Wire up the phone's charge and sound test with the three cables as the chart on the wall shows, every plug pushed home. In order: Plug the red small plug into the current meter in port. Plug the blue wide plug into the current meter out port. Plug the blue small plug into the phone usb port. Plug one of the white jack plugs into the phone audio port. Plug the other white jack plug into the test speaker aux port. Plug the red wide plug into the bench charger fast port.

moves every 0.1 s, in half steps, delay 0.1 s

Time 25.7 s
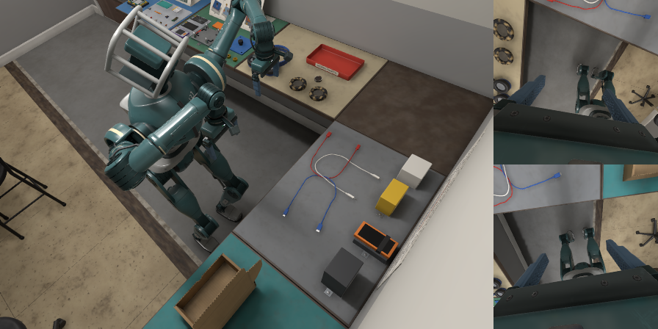C555 R460705409501600500442500419110e404664362 L499705477501600500442501419110e482662550

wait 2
L498500499497496501500
L495500496494492504500
L495498493488486507500e494506513
L491498491481482511500e489508519
L488496488478476514500e490514524
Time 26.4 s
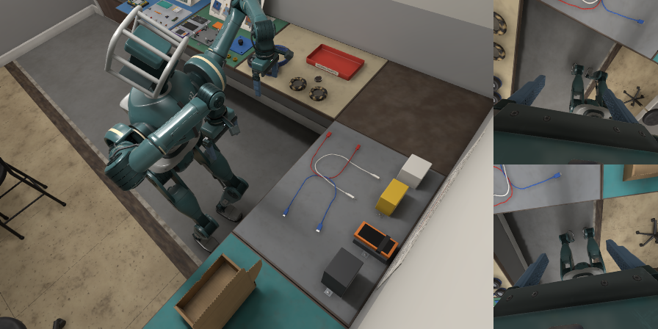C555 R460705409501600500442500419110e404664361 L498705476498600496447495416110e481663551

L486492482473470518500e491518527
L486488478469466523500e490522531
L484482474466460528500e488528534
L485472471463456535500e488532534
L486464469459454543500e489538537
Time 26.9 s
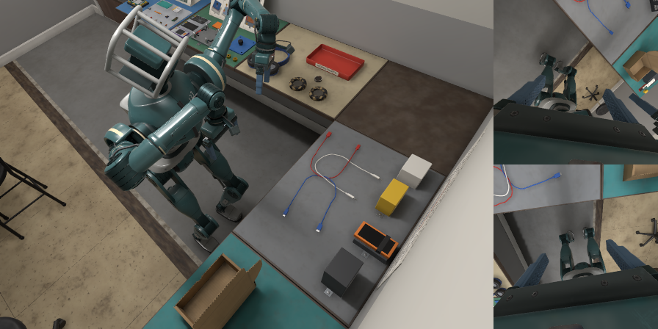C555 R460705409501600500442500419110e404664361 L494702471486593467477465409110e478668559

L488454465457454548500e491542538
L491442464455452556500e491546536
L498430468453452566500e495554533
L505422471453456575500e501560530
L511412477453460584500e506564525
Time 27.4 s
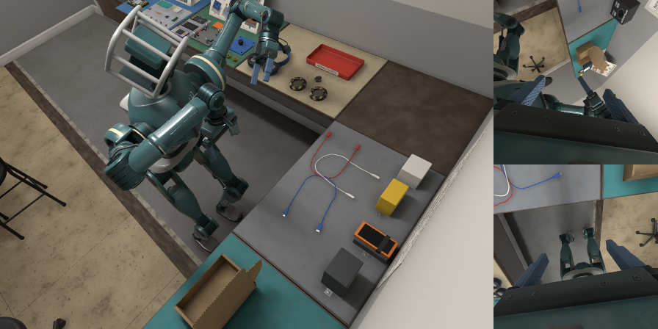C555 R460705409501600500442500419110e404664361 L492689462473560425539435434110e476679568

L519408483456466592500e509562518
L529406490457472602500e514564511
L540408495458480609500e522568504
L550416498460488614500e529566496
L557428497466498621500e535562488
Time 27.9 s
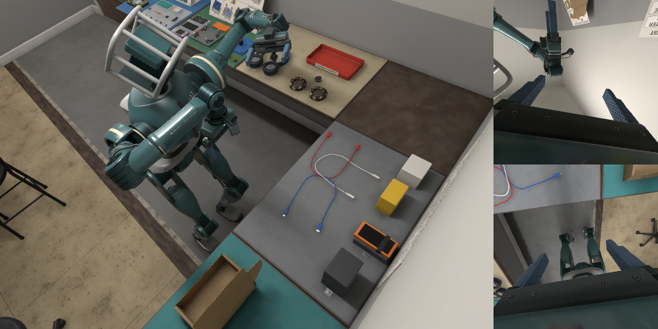C555 R460705409501600500442500419110e404664362 L500662459477490403597491478110e479696572

L562442490469508623500e539554479
L564460482476516624500e543546472
Re502500501 L562480468482522625500e543538465
L556498454486526625500e549530459
L553514437494530628500
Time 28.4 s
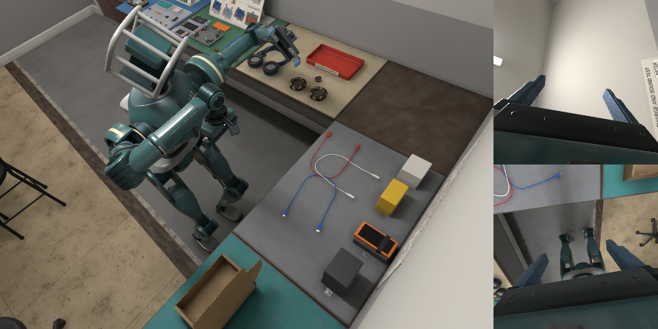C555 R460705409501600500442500419110e404664361 L516651454503454411551577461110e489709567

L551538422502528625500
L545556415509522624500
Re500502500 L535576415517514621500e541486447
Re500502500 L520590418523508613500e536474449
Re502502501 L505598425526502606500e532468449
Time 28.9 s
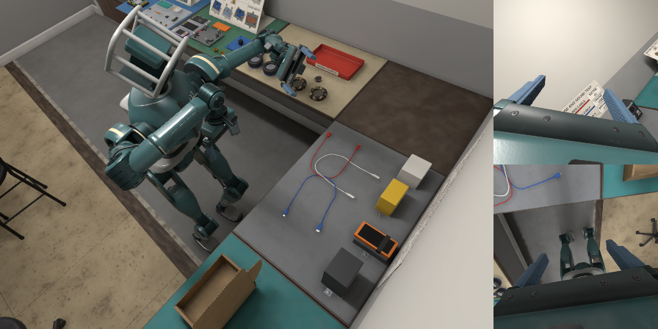C555 R460705409501600500442500419110e404664361 L528665433530477407443574464110e502710553

L491604436530496599500e527464449
L480608450534488590500e521454452
L475604470538482578500e515450456
L473598487540476568500e511452459
L474590503540470559500e508452461
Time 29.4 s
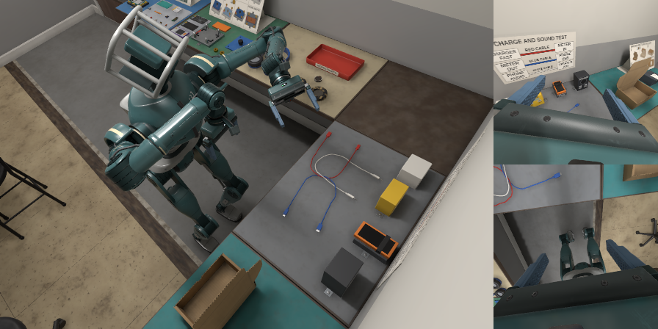C555 R460705409501600500442500419110e404664361 L524693420536532412407515467110e508700540

L474582516540466550500e503450466
L478572527538464541500e499450470
L483560536535464533500e495454473
L487548540532466526500e493458479
L489538541528466520500e492462480
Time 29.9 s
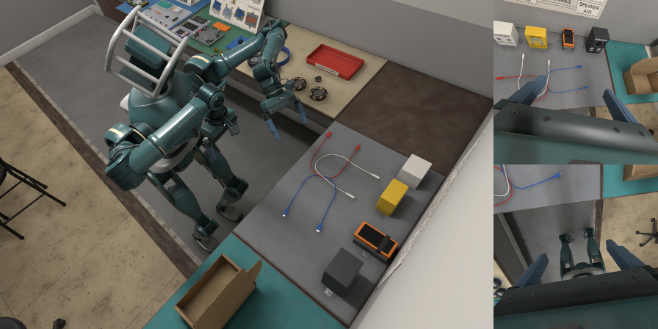C555 R460705409501600500442500419110e404664361 L518712426538572442420493440110e509687531

L492528540524470514500e491466482
L493520537522474510500e494472486
L496514531517478506500e493476488
L497510525513482504500e494482490
L498506517510488503500e495488496
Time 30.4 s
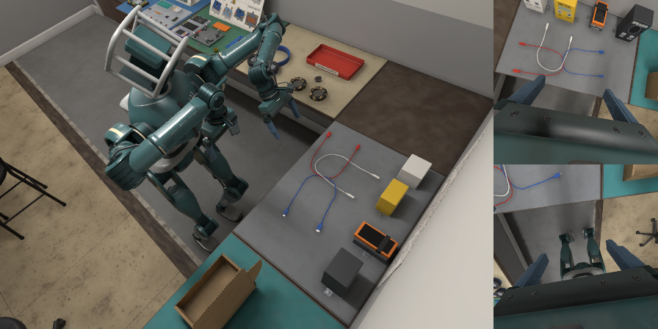C555 R460705409501600500442500419110e404664361 L516719435540585467439498421110e507679527

L498502508
hold
hold
R484510488 L500524500500500500460
R465520472500502500500 L500552500500500500460
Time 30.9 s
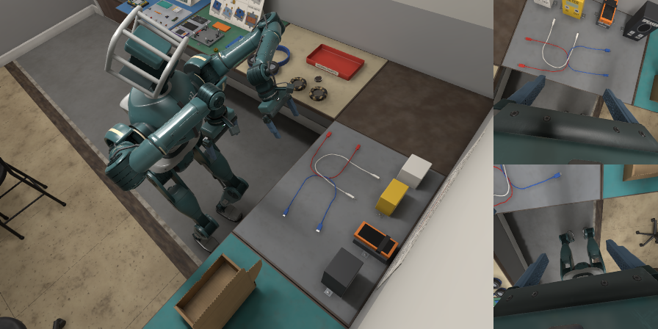C555 R459705409501600500442500419110e404664361 L515719437541586471441500419110e506677526

R447528454500504500500e443518457 L500578500500500500460
R437536443500506500500e428524452 L501594498500500500460
R428540438500506500500e417534451 L500604500499500502460
R426540437501506503500e415542455 L500598500499500502460
R424540437501506503500e412546462 L499578502500500500464
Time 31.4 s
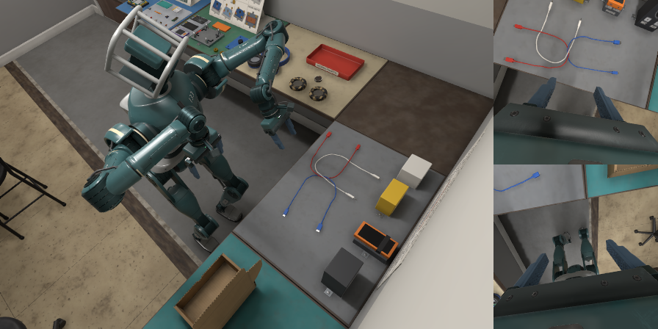C555 R444714396501600500438501421110e388670350 L515743437540587471442500419068e510685525

R424542437e407550468 L500554500
R424542437499504502500e406554474 L500528500
R424540437499506502500e404558482 L500510500
R426540437500506500500e402562492
R426542437500506500500e399566502
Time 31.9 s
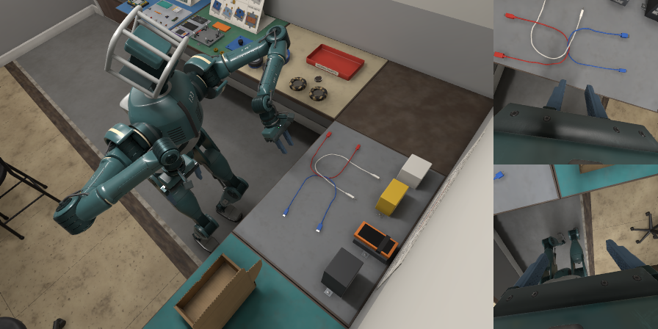C555 R424725378501600500435500424110e363685342 L516753437540587471442500419037e511690524

R425542435499506502500
R427540436499504502500
R428540438499504502500
R432538443499506502500
R447528454
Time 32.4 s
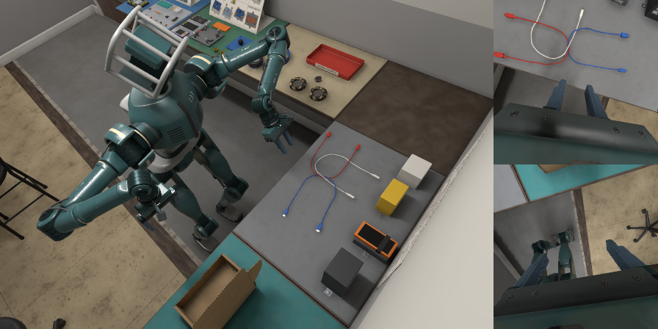C555 R406736363501600500431501427110e336703346 L515753437540587471442500419037e511690524

R462520468
R482510482
hold
hold
R500500500500502500500
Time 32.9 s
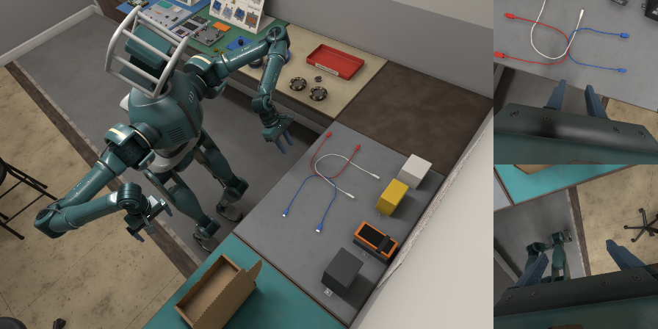C555 R397740356500600500430500428110e327711351 L515753437540587471442500419037e511690524

hold
B501500500
B508497497
B521493493
B535488488
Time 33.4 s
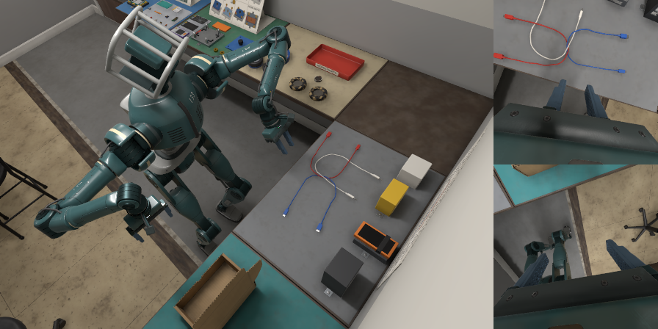C555 R398740354500600500429500430110e327711350 L516753435540587470441500419037e512690523

B546484485
B553481482
B554480482
R500500500 B551482483
B543485485
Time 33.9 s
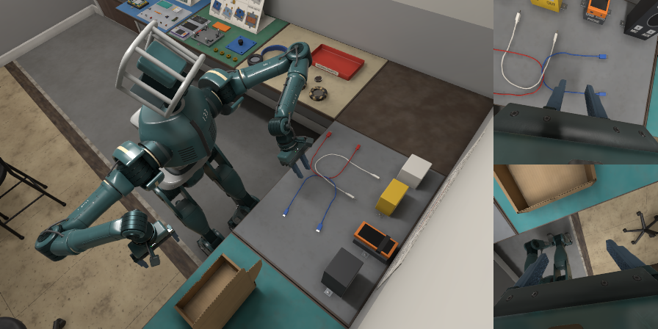C555 R406740331500600500425500434110e335711333 L530753404538587468436500423037e529690495

B532489489
B518494494
hold
hold
hold
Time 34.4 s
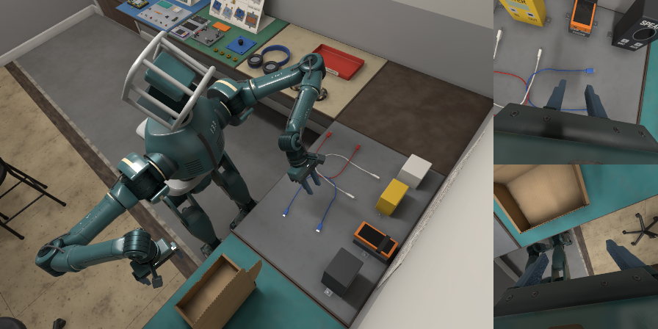C555 R410740321500600500423500436110e339710322 L535753391538587467434500425037e539690477

hold
hold
hold
hold
L516506521500494500500
L535514542500486500500
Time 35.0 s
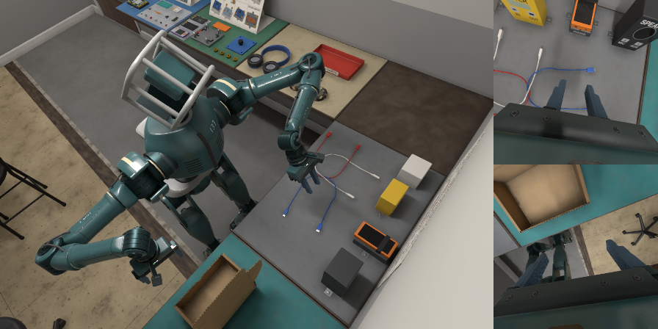C555 R410740321500600500423500436110e339710323 L535753391538587467434500425037e539690478

L544516552500476500500
L542516551500466500500
L540516546500462500500
L539514543500462500500e497504516
L540514546500460500500
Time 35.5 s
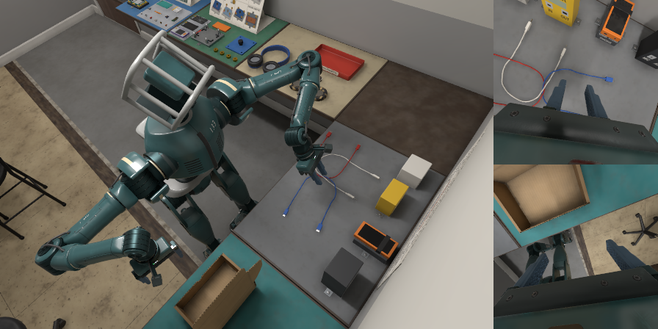C555 R410740321500600500423500436110e339711323 L544757402543587476451500413037e538695487

L538514545501460498500
L538514545501462498500
L539514543500462500500
L541514544500462500500
L541516544500462500500
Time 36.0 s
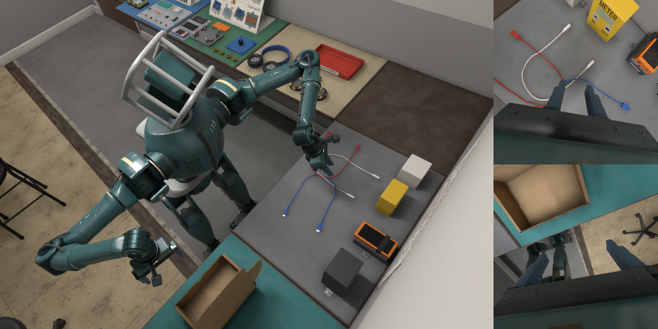C555 R410740321500600500423500436110e339711323 L555761416550587494489500401037e538697491

L541514544500460500500e498502504
L539514543500460500500
L539512543500462500500
L541516544500462500500
L543514545500462500500
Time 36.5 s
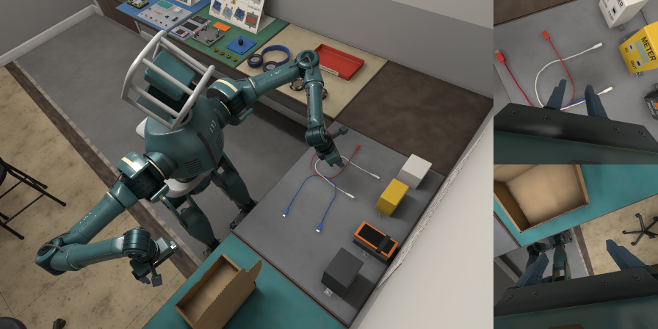C555 R410740321500600500423500436110e339711323 L566765428548587512525500403037e537699494

L541514544500462500500
L541514544500460500500
L543516545500460500500e502504496
L543516545500462500500e502502496
L543516543501462498500e503506495
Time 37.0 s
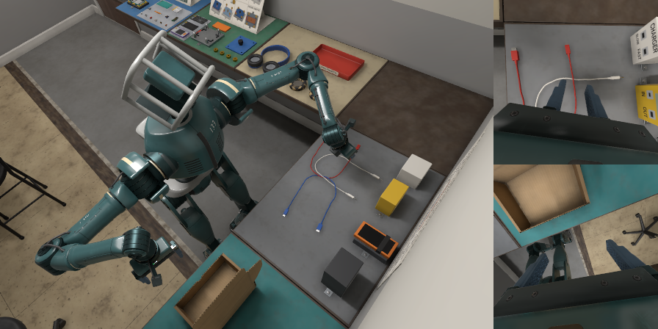C555 R410740321500600500423500436110e339710323 L577769440540587528558500418037e537701494

L541524544501462498500e504510491
L541532544500464500500e504512491
L539542543500472500500e504516491
L531548537500482500500e503516493
L517534524
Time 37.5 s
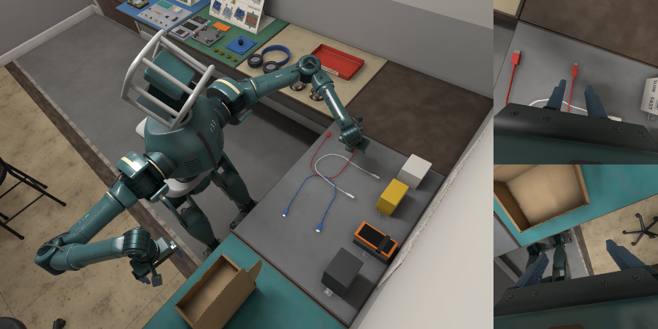C555 R410740321500600500423500436110e339710323 L588776452529587540581500441037e538704492

L507512508
hold
hold
hold
L505516513500500500489
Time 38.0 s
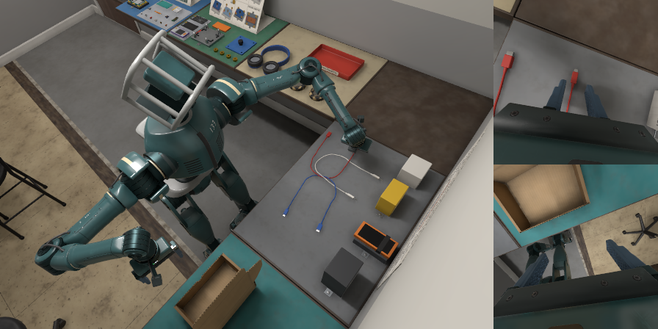C555 R410740321500600500423500436110e339710323 L590781455528587541583500444037e538705492

L508532524
L509534522
L508528515
L505520507
L501514503
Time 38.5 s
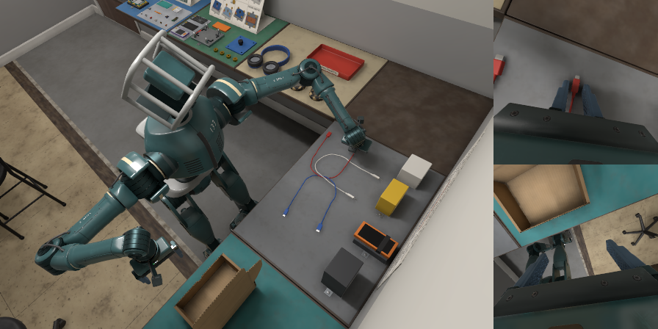C555 R410740321500600500423500436110e339710323 L592788460528587542583500444026e538708493

hold
L500510500
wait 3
L500508500
L500504500499500502474
hold
hold
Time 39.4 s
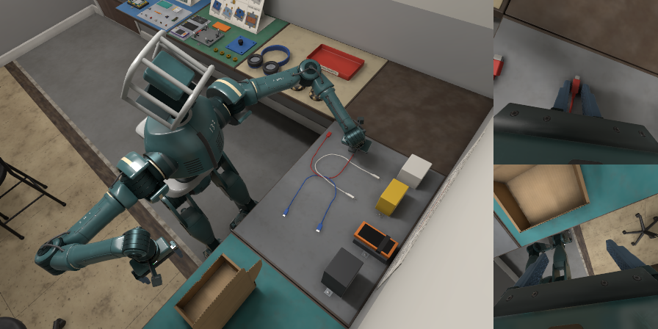C555 R410740321500600500423500436110e339710323 L592788460528587541583500444018e538708492

L499504502500500500500
L499498502
L499476502500504500500
L500448500500510500500
L495436493500522500500
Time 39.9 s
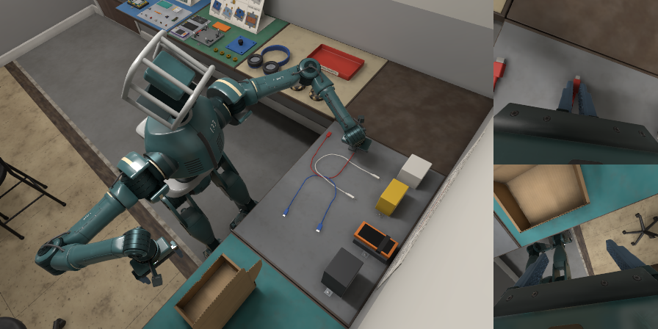C555 R410740321500600500423500436110e339710323 L592785460529587541582500442012e538708494

L492444485500532500500
L491458473500538500500e490482522
L491470464500540500500
L489482459500540500500
L488492456500538500500
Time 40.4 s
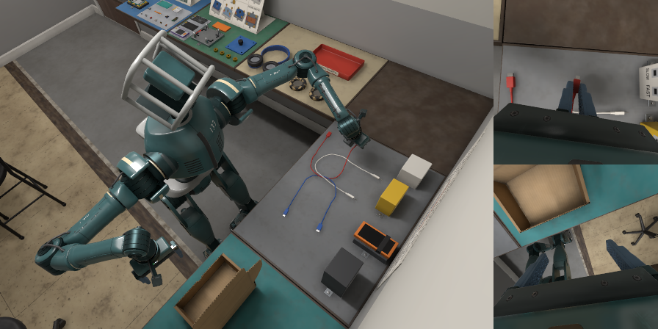C555 R410740321500600500423500436110e339710323 L590773453540587529560500420012e535704500

L489498455500538500500
L489500455500540500500
L487500454500540500500
L488498456500538500500
L490498457500540500500
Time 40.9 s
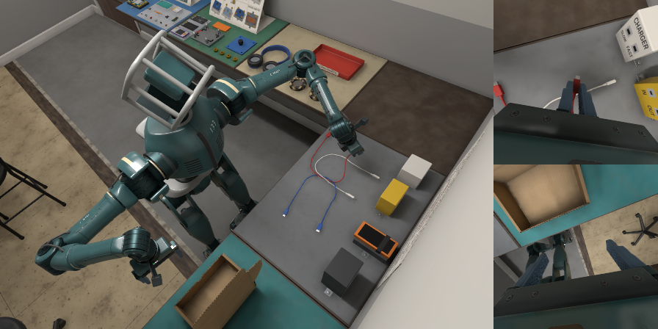C555 R410740321500600500423500436110e339710323 L587772441548587514527500404012e535704501

L491500455500540500500e500496500
L491500455498538499500e501494498
L489498455498538499500e502494492
L492500456500540500500
L495500455500540500500
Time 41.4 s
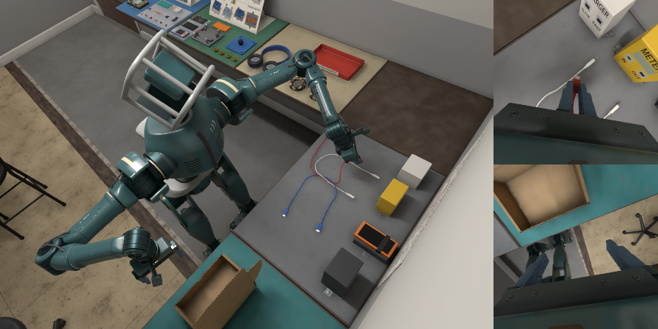C555 R410740321500600500423500436110e339710323 L584772431550586497495500400012e535703500

L500502453500538500500
L506506456500538500500
L514508458500540500500
L521510461500540500500
L531514464500538500500
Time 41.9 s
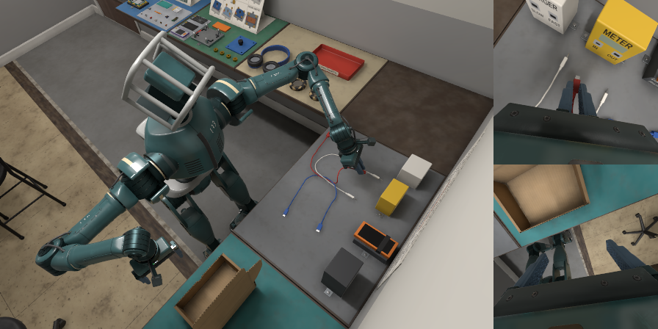C555 R410740321500600500423500436110e339711323 L586773418545587478456500410012e536703497

L540518464498536499500
L549518459498528499500e514504458
L549516459500518500500e515502445
L532510471500510500500
hold
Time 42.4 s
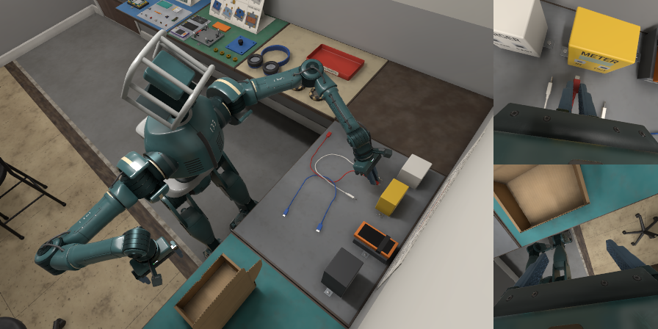C555 R410740321500600500423500436110e339710323 L597777408538587467435500424012e540704487

L503498499
hold
L500500500
hold
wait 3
L510500494
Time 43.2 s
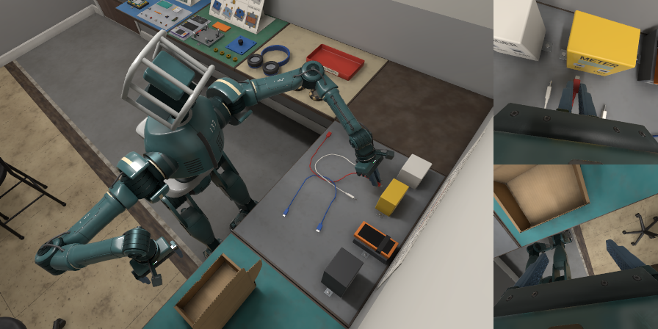C555 R410740321500600500423500436110e339710323 L598778407538587467434500425012e540705485

L517500488500498500500
L513502491
hold
L503500499
hold
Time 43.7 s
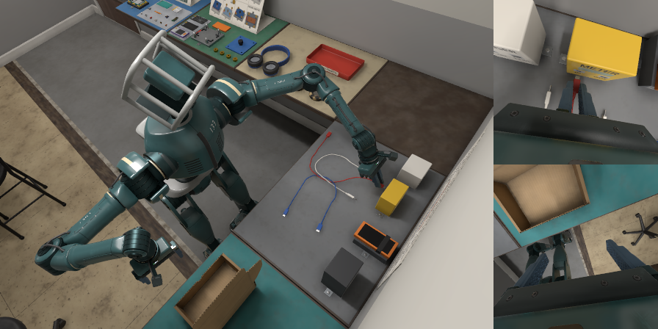C555 R410740321500600500423500436110e339710323 L601778406538587467435500424012e541705482

hold
hold
hold
L505498494500502500500
L512498490
L513500486
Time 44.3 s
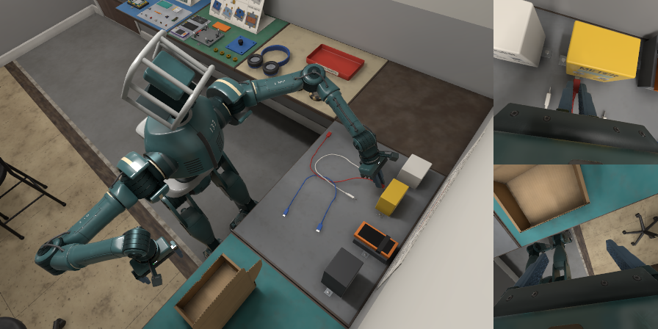C555 R410740321500600500423500436110e339710323 L602778405538587467434500425012e541705481

L512502488
L515500487
L519500483
L519500485
hold
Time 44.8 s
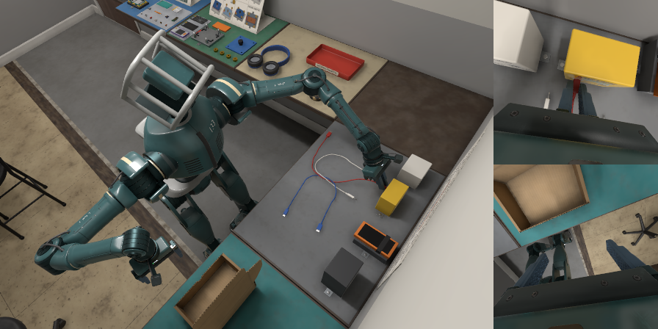C555 R409740321500600500423500436110e339710323 L604778403536588468434500425012e542706477

L506500496
L498500504
L496500503
L496498503
hold
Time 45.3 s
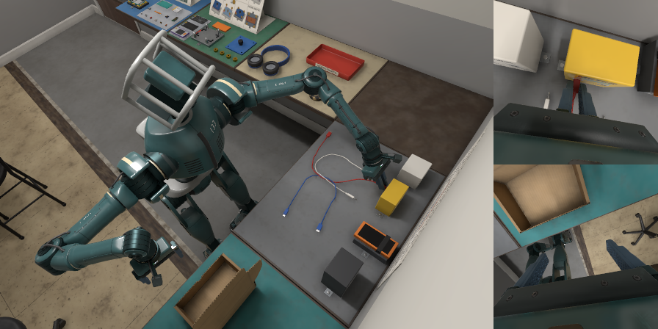C555 R410740321500600500423500436110e339710323 L604778403538586467434500425012e542706479

hold
L496498503500500500510
L496498503500500500509
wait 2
L494490504
L479468512e494478526
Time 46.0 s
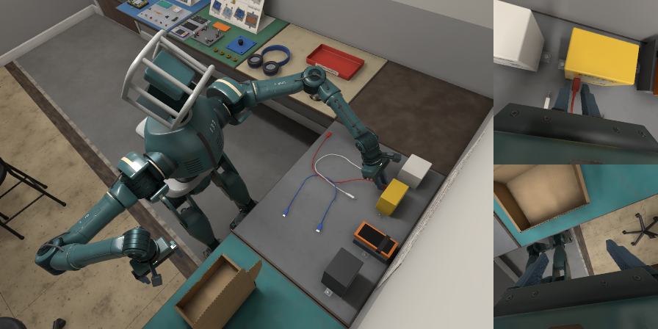C555 R410740321500600500423500436110e339710323 L603778403538586467434500425021e541706479

L459456511500510500519e490472539
L441458503500524500500
L434474490502532501500
L439486479500536500500
L442498474500540500500
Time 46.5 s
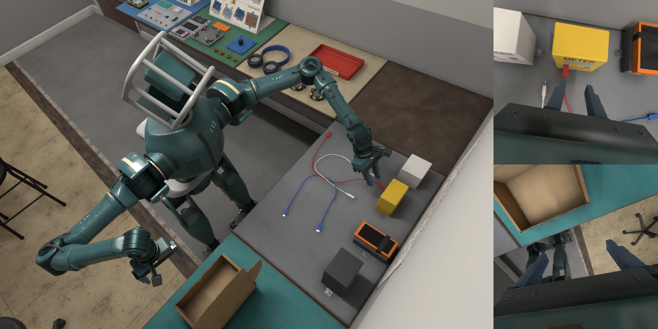C555 R410740321500600500423500436110e339711323 L592769404533586462424500435040e539702488

L444504473499540502500
L445506471499538502500
L446508469500538500500
L447506468500538500500e503500488
L444506468500538500500e504496482
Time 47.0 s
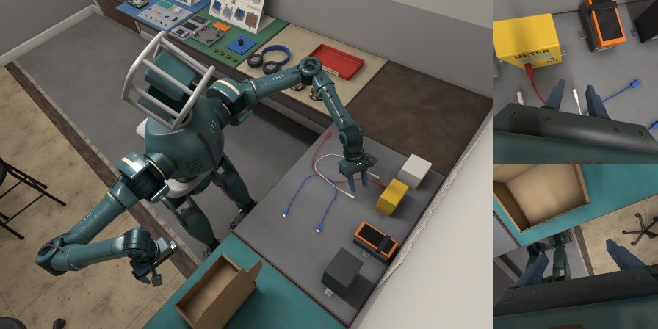C555 R410740321500600500423500436110e339711323 L577769396517586453406500466040e539704489

L446504469500538500500e505502480
L448506470500538500500
L446506469500538500500
L446506469500538500500
L445504467500540500500
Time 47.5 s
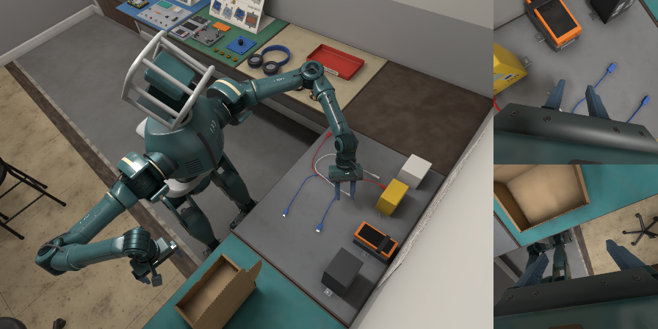C555 R410740321500600500423500436110e339711323 L564771388502586450400500497040e540705484

L447508468500538500500
L448514466499538502500
L450518465499538502500e506512452
L455530465502532501500e504514451
L463544462500522500500e502520450
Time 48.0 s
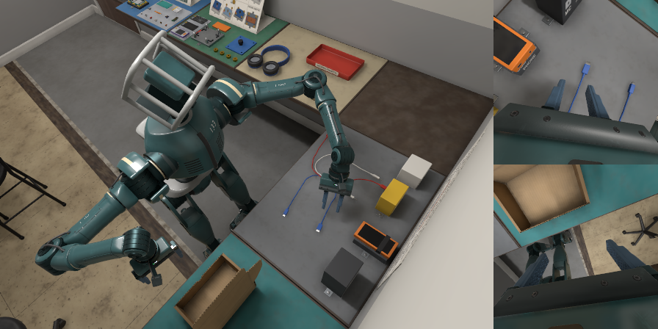C555 R410740321500600500423500436110e339710323 L548774378482586453407500536040e542708475

L472544471500514500500
L487522485
hold
hold
hold
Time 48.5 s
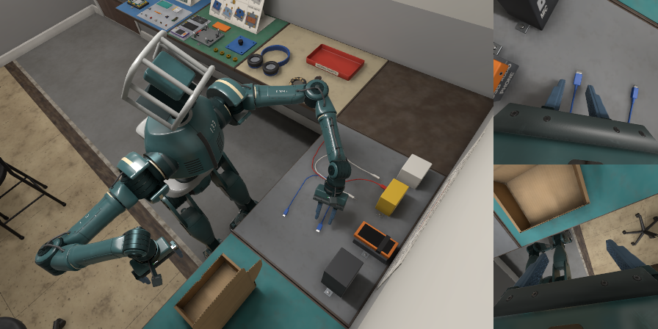C555 R410740321500600500423500436110e339711323 L543781372476587456412500547040e542711467

hold
L491516491500502500488
L484530483
L485534481
L492526485
L495520493
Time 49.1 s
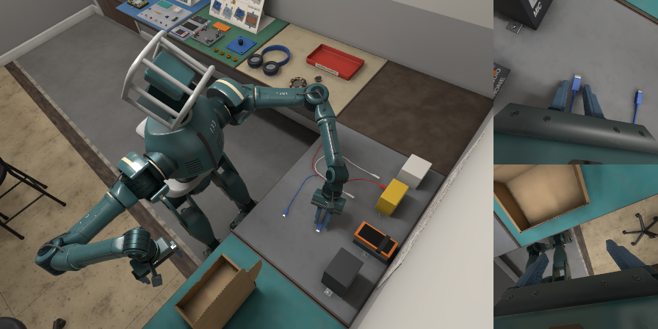C555 R410740321500600500423500436110e339711323 L540786370476587456412500548028e542714463

L499512497
hold
L500508500
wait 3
L500508500500500500472
hold
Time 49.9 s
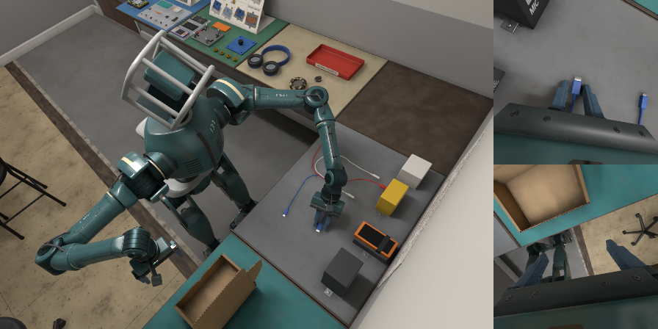C555 R410740321500600500423500436110e339711323 L540788369476587456412500548028e542715462

hold
hold
hold
hold
L500494500
L500466500500496500500
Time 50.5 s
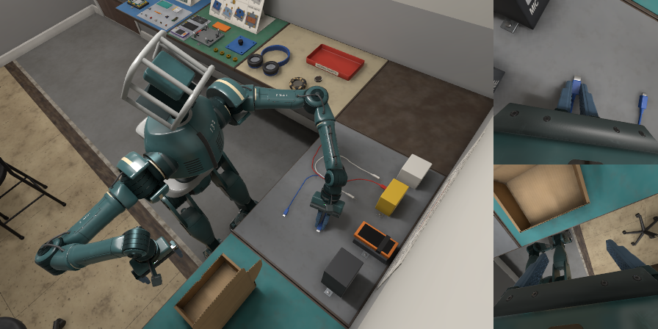C555 R410740321500600500423500436110e339711323 L540788369476586456412500548015e542715462

L505438507500488500500e504460520
L515428520500474500500e501446538
L526440533500466500500
L535464543502462501500
L543482550502462501500
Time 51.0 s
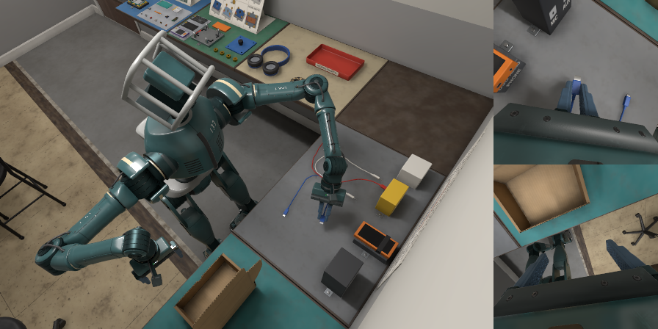C555 R410740321500600500423500436110e339711323 L542776371483586453406500535015e542706470

L544494552500462500500
L544498550500462500500
L546500551500462500500
L546500551500462500500e491492542
L544500550500460500500e490490539
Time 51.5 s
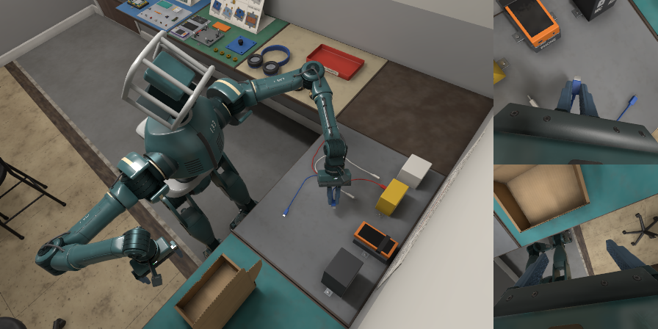C555 R410740321500600500423500436110e339711323 L554772386502586450400500497015e540703484

L544498550500460500500e489496541
L546498551502462501500e490502535
L546500551502462501500e490500531
L547500550501460498500e489500532
L550500544501462498500e492500521
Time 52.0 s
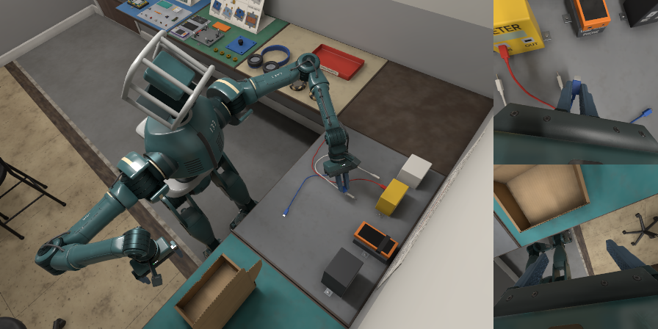C555 R410740321500600500423500436110e339711323 L566772400519587454408499461015e537702495

L554506535500462500500
L559514511500462500500
L560522482500462500500
L559524462500468500500
L557522452500480500500
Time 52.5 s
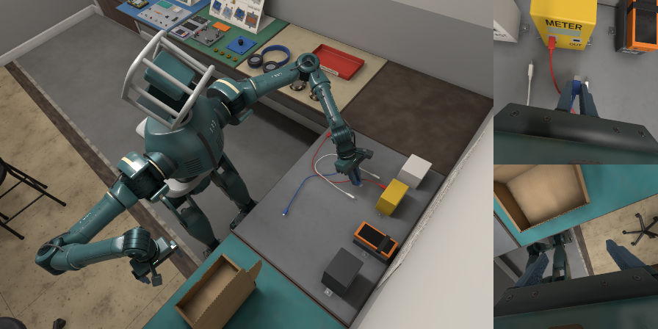C555 R410740321500600500423500436110e339711323 L581775406534587463427500432015e538703492

L543514461500490500500
L521506479e506496465
L505500494e501492489
Le500498500
L500500500
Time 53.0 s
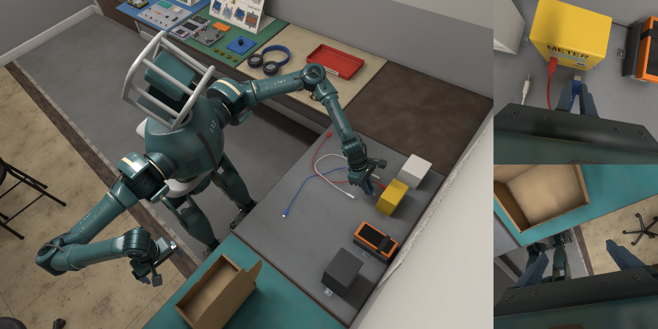C555 R410740321500600500423500436110e339711323 L590778398537587467434500424015e541703480

hold
hold
hold
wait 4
L508500493
L517500484
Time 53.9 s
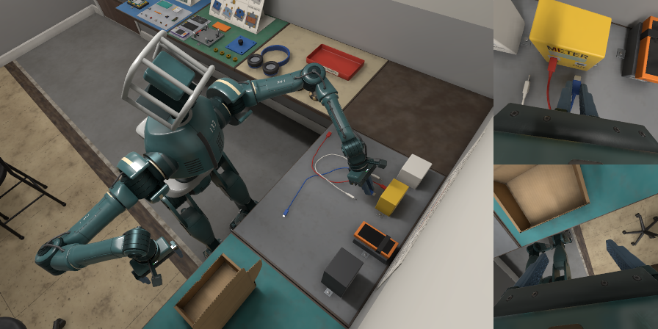C555 R410740321500600500423500436110e339711323 L590778398537587467434500425015e541703480

L513500486
L505498494
L501498498
hold
hold
hold
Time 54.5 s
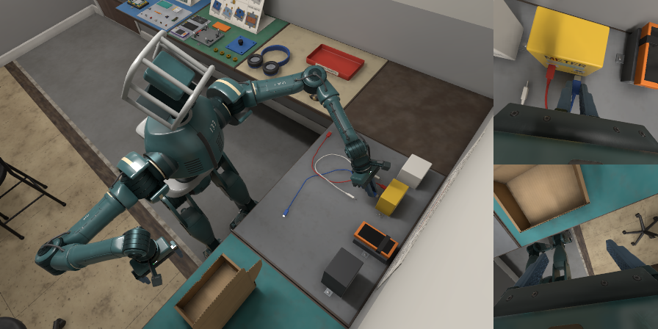C555 R410740321500600500423500436110e339711323 L592778396537587467434500425015e541704477

L500500500
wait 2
L507500495
L512500488
L513500486
L515500487
L518500486
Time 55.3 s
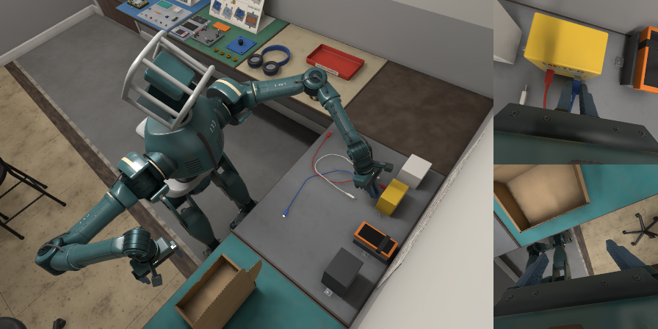C555 R410740321500600500423500436110e339711323 L594778395537587467434500425015e542705475

L519500485
L519500485497500496500
hold
L504500497
L496500503
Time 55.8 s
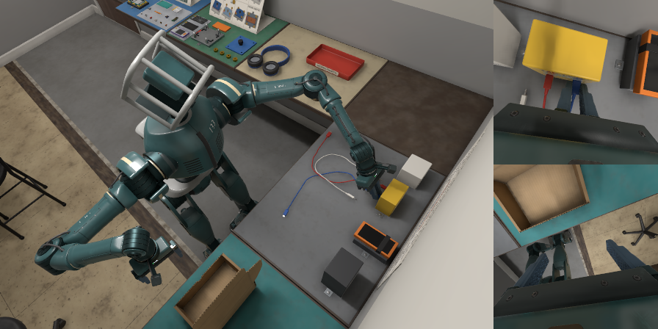C555 R409740321500600500423500436110e339711323 L596778393536587468434500425015e542705472

L496500505
hold
hold
L495498502501500503510
L495498502501500503509
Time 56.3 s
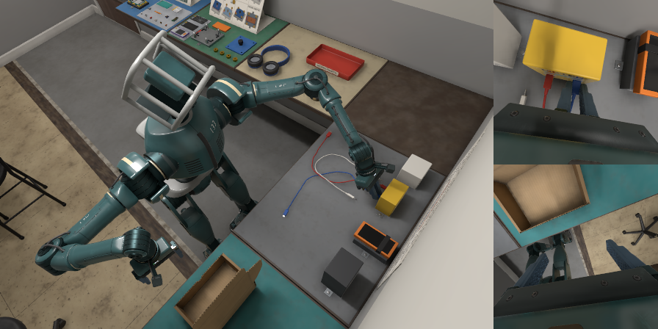C555 R410740321500600500423500436110e339711323 L596778393538586467434500425015e542705474

L496498503500500500500
hold
L499498502
L487480509
L472462517500504500513e494476535
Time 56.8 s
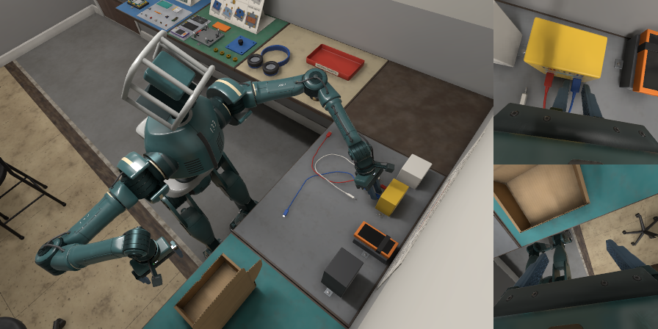C555 R410740321500600500423500436110e339711323 L595777394538587467434500425024e542705474

L449456522500514500500e491474551
L429462519500524500500e489480555
L423478512502532501500
L427492504502536501500
L429502499500538500500
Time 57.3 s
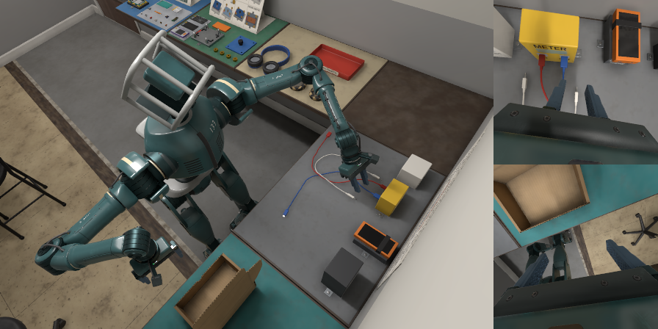C555 R410740321500600500423500436110e339710323 L579768398531587461421500439037e539700486

L430504497500536500500
L429506499500536500500
L429506499499538502500
L430506497501538503500
L431506495500538500500
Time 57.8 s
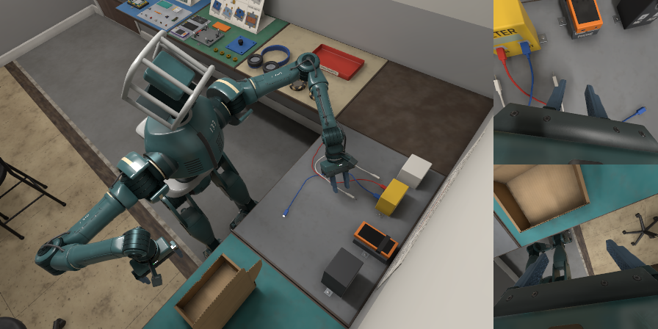C555 R410740321500600500423500436110e339710323 L560769397516586452405500469037e538702494

L431504495500536500500e498500504
L430504497500536500500e498494504
L431504495500536500500
L430506497502536501500
L431506495501536503500
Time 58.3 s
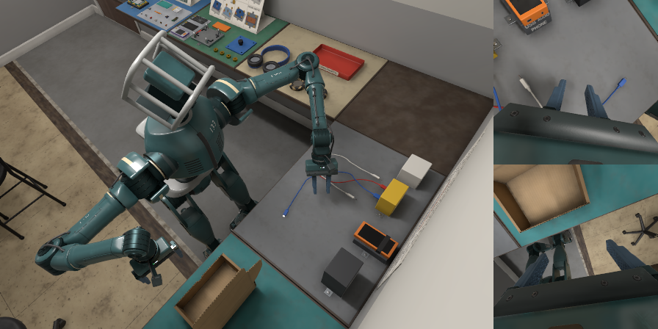C555 R410740321500600500423500436110e339711323 L542770396499587450400501502037e537702495

L429506495499538502500
L432506494500538500500
L429508495500538500500
L429516490500536500500
L432524485500534500500e511504459
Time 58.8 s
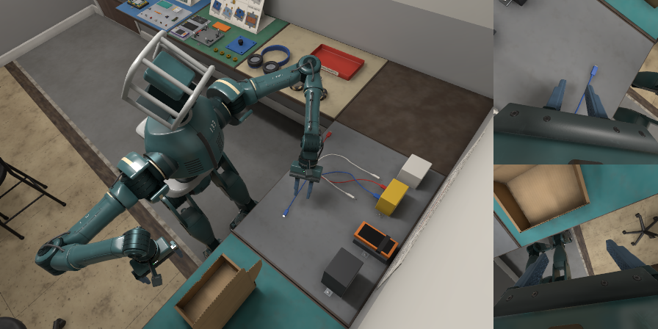C555 R410740321500600500423500436110e339711323 L525772394484587453406500533037e538703491

L443538479500526500500e512508448
L460546476499514502500e510510447
L479532483499506502500e506508465
Le502504487
L500502500
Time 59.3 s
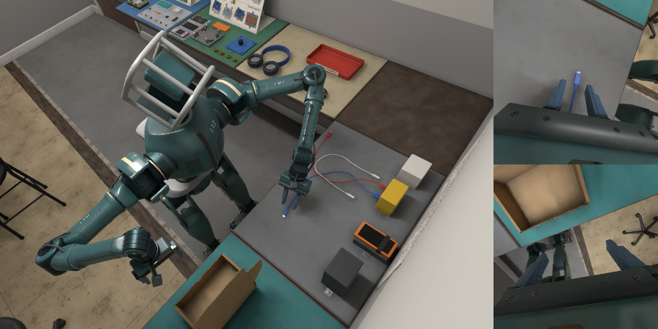C555 R410740321500600500423500436110e339711323 L512781389474586457414500551037e541705480

hold
L500500500
hold
hold
L493516492500502500488
L485532484
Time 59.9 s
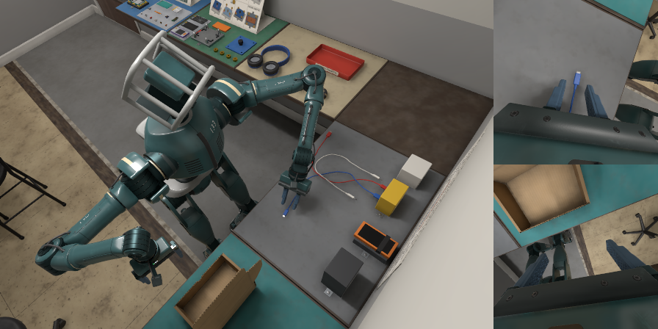C555 R410740321500600500423500436110e339711323 L512781389474586457414500551036e541705480

L486534482
L491526487
L495516493
L497510496
hold
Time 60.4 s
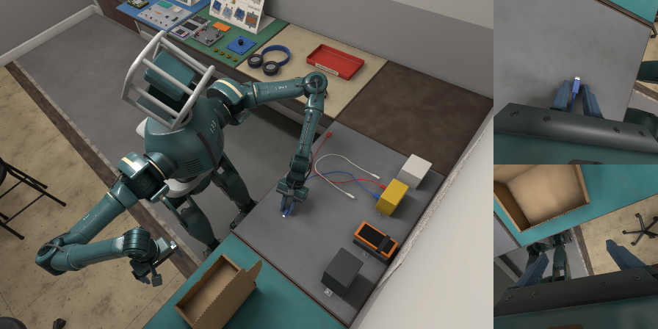C555 R410740321500600500423500436110e339711323 L509788385474586457414500552025e542708474

L501506498
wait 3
L501506498500500500475
hold
hold
L501506498
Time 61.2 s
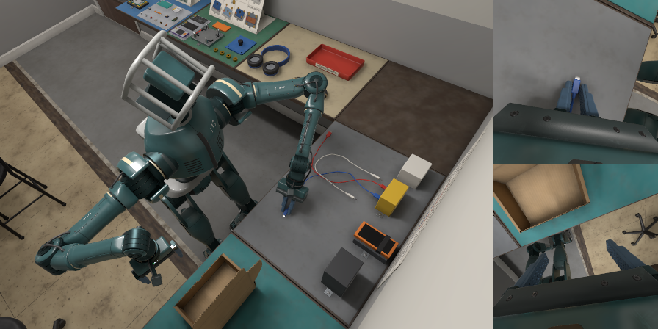C555 R410740321500600500423500436110e339711323 L509788385474586457414500552013e542708474

hold
hold
L501494498
L500468500500498500500
L504444500500488500500
L512436503503476499500
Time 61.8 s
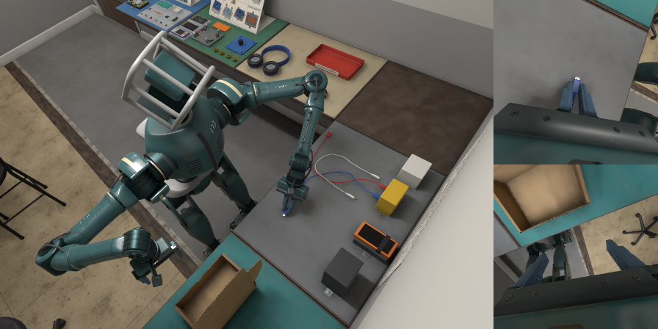C555 R410740321500600500423500436110e339711323 L509785385474586457414500551012e542707475

L526444501500468500500e494468526
L538458500500464500500e494474522
L546476502500464500500e496488522
L550490502500464500500e497494516
L555496500500464500500
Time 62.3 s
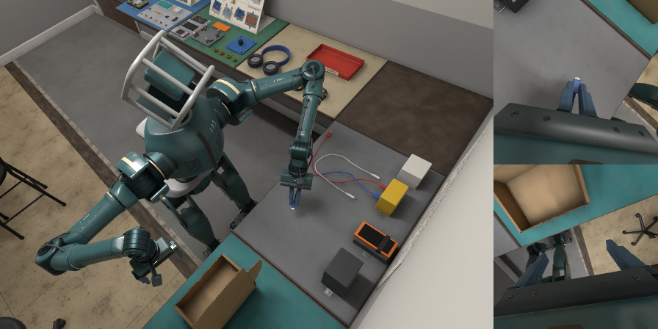C555 R410740321500600500423500436110e339710323 L518772386489587451402500522012e541701481

L555498500500464500500
L554500499500464500500
L554500499500464500500
L555500500501464498500
L555498500501464498500
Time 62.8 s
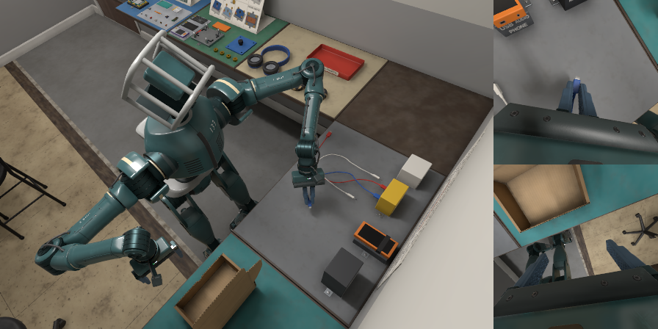C555 R410740321500600500423500436110e339710323 L531772386504587450400500492012e540701484

L554498499500462500500
L553498497500464500500
L554502495500464500500e502494483
L555504491500464500500
L553506486500464500500
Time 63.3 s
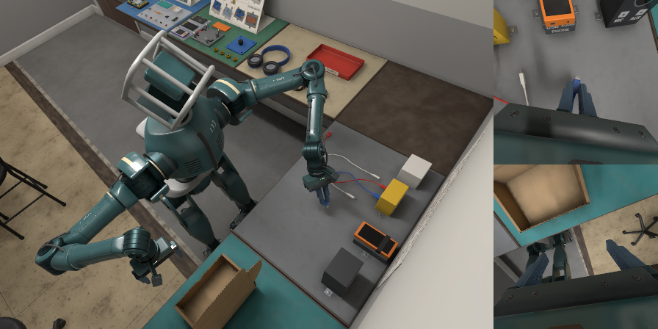C555 R410740321500600500423500436110e339711323 L547772386522587455410500456012e540701482

L550508480500464500500
L547514472501464498500
L545520462501464498500
L546520456500470500500
L550516453498482499500e498506439
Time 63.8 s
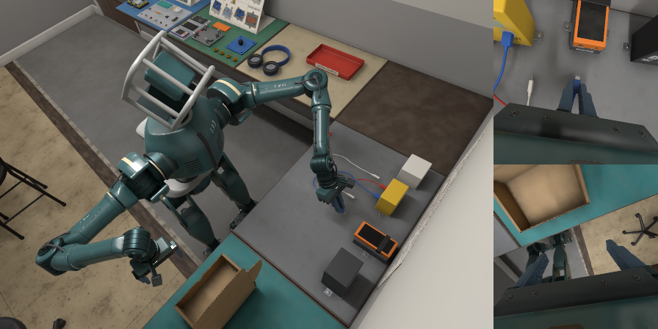C555 R410740321500600500423500436110e339711323 L560776378535587465430500429012e542702470

L540512464498492499500e498506454
L519506483
L504500495
hold
hold
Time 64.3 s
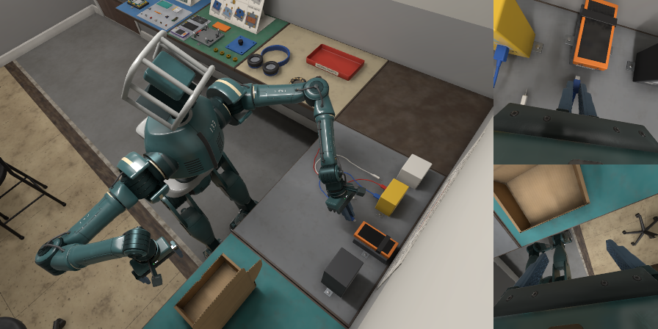C555 R410740321500600500423500436110e339711323 L567778373538587467434500425012e542704460

hold
hold
hold
L501500498
L510500489
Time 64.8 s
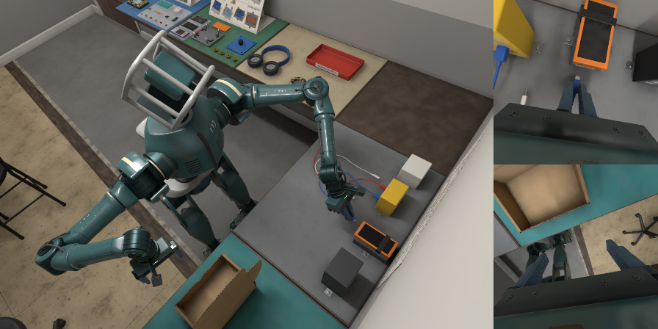C555 R410740321500600500423500436110e339711323 L567778372538587467434500425012e542704461

L518498482
L513498486
L507500495
hold
hold
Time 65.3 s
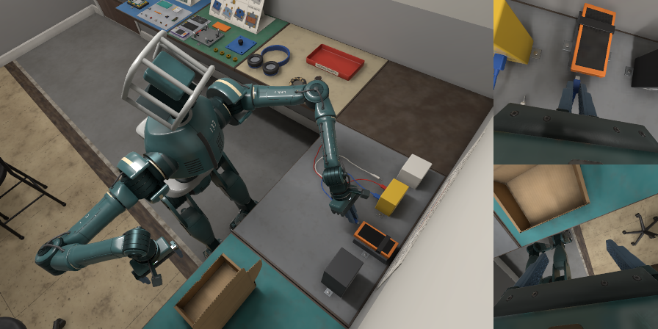C555 R410740321500600500423500436110e339711323 L570777370538587467434500425012e541704458

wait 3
L505500494
L512500490
L512500488
L512500488
L515500487
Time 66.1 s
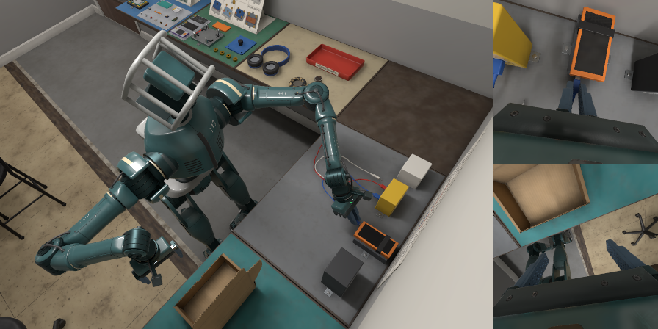C555 R410740321500600500423500436110e339711323 L572778368537587467434500425012e541705456

L519500485
L519500485
hold
L504500495
L496500503
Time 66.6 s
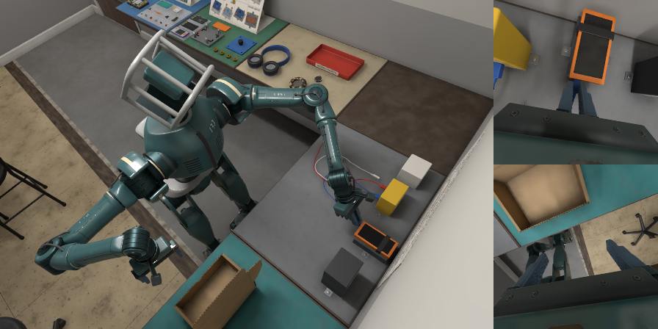C555 R409740321500600500423500436110e339711323 L573778367536588468434500425012e541706454

L496500505
hold
hold
hold
L496498503502500501510
L496498503502500501509
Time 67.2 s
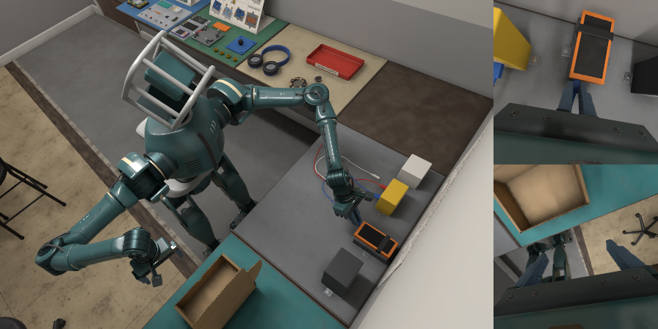C555 R410740321500600500423500436110e339711323 L573778367538586467434500425012e541706456

hold
hold
L498498504
L489480513e501484516
L482464527500498500512e502474532
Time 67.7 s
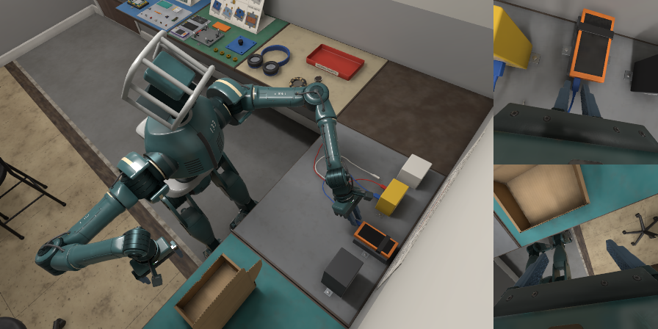C555 R410740321500600500423500436110e339711323 L572777368537587467434500425021e541705456

L477458556e503470557
L480468582500496500500e502476583
L489486597500494500500
L497508603500494500500
L504524602500494500500
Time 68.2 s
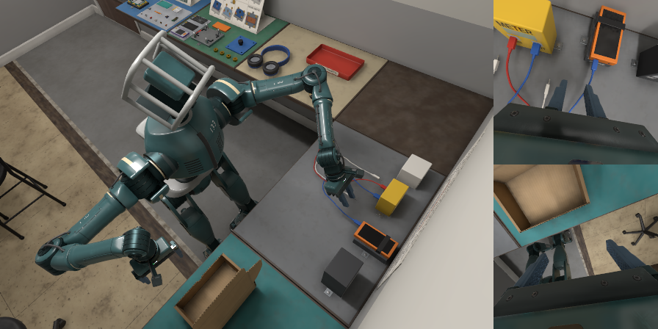C555 R410740321500600500423500436110e339711323 L567769387539586468437500423033e541700473

L510536594502494501500
L517548557501494503500
L521554521e501516503
L516538503
hold
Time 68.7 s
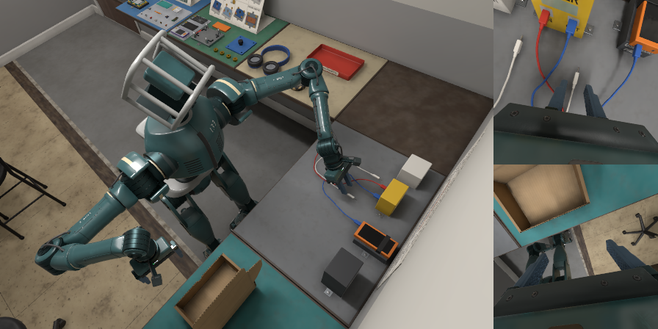C555 R410740321500600500423500436110e339710323 L570781403540587470440500420033e539705489

hold
hold
hold
L510516494500508500488
L518532486500514500500
L516536485500510500500
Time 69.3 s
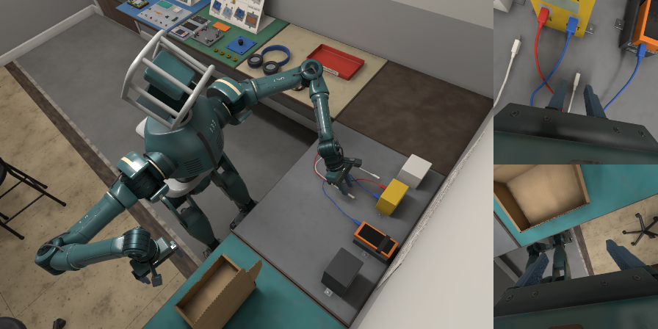C555 R410740321500600500423500436110e339710323 L571781403539587470439500420033e540705488

L512526488
L505518494
L501510498
L498508499
hold
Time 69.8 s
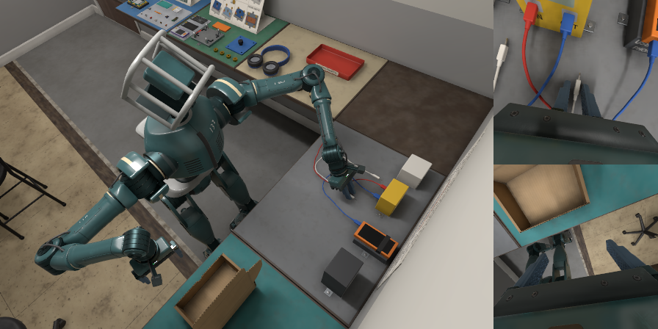C555 R410740321500600500423500436110e339710323 L574788400538587468435500424021e541708484

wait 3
L498506499
L498504499500502500479
hold
L500504500
hold
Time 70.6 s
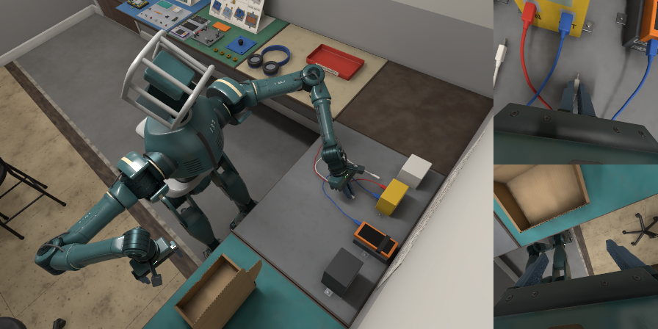C555 R410740321500600500423500436110e339710323 L574788400538586467434500425009e541708484

L502500501
L502478501
L496450498e497472507
L478428485e497468501
L458426468e499470493
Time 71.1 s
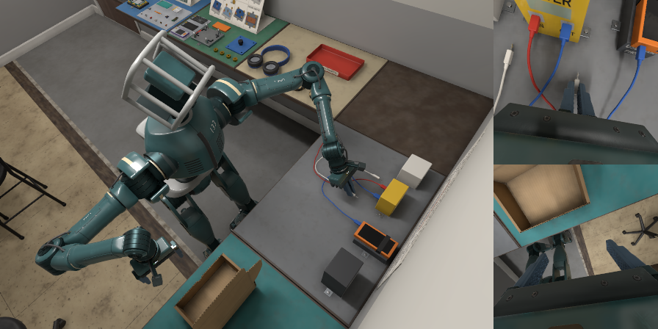C555 R410740321500600500423500436110e339711323 L573781400538586467434500425008e540705485

L438450454e503474470
L422478440
L416496435
L423502429
L463514424
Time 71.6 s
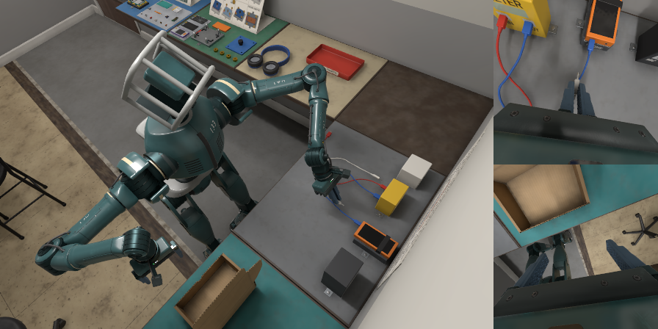C555 R410740321500600500423500436110e339711323 L555772385538586467434500425008e541700475

L507528421e498510417
L537528429499502502500e496512431
L546520447
L532510471
hold
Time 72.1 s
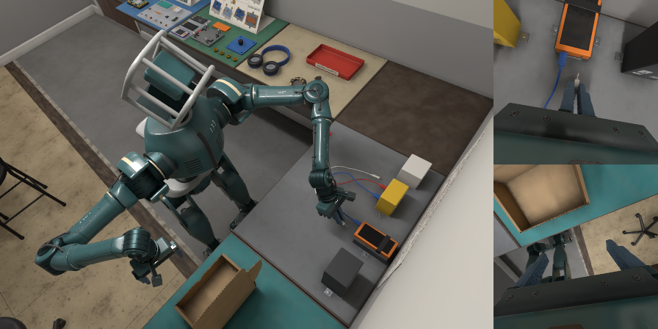C555 R410740321500600500423500436110e339710323 L558777368537587467434500425008e541703456

L503500499
hold
L502500501
hold
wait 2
L511500492
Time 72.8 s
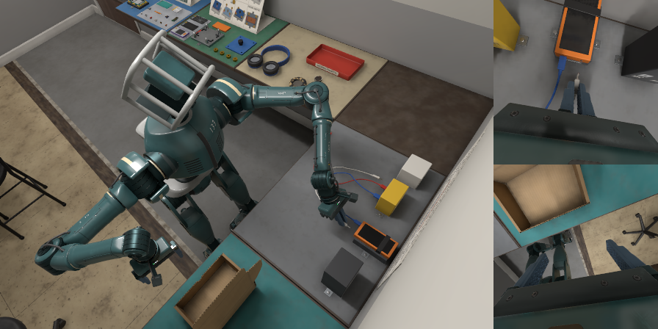C555 R410740321500600500423500436110e339710323 L560778367537587467434500425008e541704455

L519498483
L516500485
hold
L503498499
hold
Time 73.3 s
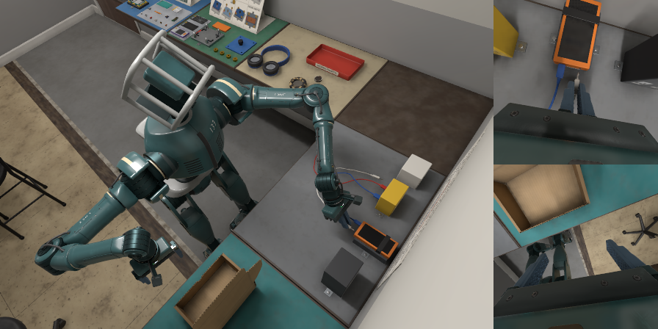C555 R410740321500600500423500436110e339710323 L563778365537587467434500425008e541705453

L501500498
hold
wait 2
L501500498
L503500495500498500500
L507500490
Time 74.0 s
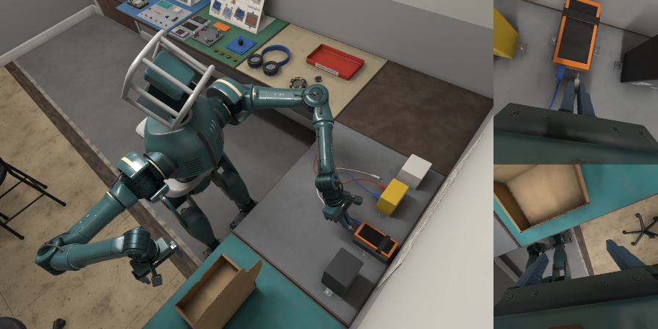C555 R410740321500600500423500436110e339710323 L563778365537587467434500425008e540705453

L513500486
L516500485499500497500
L519502485497500496500
L519502483494502495500
L519502483495502493500
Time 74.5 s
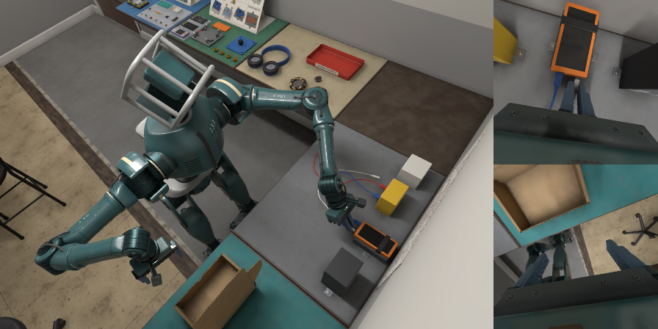C555 R409740321500600500423500436110e339710323 L566778362538586467435500424008e540706450

L521502484497500496500
L516500485503500504500
L515498487505500507500e494496479
L514498489504500506500e495494482
L506498496498500499500
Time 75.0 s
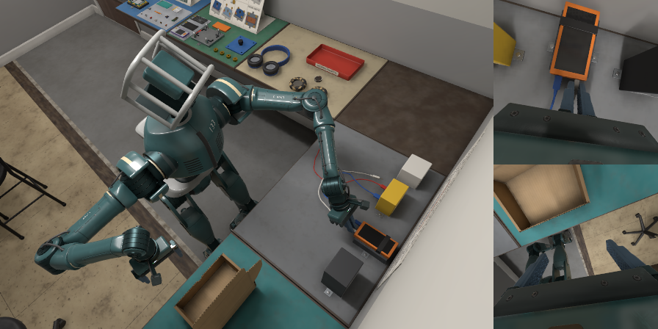C555 R409740321500600500423500436110e339710323 L567778361535589470434500425008e539706448

L499500502493500492500
L496500503
hold
hold
L496498503500500500510
L496498503500500500509
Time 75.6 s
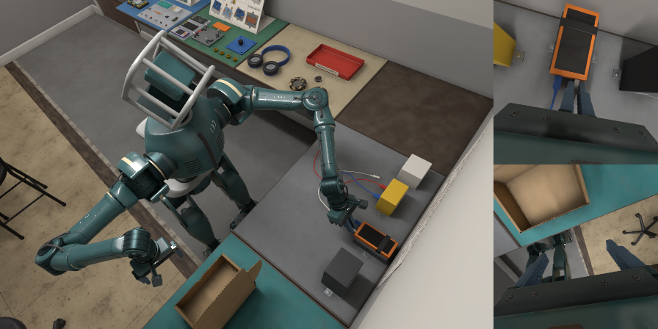C555 R410740321500600500423500436110e339710323 L567778361538587467434500425008e540705449

hold
hold
L499498502
L492480512
L486460529500500500516
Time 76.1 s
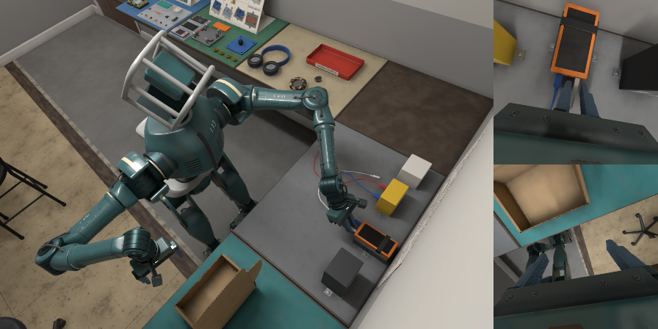C555 R410740321500600500423500436110e339710323 L566778362538587467434500425017e540705450

L497454556
L514462582
L534482594e506486589
L548498594
L553506592500498500500
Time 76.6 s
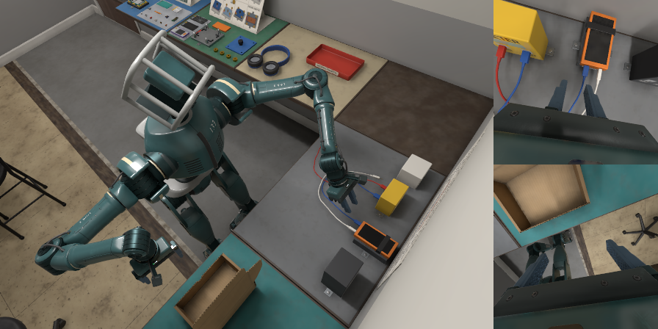C555 R410740321500600500423500436110e339710323 L569769380538586467434500425033e541699467

L555508593
L557508594
L555508593e485508573
L554508591500498500500e482504565
L556510591
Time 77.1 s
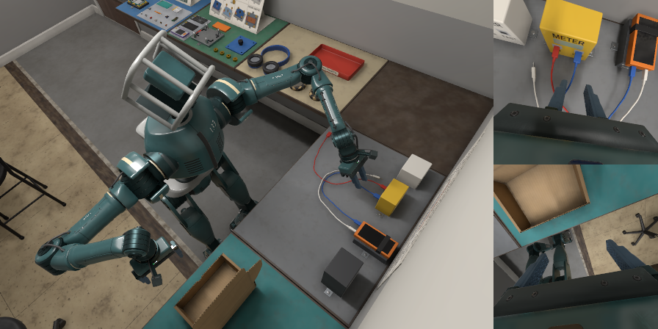C555 R410740321500600500423500436110e339711323 L583771406538586467435500424033e539702489

L557518588
L558526577500498500500
L551542547
L541550516
L522534500
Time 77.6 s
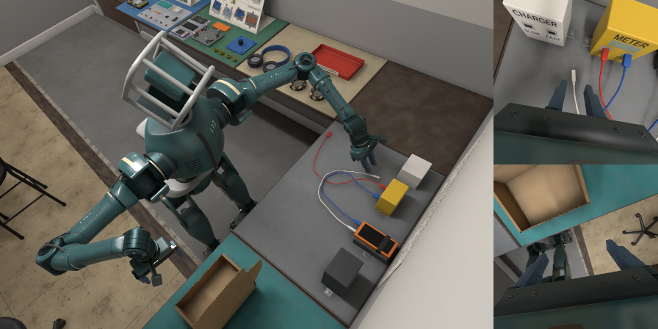C555 R410740321500600500423500436110e339711323 L596777424539586468436500423033e535706500

L507512499
hold
L500500500
hold
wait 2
L501504498500494500488
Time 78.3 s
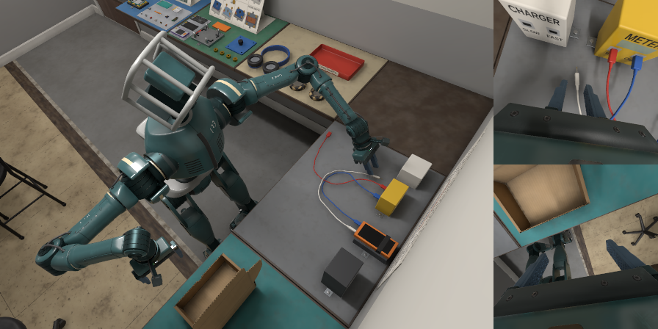C555 R410740321500600500423500436110e339711323 L599781424539586468436500423033e536708498

L503508495500486500500
L503512493499480502500
L503514493500476500500e510496474
L503514493500476500500e507492477
L502510492500480500500
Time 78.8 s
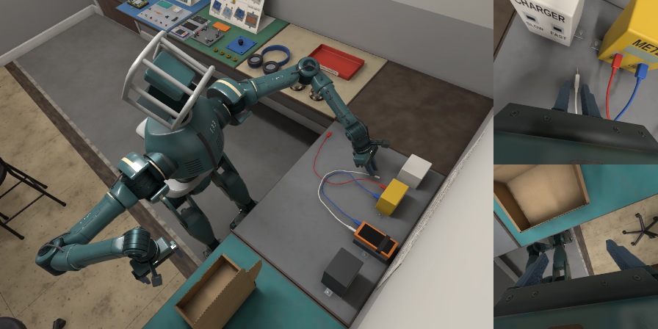C555 R410740321500600500423500436110e339710323 L600783423542587473447500415021e538708494

L502506496
L501504498500496500500
L506512496
L510520494
L509518495
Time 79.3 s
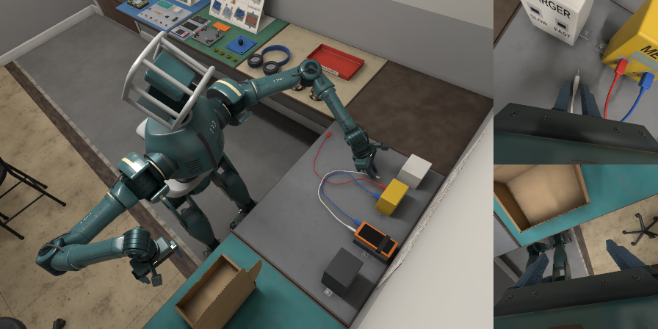C555 R410740321500600500423500436110e340711323 L601786422545586477456500410021e539708491

L503510499
L500506500
hold
hold
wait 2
L500506500502500501479
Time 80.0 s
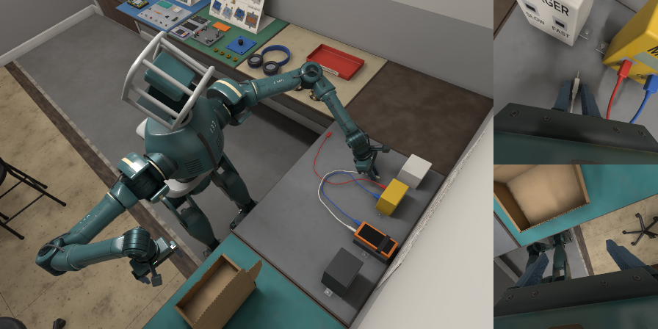C555 R410740321500600500423500436110e339711323 L602788421545586478456500410021e539709489

hold
hold
hold
hold
hold
L501492503
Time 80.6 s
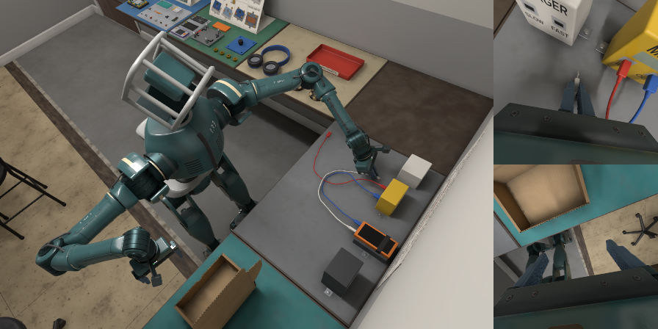C555 R410740321500600500423500436110e339711323 L602788421545587478455500410008e539709489

L501466503
L491438491498502499500
L470424474500504500500
L449436458500504500500
L432466443500504500500e503478484
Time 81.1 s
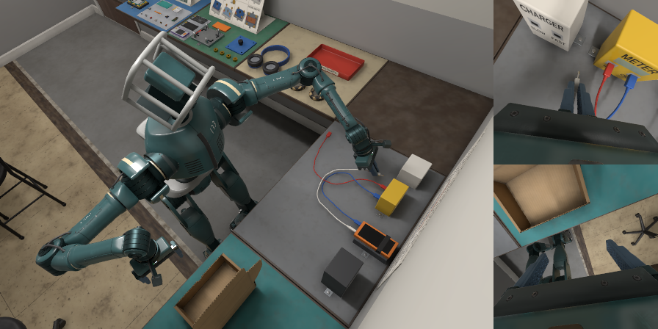C555 R410740321500600500423500436110e340711323 L599777419545586477454500411008e538705492

L422488431500506500500e507484472
L419498429502508501500e509486458
L417500429501508503500e509492453
L417498429499506502500e508492451
L418500431500506500500e507494444
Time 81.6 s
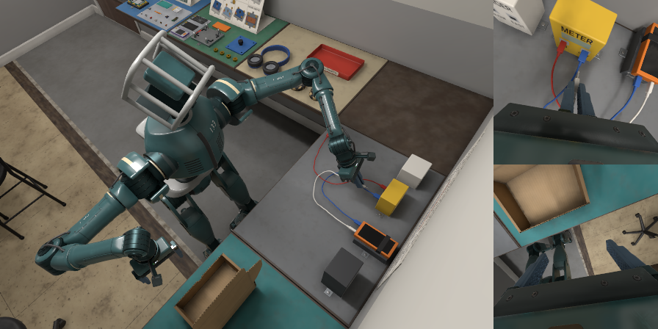C555 R410740321500600500423500436110e339711323 L582773403543587475450501413008e540701484

L416500430500508500500e505492438
L417500429500508500500e503492430
L419500429499506502500e500496427
L417500429499506502500e496496425
L418500431500508500500e492498420
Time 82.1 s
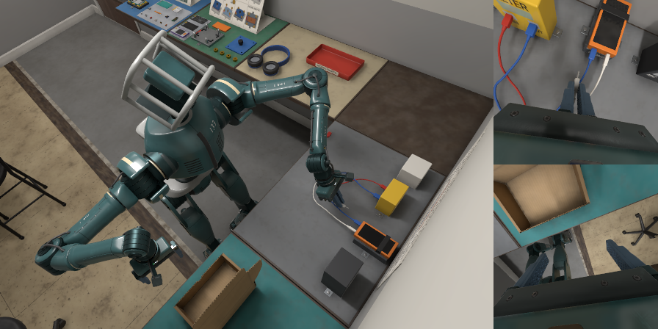C555 R410740321500600500423500436110e339710323 L558772381541587472444500417008e541699467

L419500429500508500500e487498421
L417500429500506500500e481498415
L417500429500506500500
L417498429500508500500
L420500430500508500500
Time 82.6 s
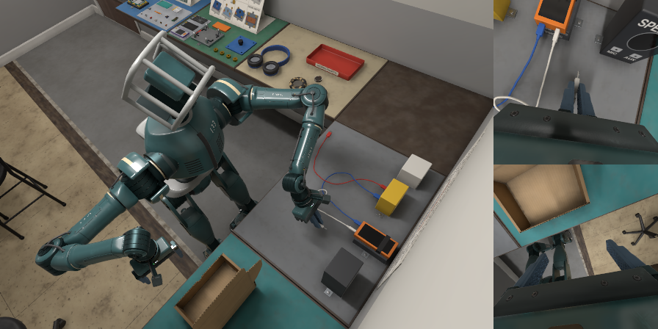C555 R410740321500600500423500436110e339711323 L536772362540587470439500420008e537699444

L422500427498506499500e461506419
L447510421497506501500e458510422
L491522418499506502500
L528528425
L547524436
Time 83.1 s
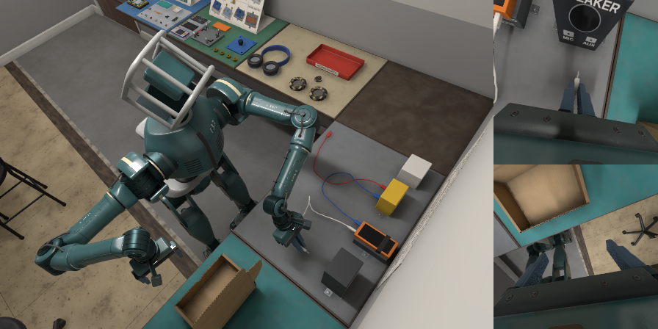C555 R410740321500600500423500436110e339710323 L521774341538587468435500424008e528702424

L542514458498502499500
L525506481
hold
L504500500
hold
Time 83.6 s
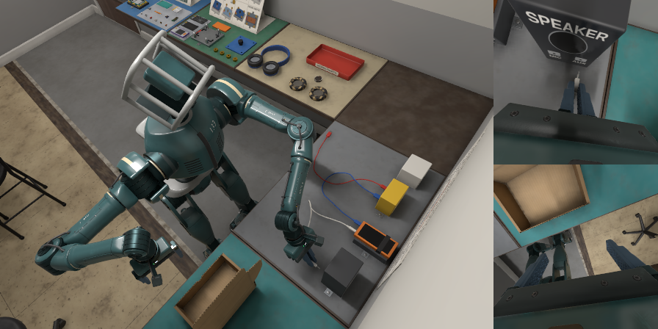C555 R410740321500600500423500436110e339710323 L528778332537587467434500425008e525708419

hold
hold
hold
hold
L503500499
L511500492
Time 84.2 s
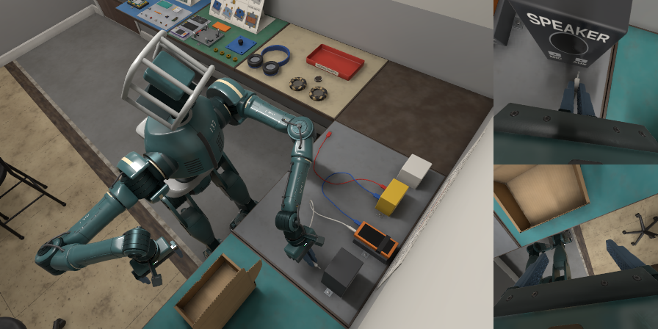C555 R410740321500600500423500436110e339710323 L529778332537587467434500425008e525708419

L516500485
L512498488
hold
L503500499
hold
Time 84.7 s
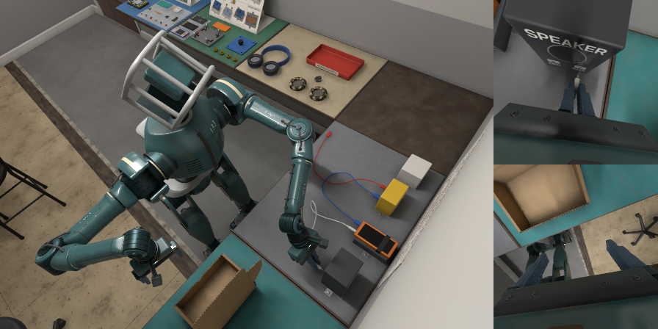C555 R410740321500600500423500436110e339710323 L532778330537587467434500425008e524709418

hold
hold
hold
hold
hold
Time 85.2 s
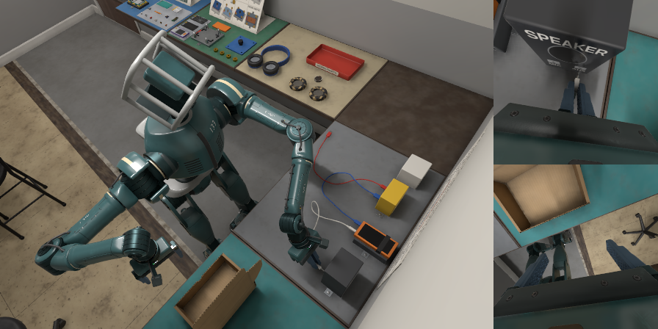C555 R410740321500600500423500436110e339710323 L532778330537587467434500425008e524709418

hold
hold
hold
hold
L506500492
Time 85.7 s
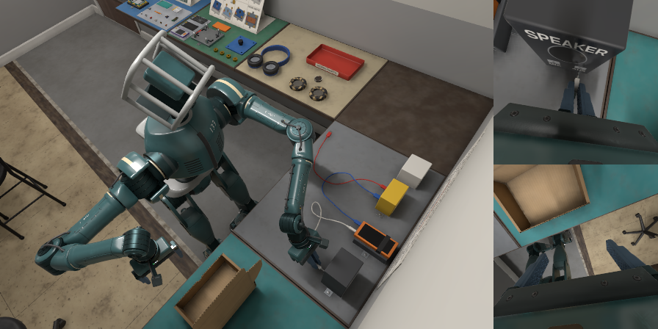C555 R410740321500600500423500436110e339710323 L532778330537587467434500425008e524709418

L513500486
L515502483499500497500
L517500484495500496500e492500489
L519502483495500493500
L522502482495500493500
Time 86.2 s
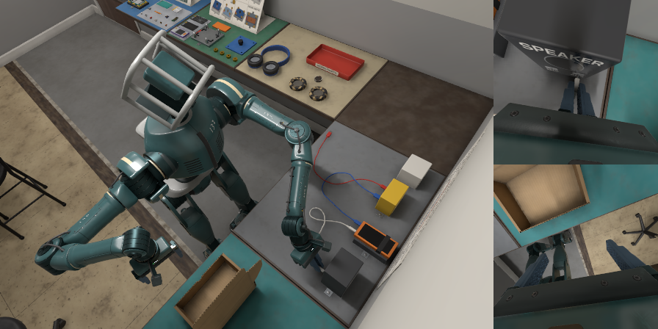C555 R410740321500600500423500436110e339710323 L534778327538586466434500425008e522710417

L522500482498500499500
L518498486503500504500
L518498486503500504500
L515498487503500504500
L507500495498500499500
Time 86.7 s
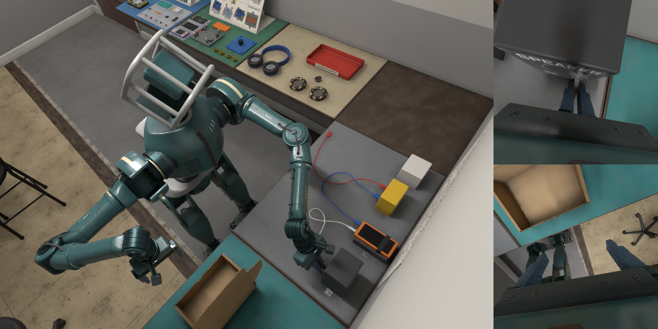C555 R409740321500600500423500436110e339710323 L535778326536588469434501425008e521711415

L499502502492500494500
L498502504
hold
hold
hold
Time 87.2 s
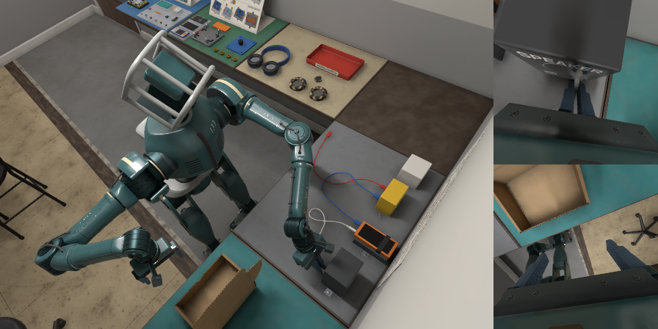C555 R410740321500600500423500436110e339710323 L535778326537587467434500425008e522710416

L499500502500500500510
L499500502500500500509
hold
hold
L499496502
L489478513
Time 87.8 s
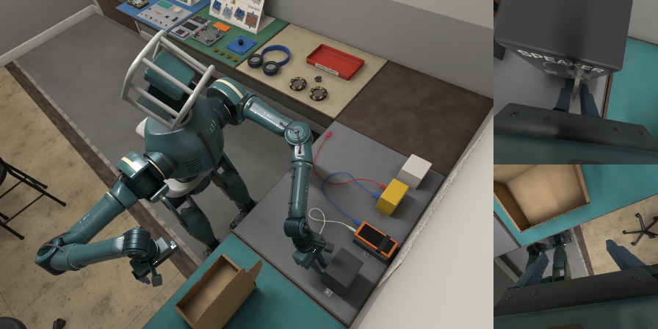C555 R410740321500600500423500436110e339710323 L535778327537587467434500425018e522710416

L482460529500498500522e516460521
L484454557500494500500
L493462583502486501500
L506478598502478501500
L514492604502470501500
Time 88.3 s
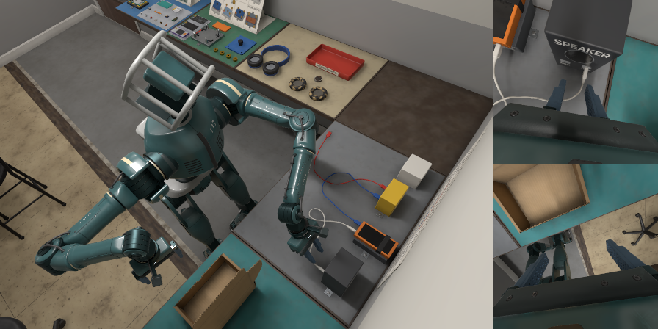C555 R410740321500600500423500436110e339711323 L532770335539586468436500423036e528701425

L520502605500464500500e529482559
L522506606500462500500
L522506606502462501500
L521506604502462501500
L523504604503462499500e517490557
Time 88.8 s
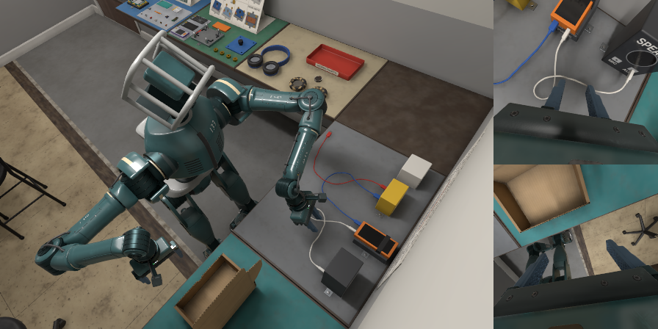C555 R410740321500600500423500436110e339711323 L536769365546587481464499407040e536697441

L523504604503462499500
L521506604502462501500
L523506604500462500500
L524504603500462500500
L524504603502462501500e505500571
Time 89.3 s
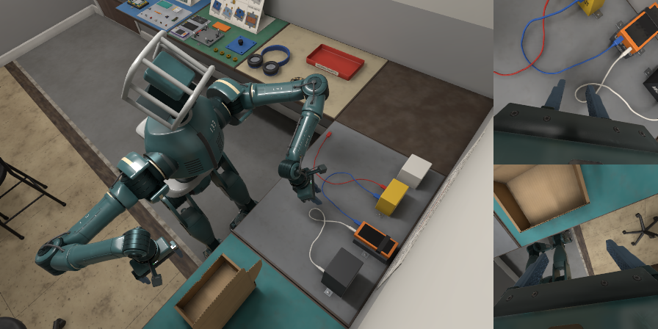C555 R410740321500600500423500436110e339711323 L541770390550587497495500400040e540697459

L524504603502462501500e501500572
L522504602502462501500e499506580
L522504602500464500500e494510581
L524504603501464498500e489510582
L524504603503462499500
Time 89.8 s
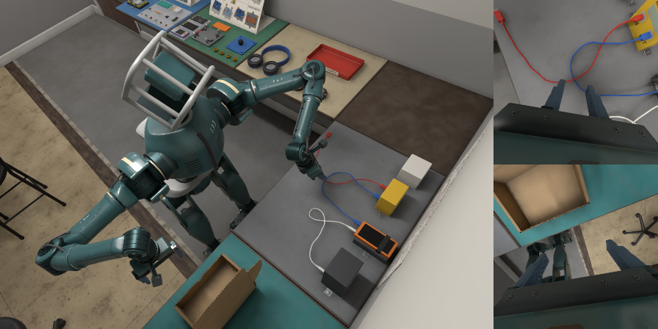C555 R410740321500600500423500436110e339711323 L547771421547587515532499405040e540698480

L525504601502462501500
L525504601500464500500
L525502601500464500500
L525504603500464500500
L525506601500464500500
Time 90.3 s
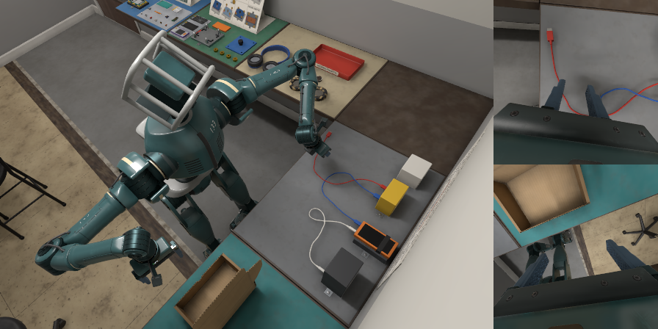C555 R410740321500600500423500436110e339711323 L552772445540587529559500420040e534704503

L527514600503468499500
L528524594503474499500
L526540575500484500500
L522546551
L514532527500498500500
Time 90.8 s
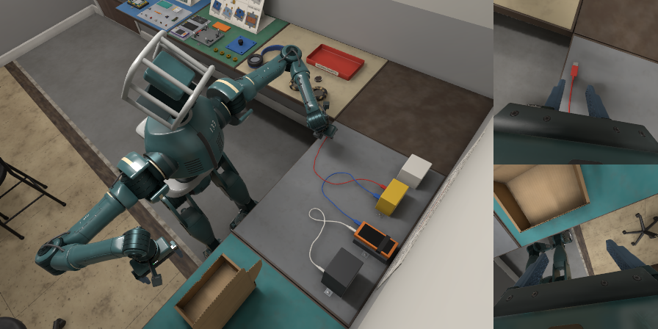C555 R410740321500600500423500436110e339711323 L560777473530587540580500440040e522711521

hold
hold
hold
hold
L508516511500502500489
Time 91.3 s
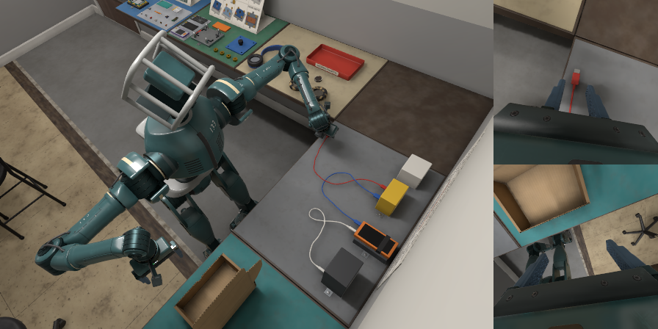C555 R410740321500600500423500436110e339711323 L561781477529587540581500441040e521711522

L513532520500504500500
L514536522
L511528514500502500500
L505518507
L502510501
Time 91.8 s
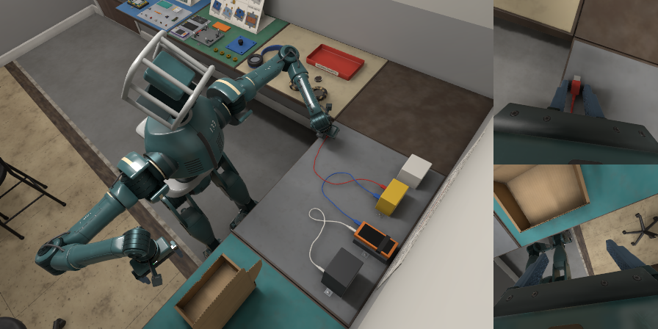C555 R410740321500600500423500436110e339711323 L564788481530587540579500439029e520712523

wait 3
L500510500
hold
hold
L500510500499500502471
hold
hold
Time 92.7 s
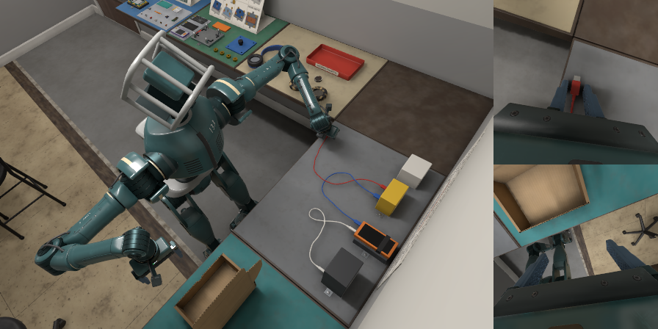C555 R409740321500600500423500436110e339711323 L564788481531586540579500439025e520712522

hold
hold
hold
L499494502
L501468503500504500500
L506442496500514500500
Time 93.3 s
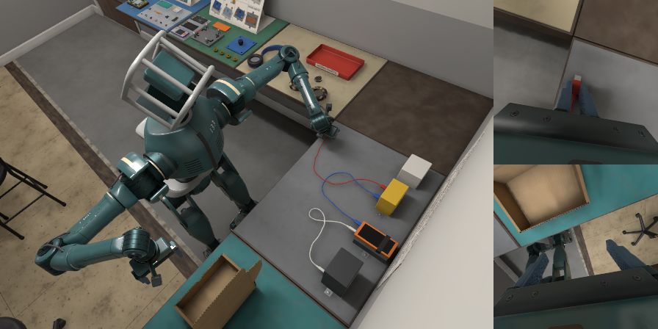C555 R410740321500600500423500436110e339711323 L564788481530587540579500439015e520712523

L511432487500526500500
L518442476500534500500
L529462467500538500500
L534480461500540500500
L536492458501538498500
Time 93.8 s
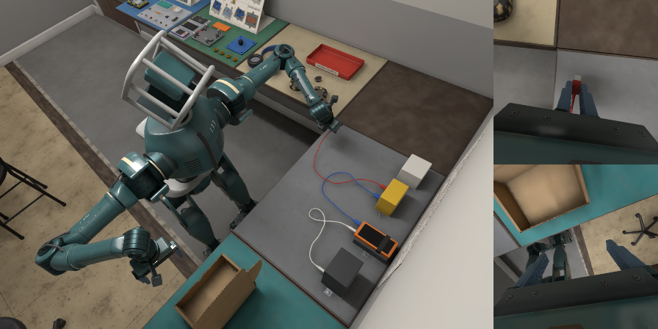C555 R410740321500600500423500436110e339711323 L568773476539587531562500422015e516713526

L537498456501538498500
L539500457498538499500
L538500458498540499500
L538498458500540500500
L538498458500538500500
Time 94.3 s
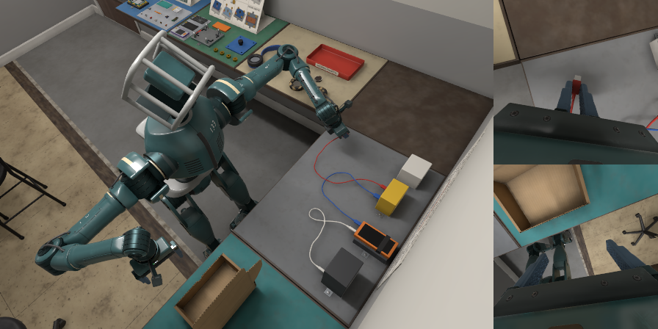C555 R410740321500600500423500436110e339711323 L578772465547587515531500405015e520711523

L539498457498538499500
L539498457498538499500
L541498457500538500500
L540500459500538500500
L541498457498540499500
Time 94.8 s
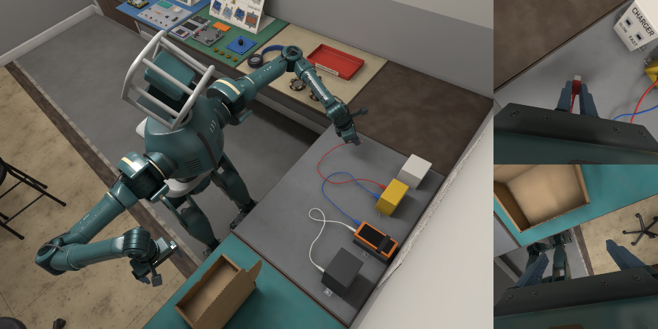C555 R410740321500600500423500436110e339711323 L588772455550587500499500400015e524710518

L540498459498538499500
L541500457500538500500
L542504458501538498500e521490466
L543508461501538498500e522490464
L546512460498538499500e525496457
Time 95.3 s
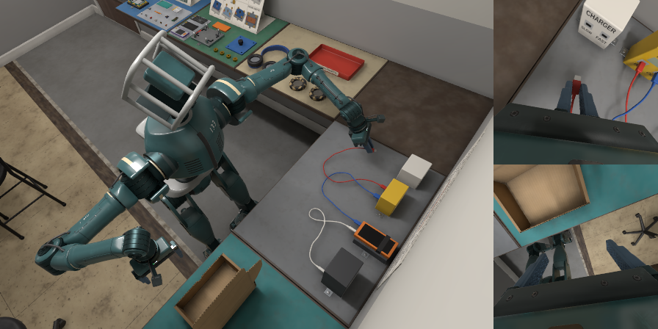C555 R410740321500600500423500436110e339710323 L599772444546587482464500407015e530708511

L547520458500540500500e527504449
L550520456501534498500e531506437
L554520453501520498500
L543514461500510500500
L522508482
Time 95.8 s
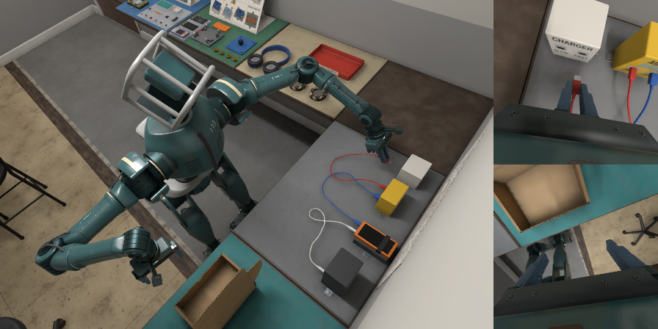C555 R410740321500600500423500436110e339710323 L612777433538587468436500423015e537709495

hold
L500498500
hold
hold
hold
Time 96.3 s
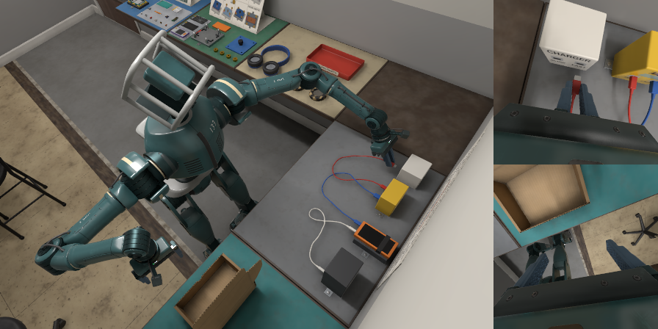C555 R410740321500600500423500436110e339710323 L617778429537587467434500425015e539710491

hold
L509500491
L519500483
L516500485
L505500494
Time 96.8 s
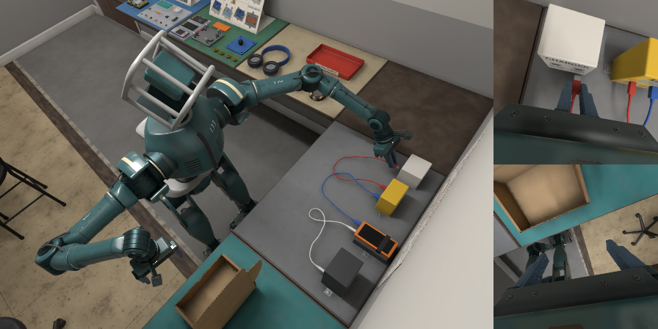C555 R410740321500600500423500436110e339710323 L619778427537587467434500425015e540711488

L503498499499498497500
hold
L500500500500500500500
hold
hold
L503502499
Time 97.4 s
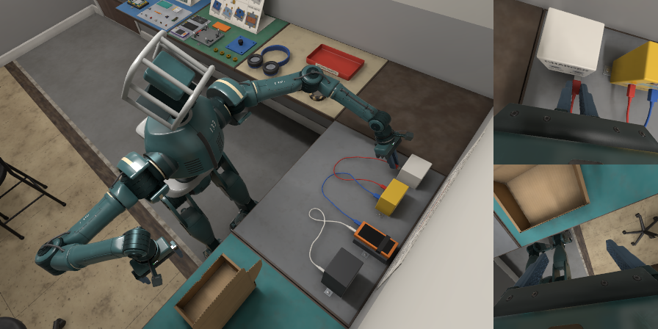C555 R410740321500600500423500436110e339710323 L619778426538586467434500425015e540711487

L506502496
L512500490
L517500484
L519500483
L520500481
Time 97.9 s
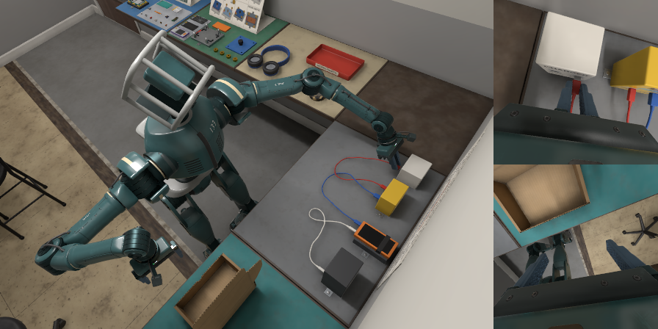C555 R410740321500600500423500436110e339710323 L621778425537587467434500425015e541712483

L519500483
hold
L506500496
L498500504
L496500503
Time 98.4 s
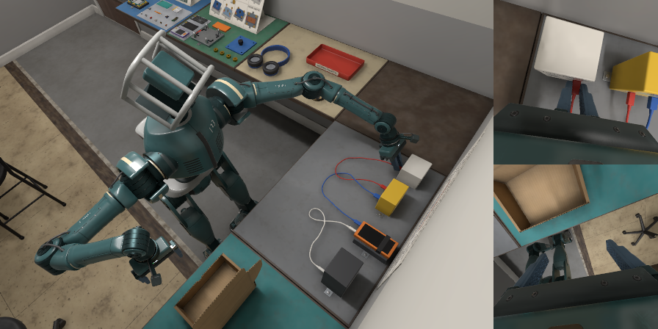C555 R409740321500600500423500436110e339710323 L623778424537587468434500425015e541713480

hold
hold
L497500501500500500510
L497500501500500500509
hold
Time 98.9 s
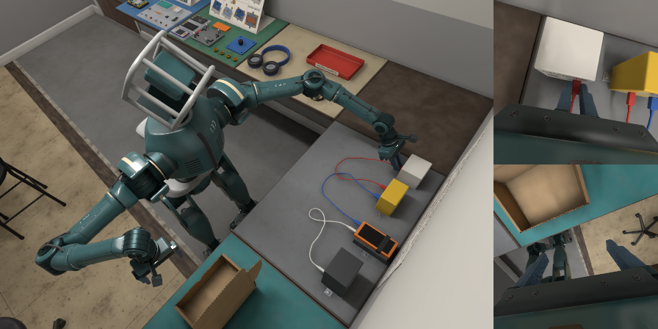C555 R410740321500600500423500436110e339710323 L623778424538586467434500424015e541712482

hold
L499496502
L491482509
Re500500500 L481464517e492472534
L465448525
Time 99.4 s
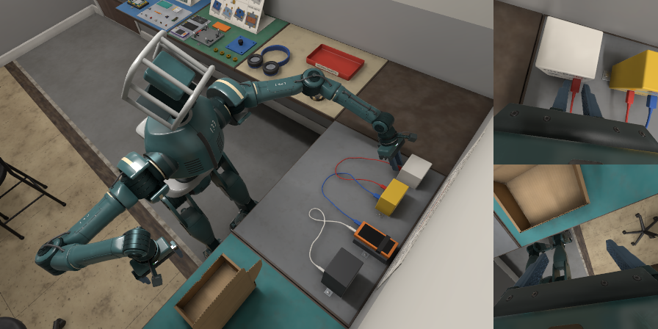C555 R410740321500600500423500436110e339710323 L622777425538586467435500424024e541711484

L452438530
L443440535
L437442534
L433444532
L432446529
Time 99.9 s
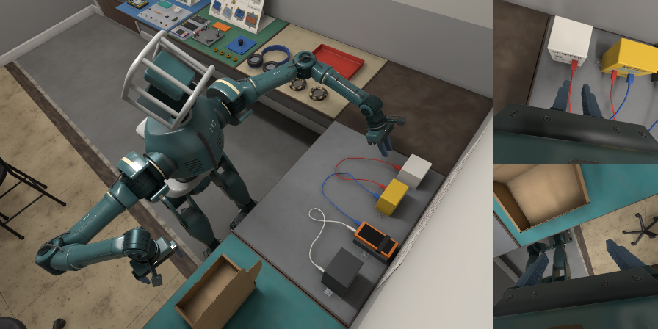C555 R410740321500600500423500436110e339710323 L609761433539586467435500424024e534705502

L440454527
L452464521
L472480511
hold
hold
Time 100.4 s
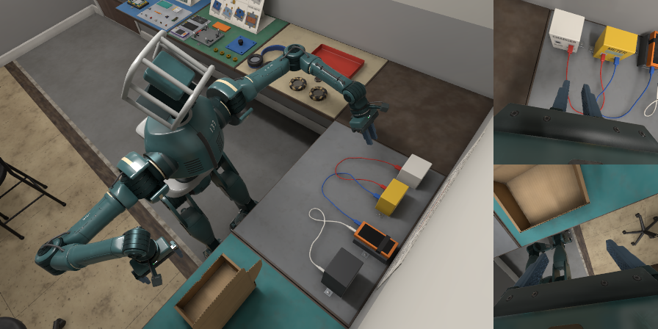C555 R410740321500600500423500436110e339710323 L595751438538586467435500424024e527706514

L500500500
hold
hold
hold
hold
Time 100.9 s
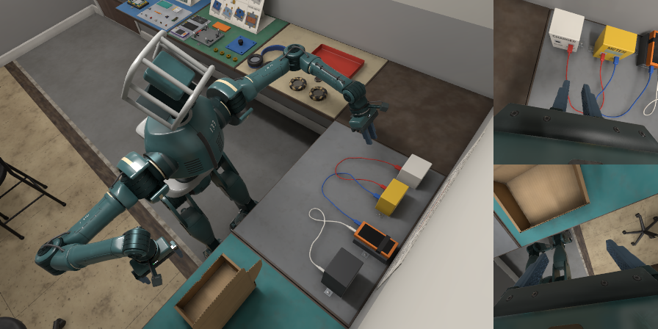C555 R410740321500600500423500436110e339710323 L595750438538586467435500424024e527706514

hold
hold
hold
hold
hold
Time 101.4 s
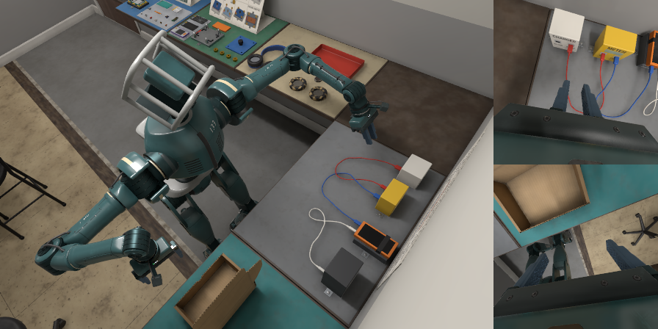C555 R410740321500600500423500436110e339710323 L595750438538586467435500424024e527706514

done
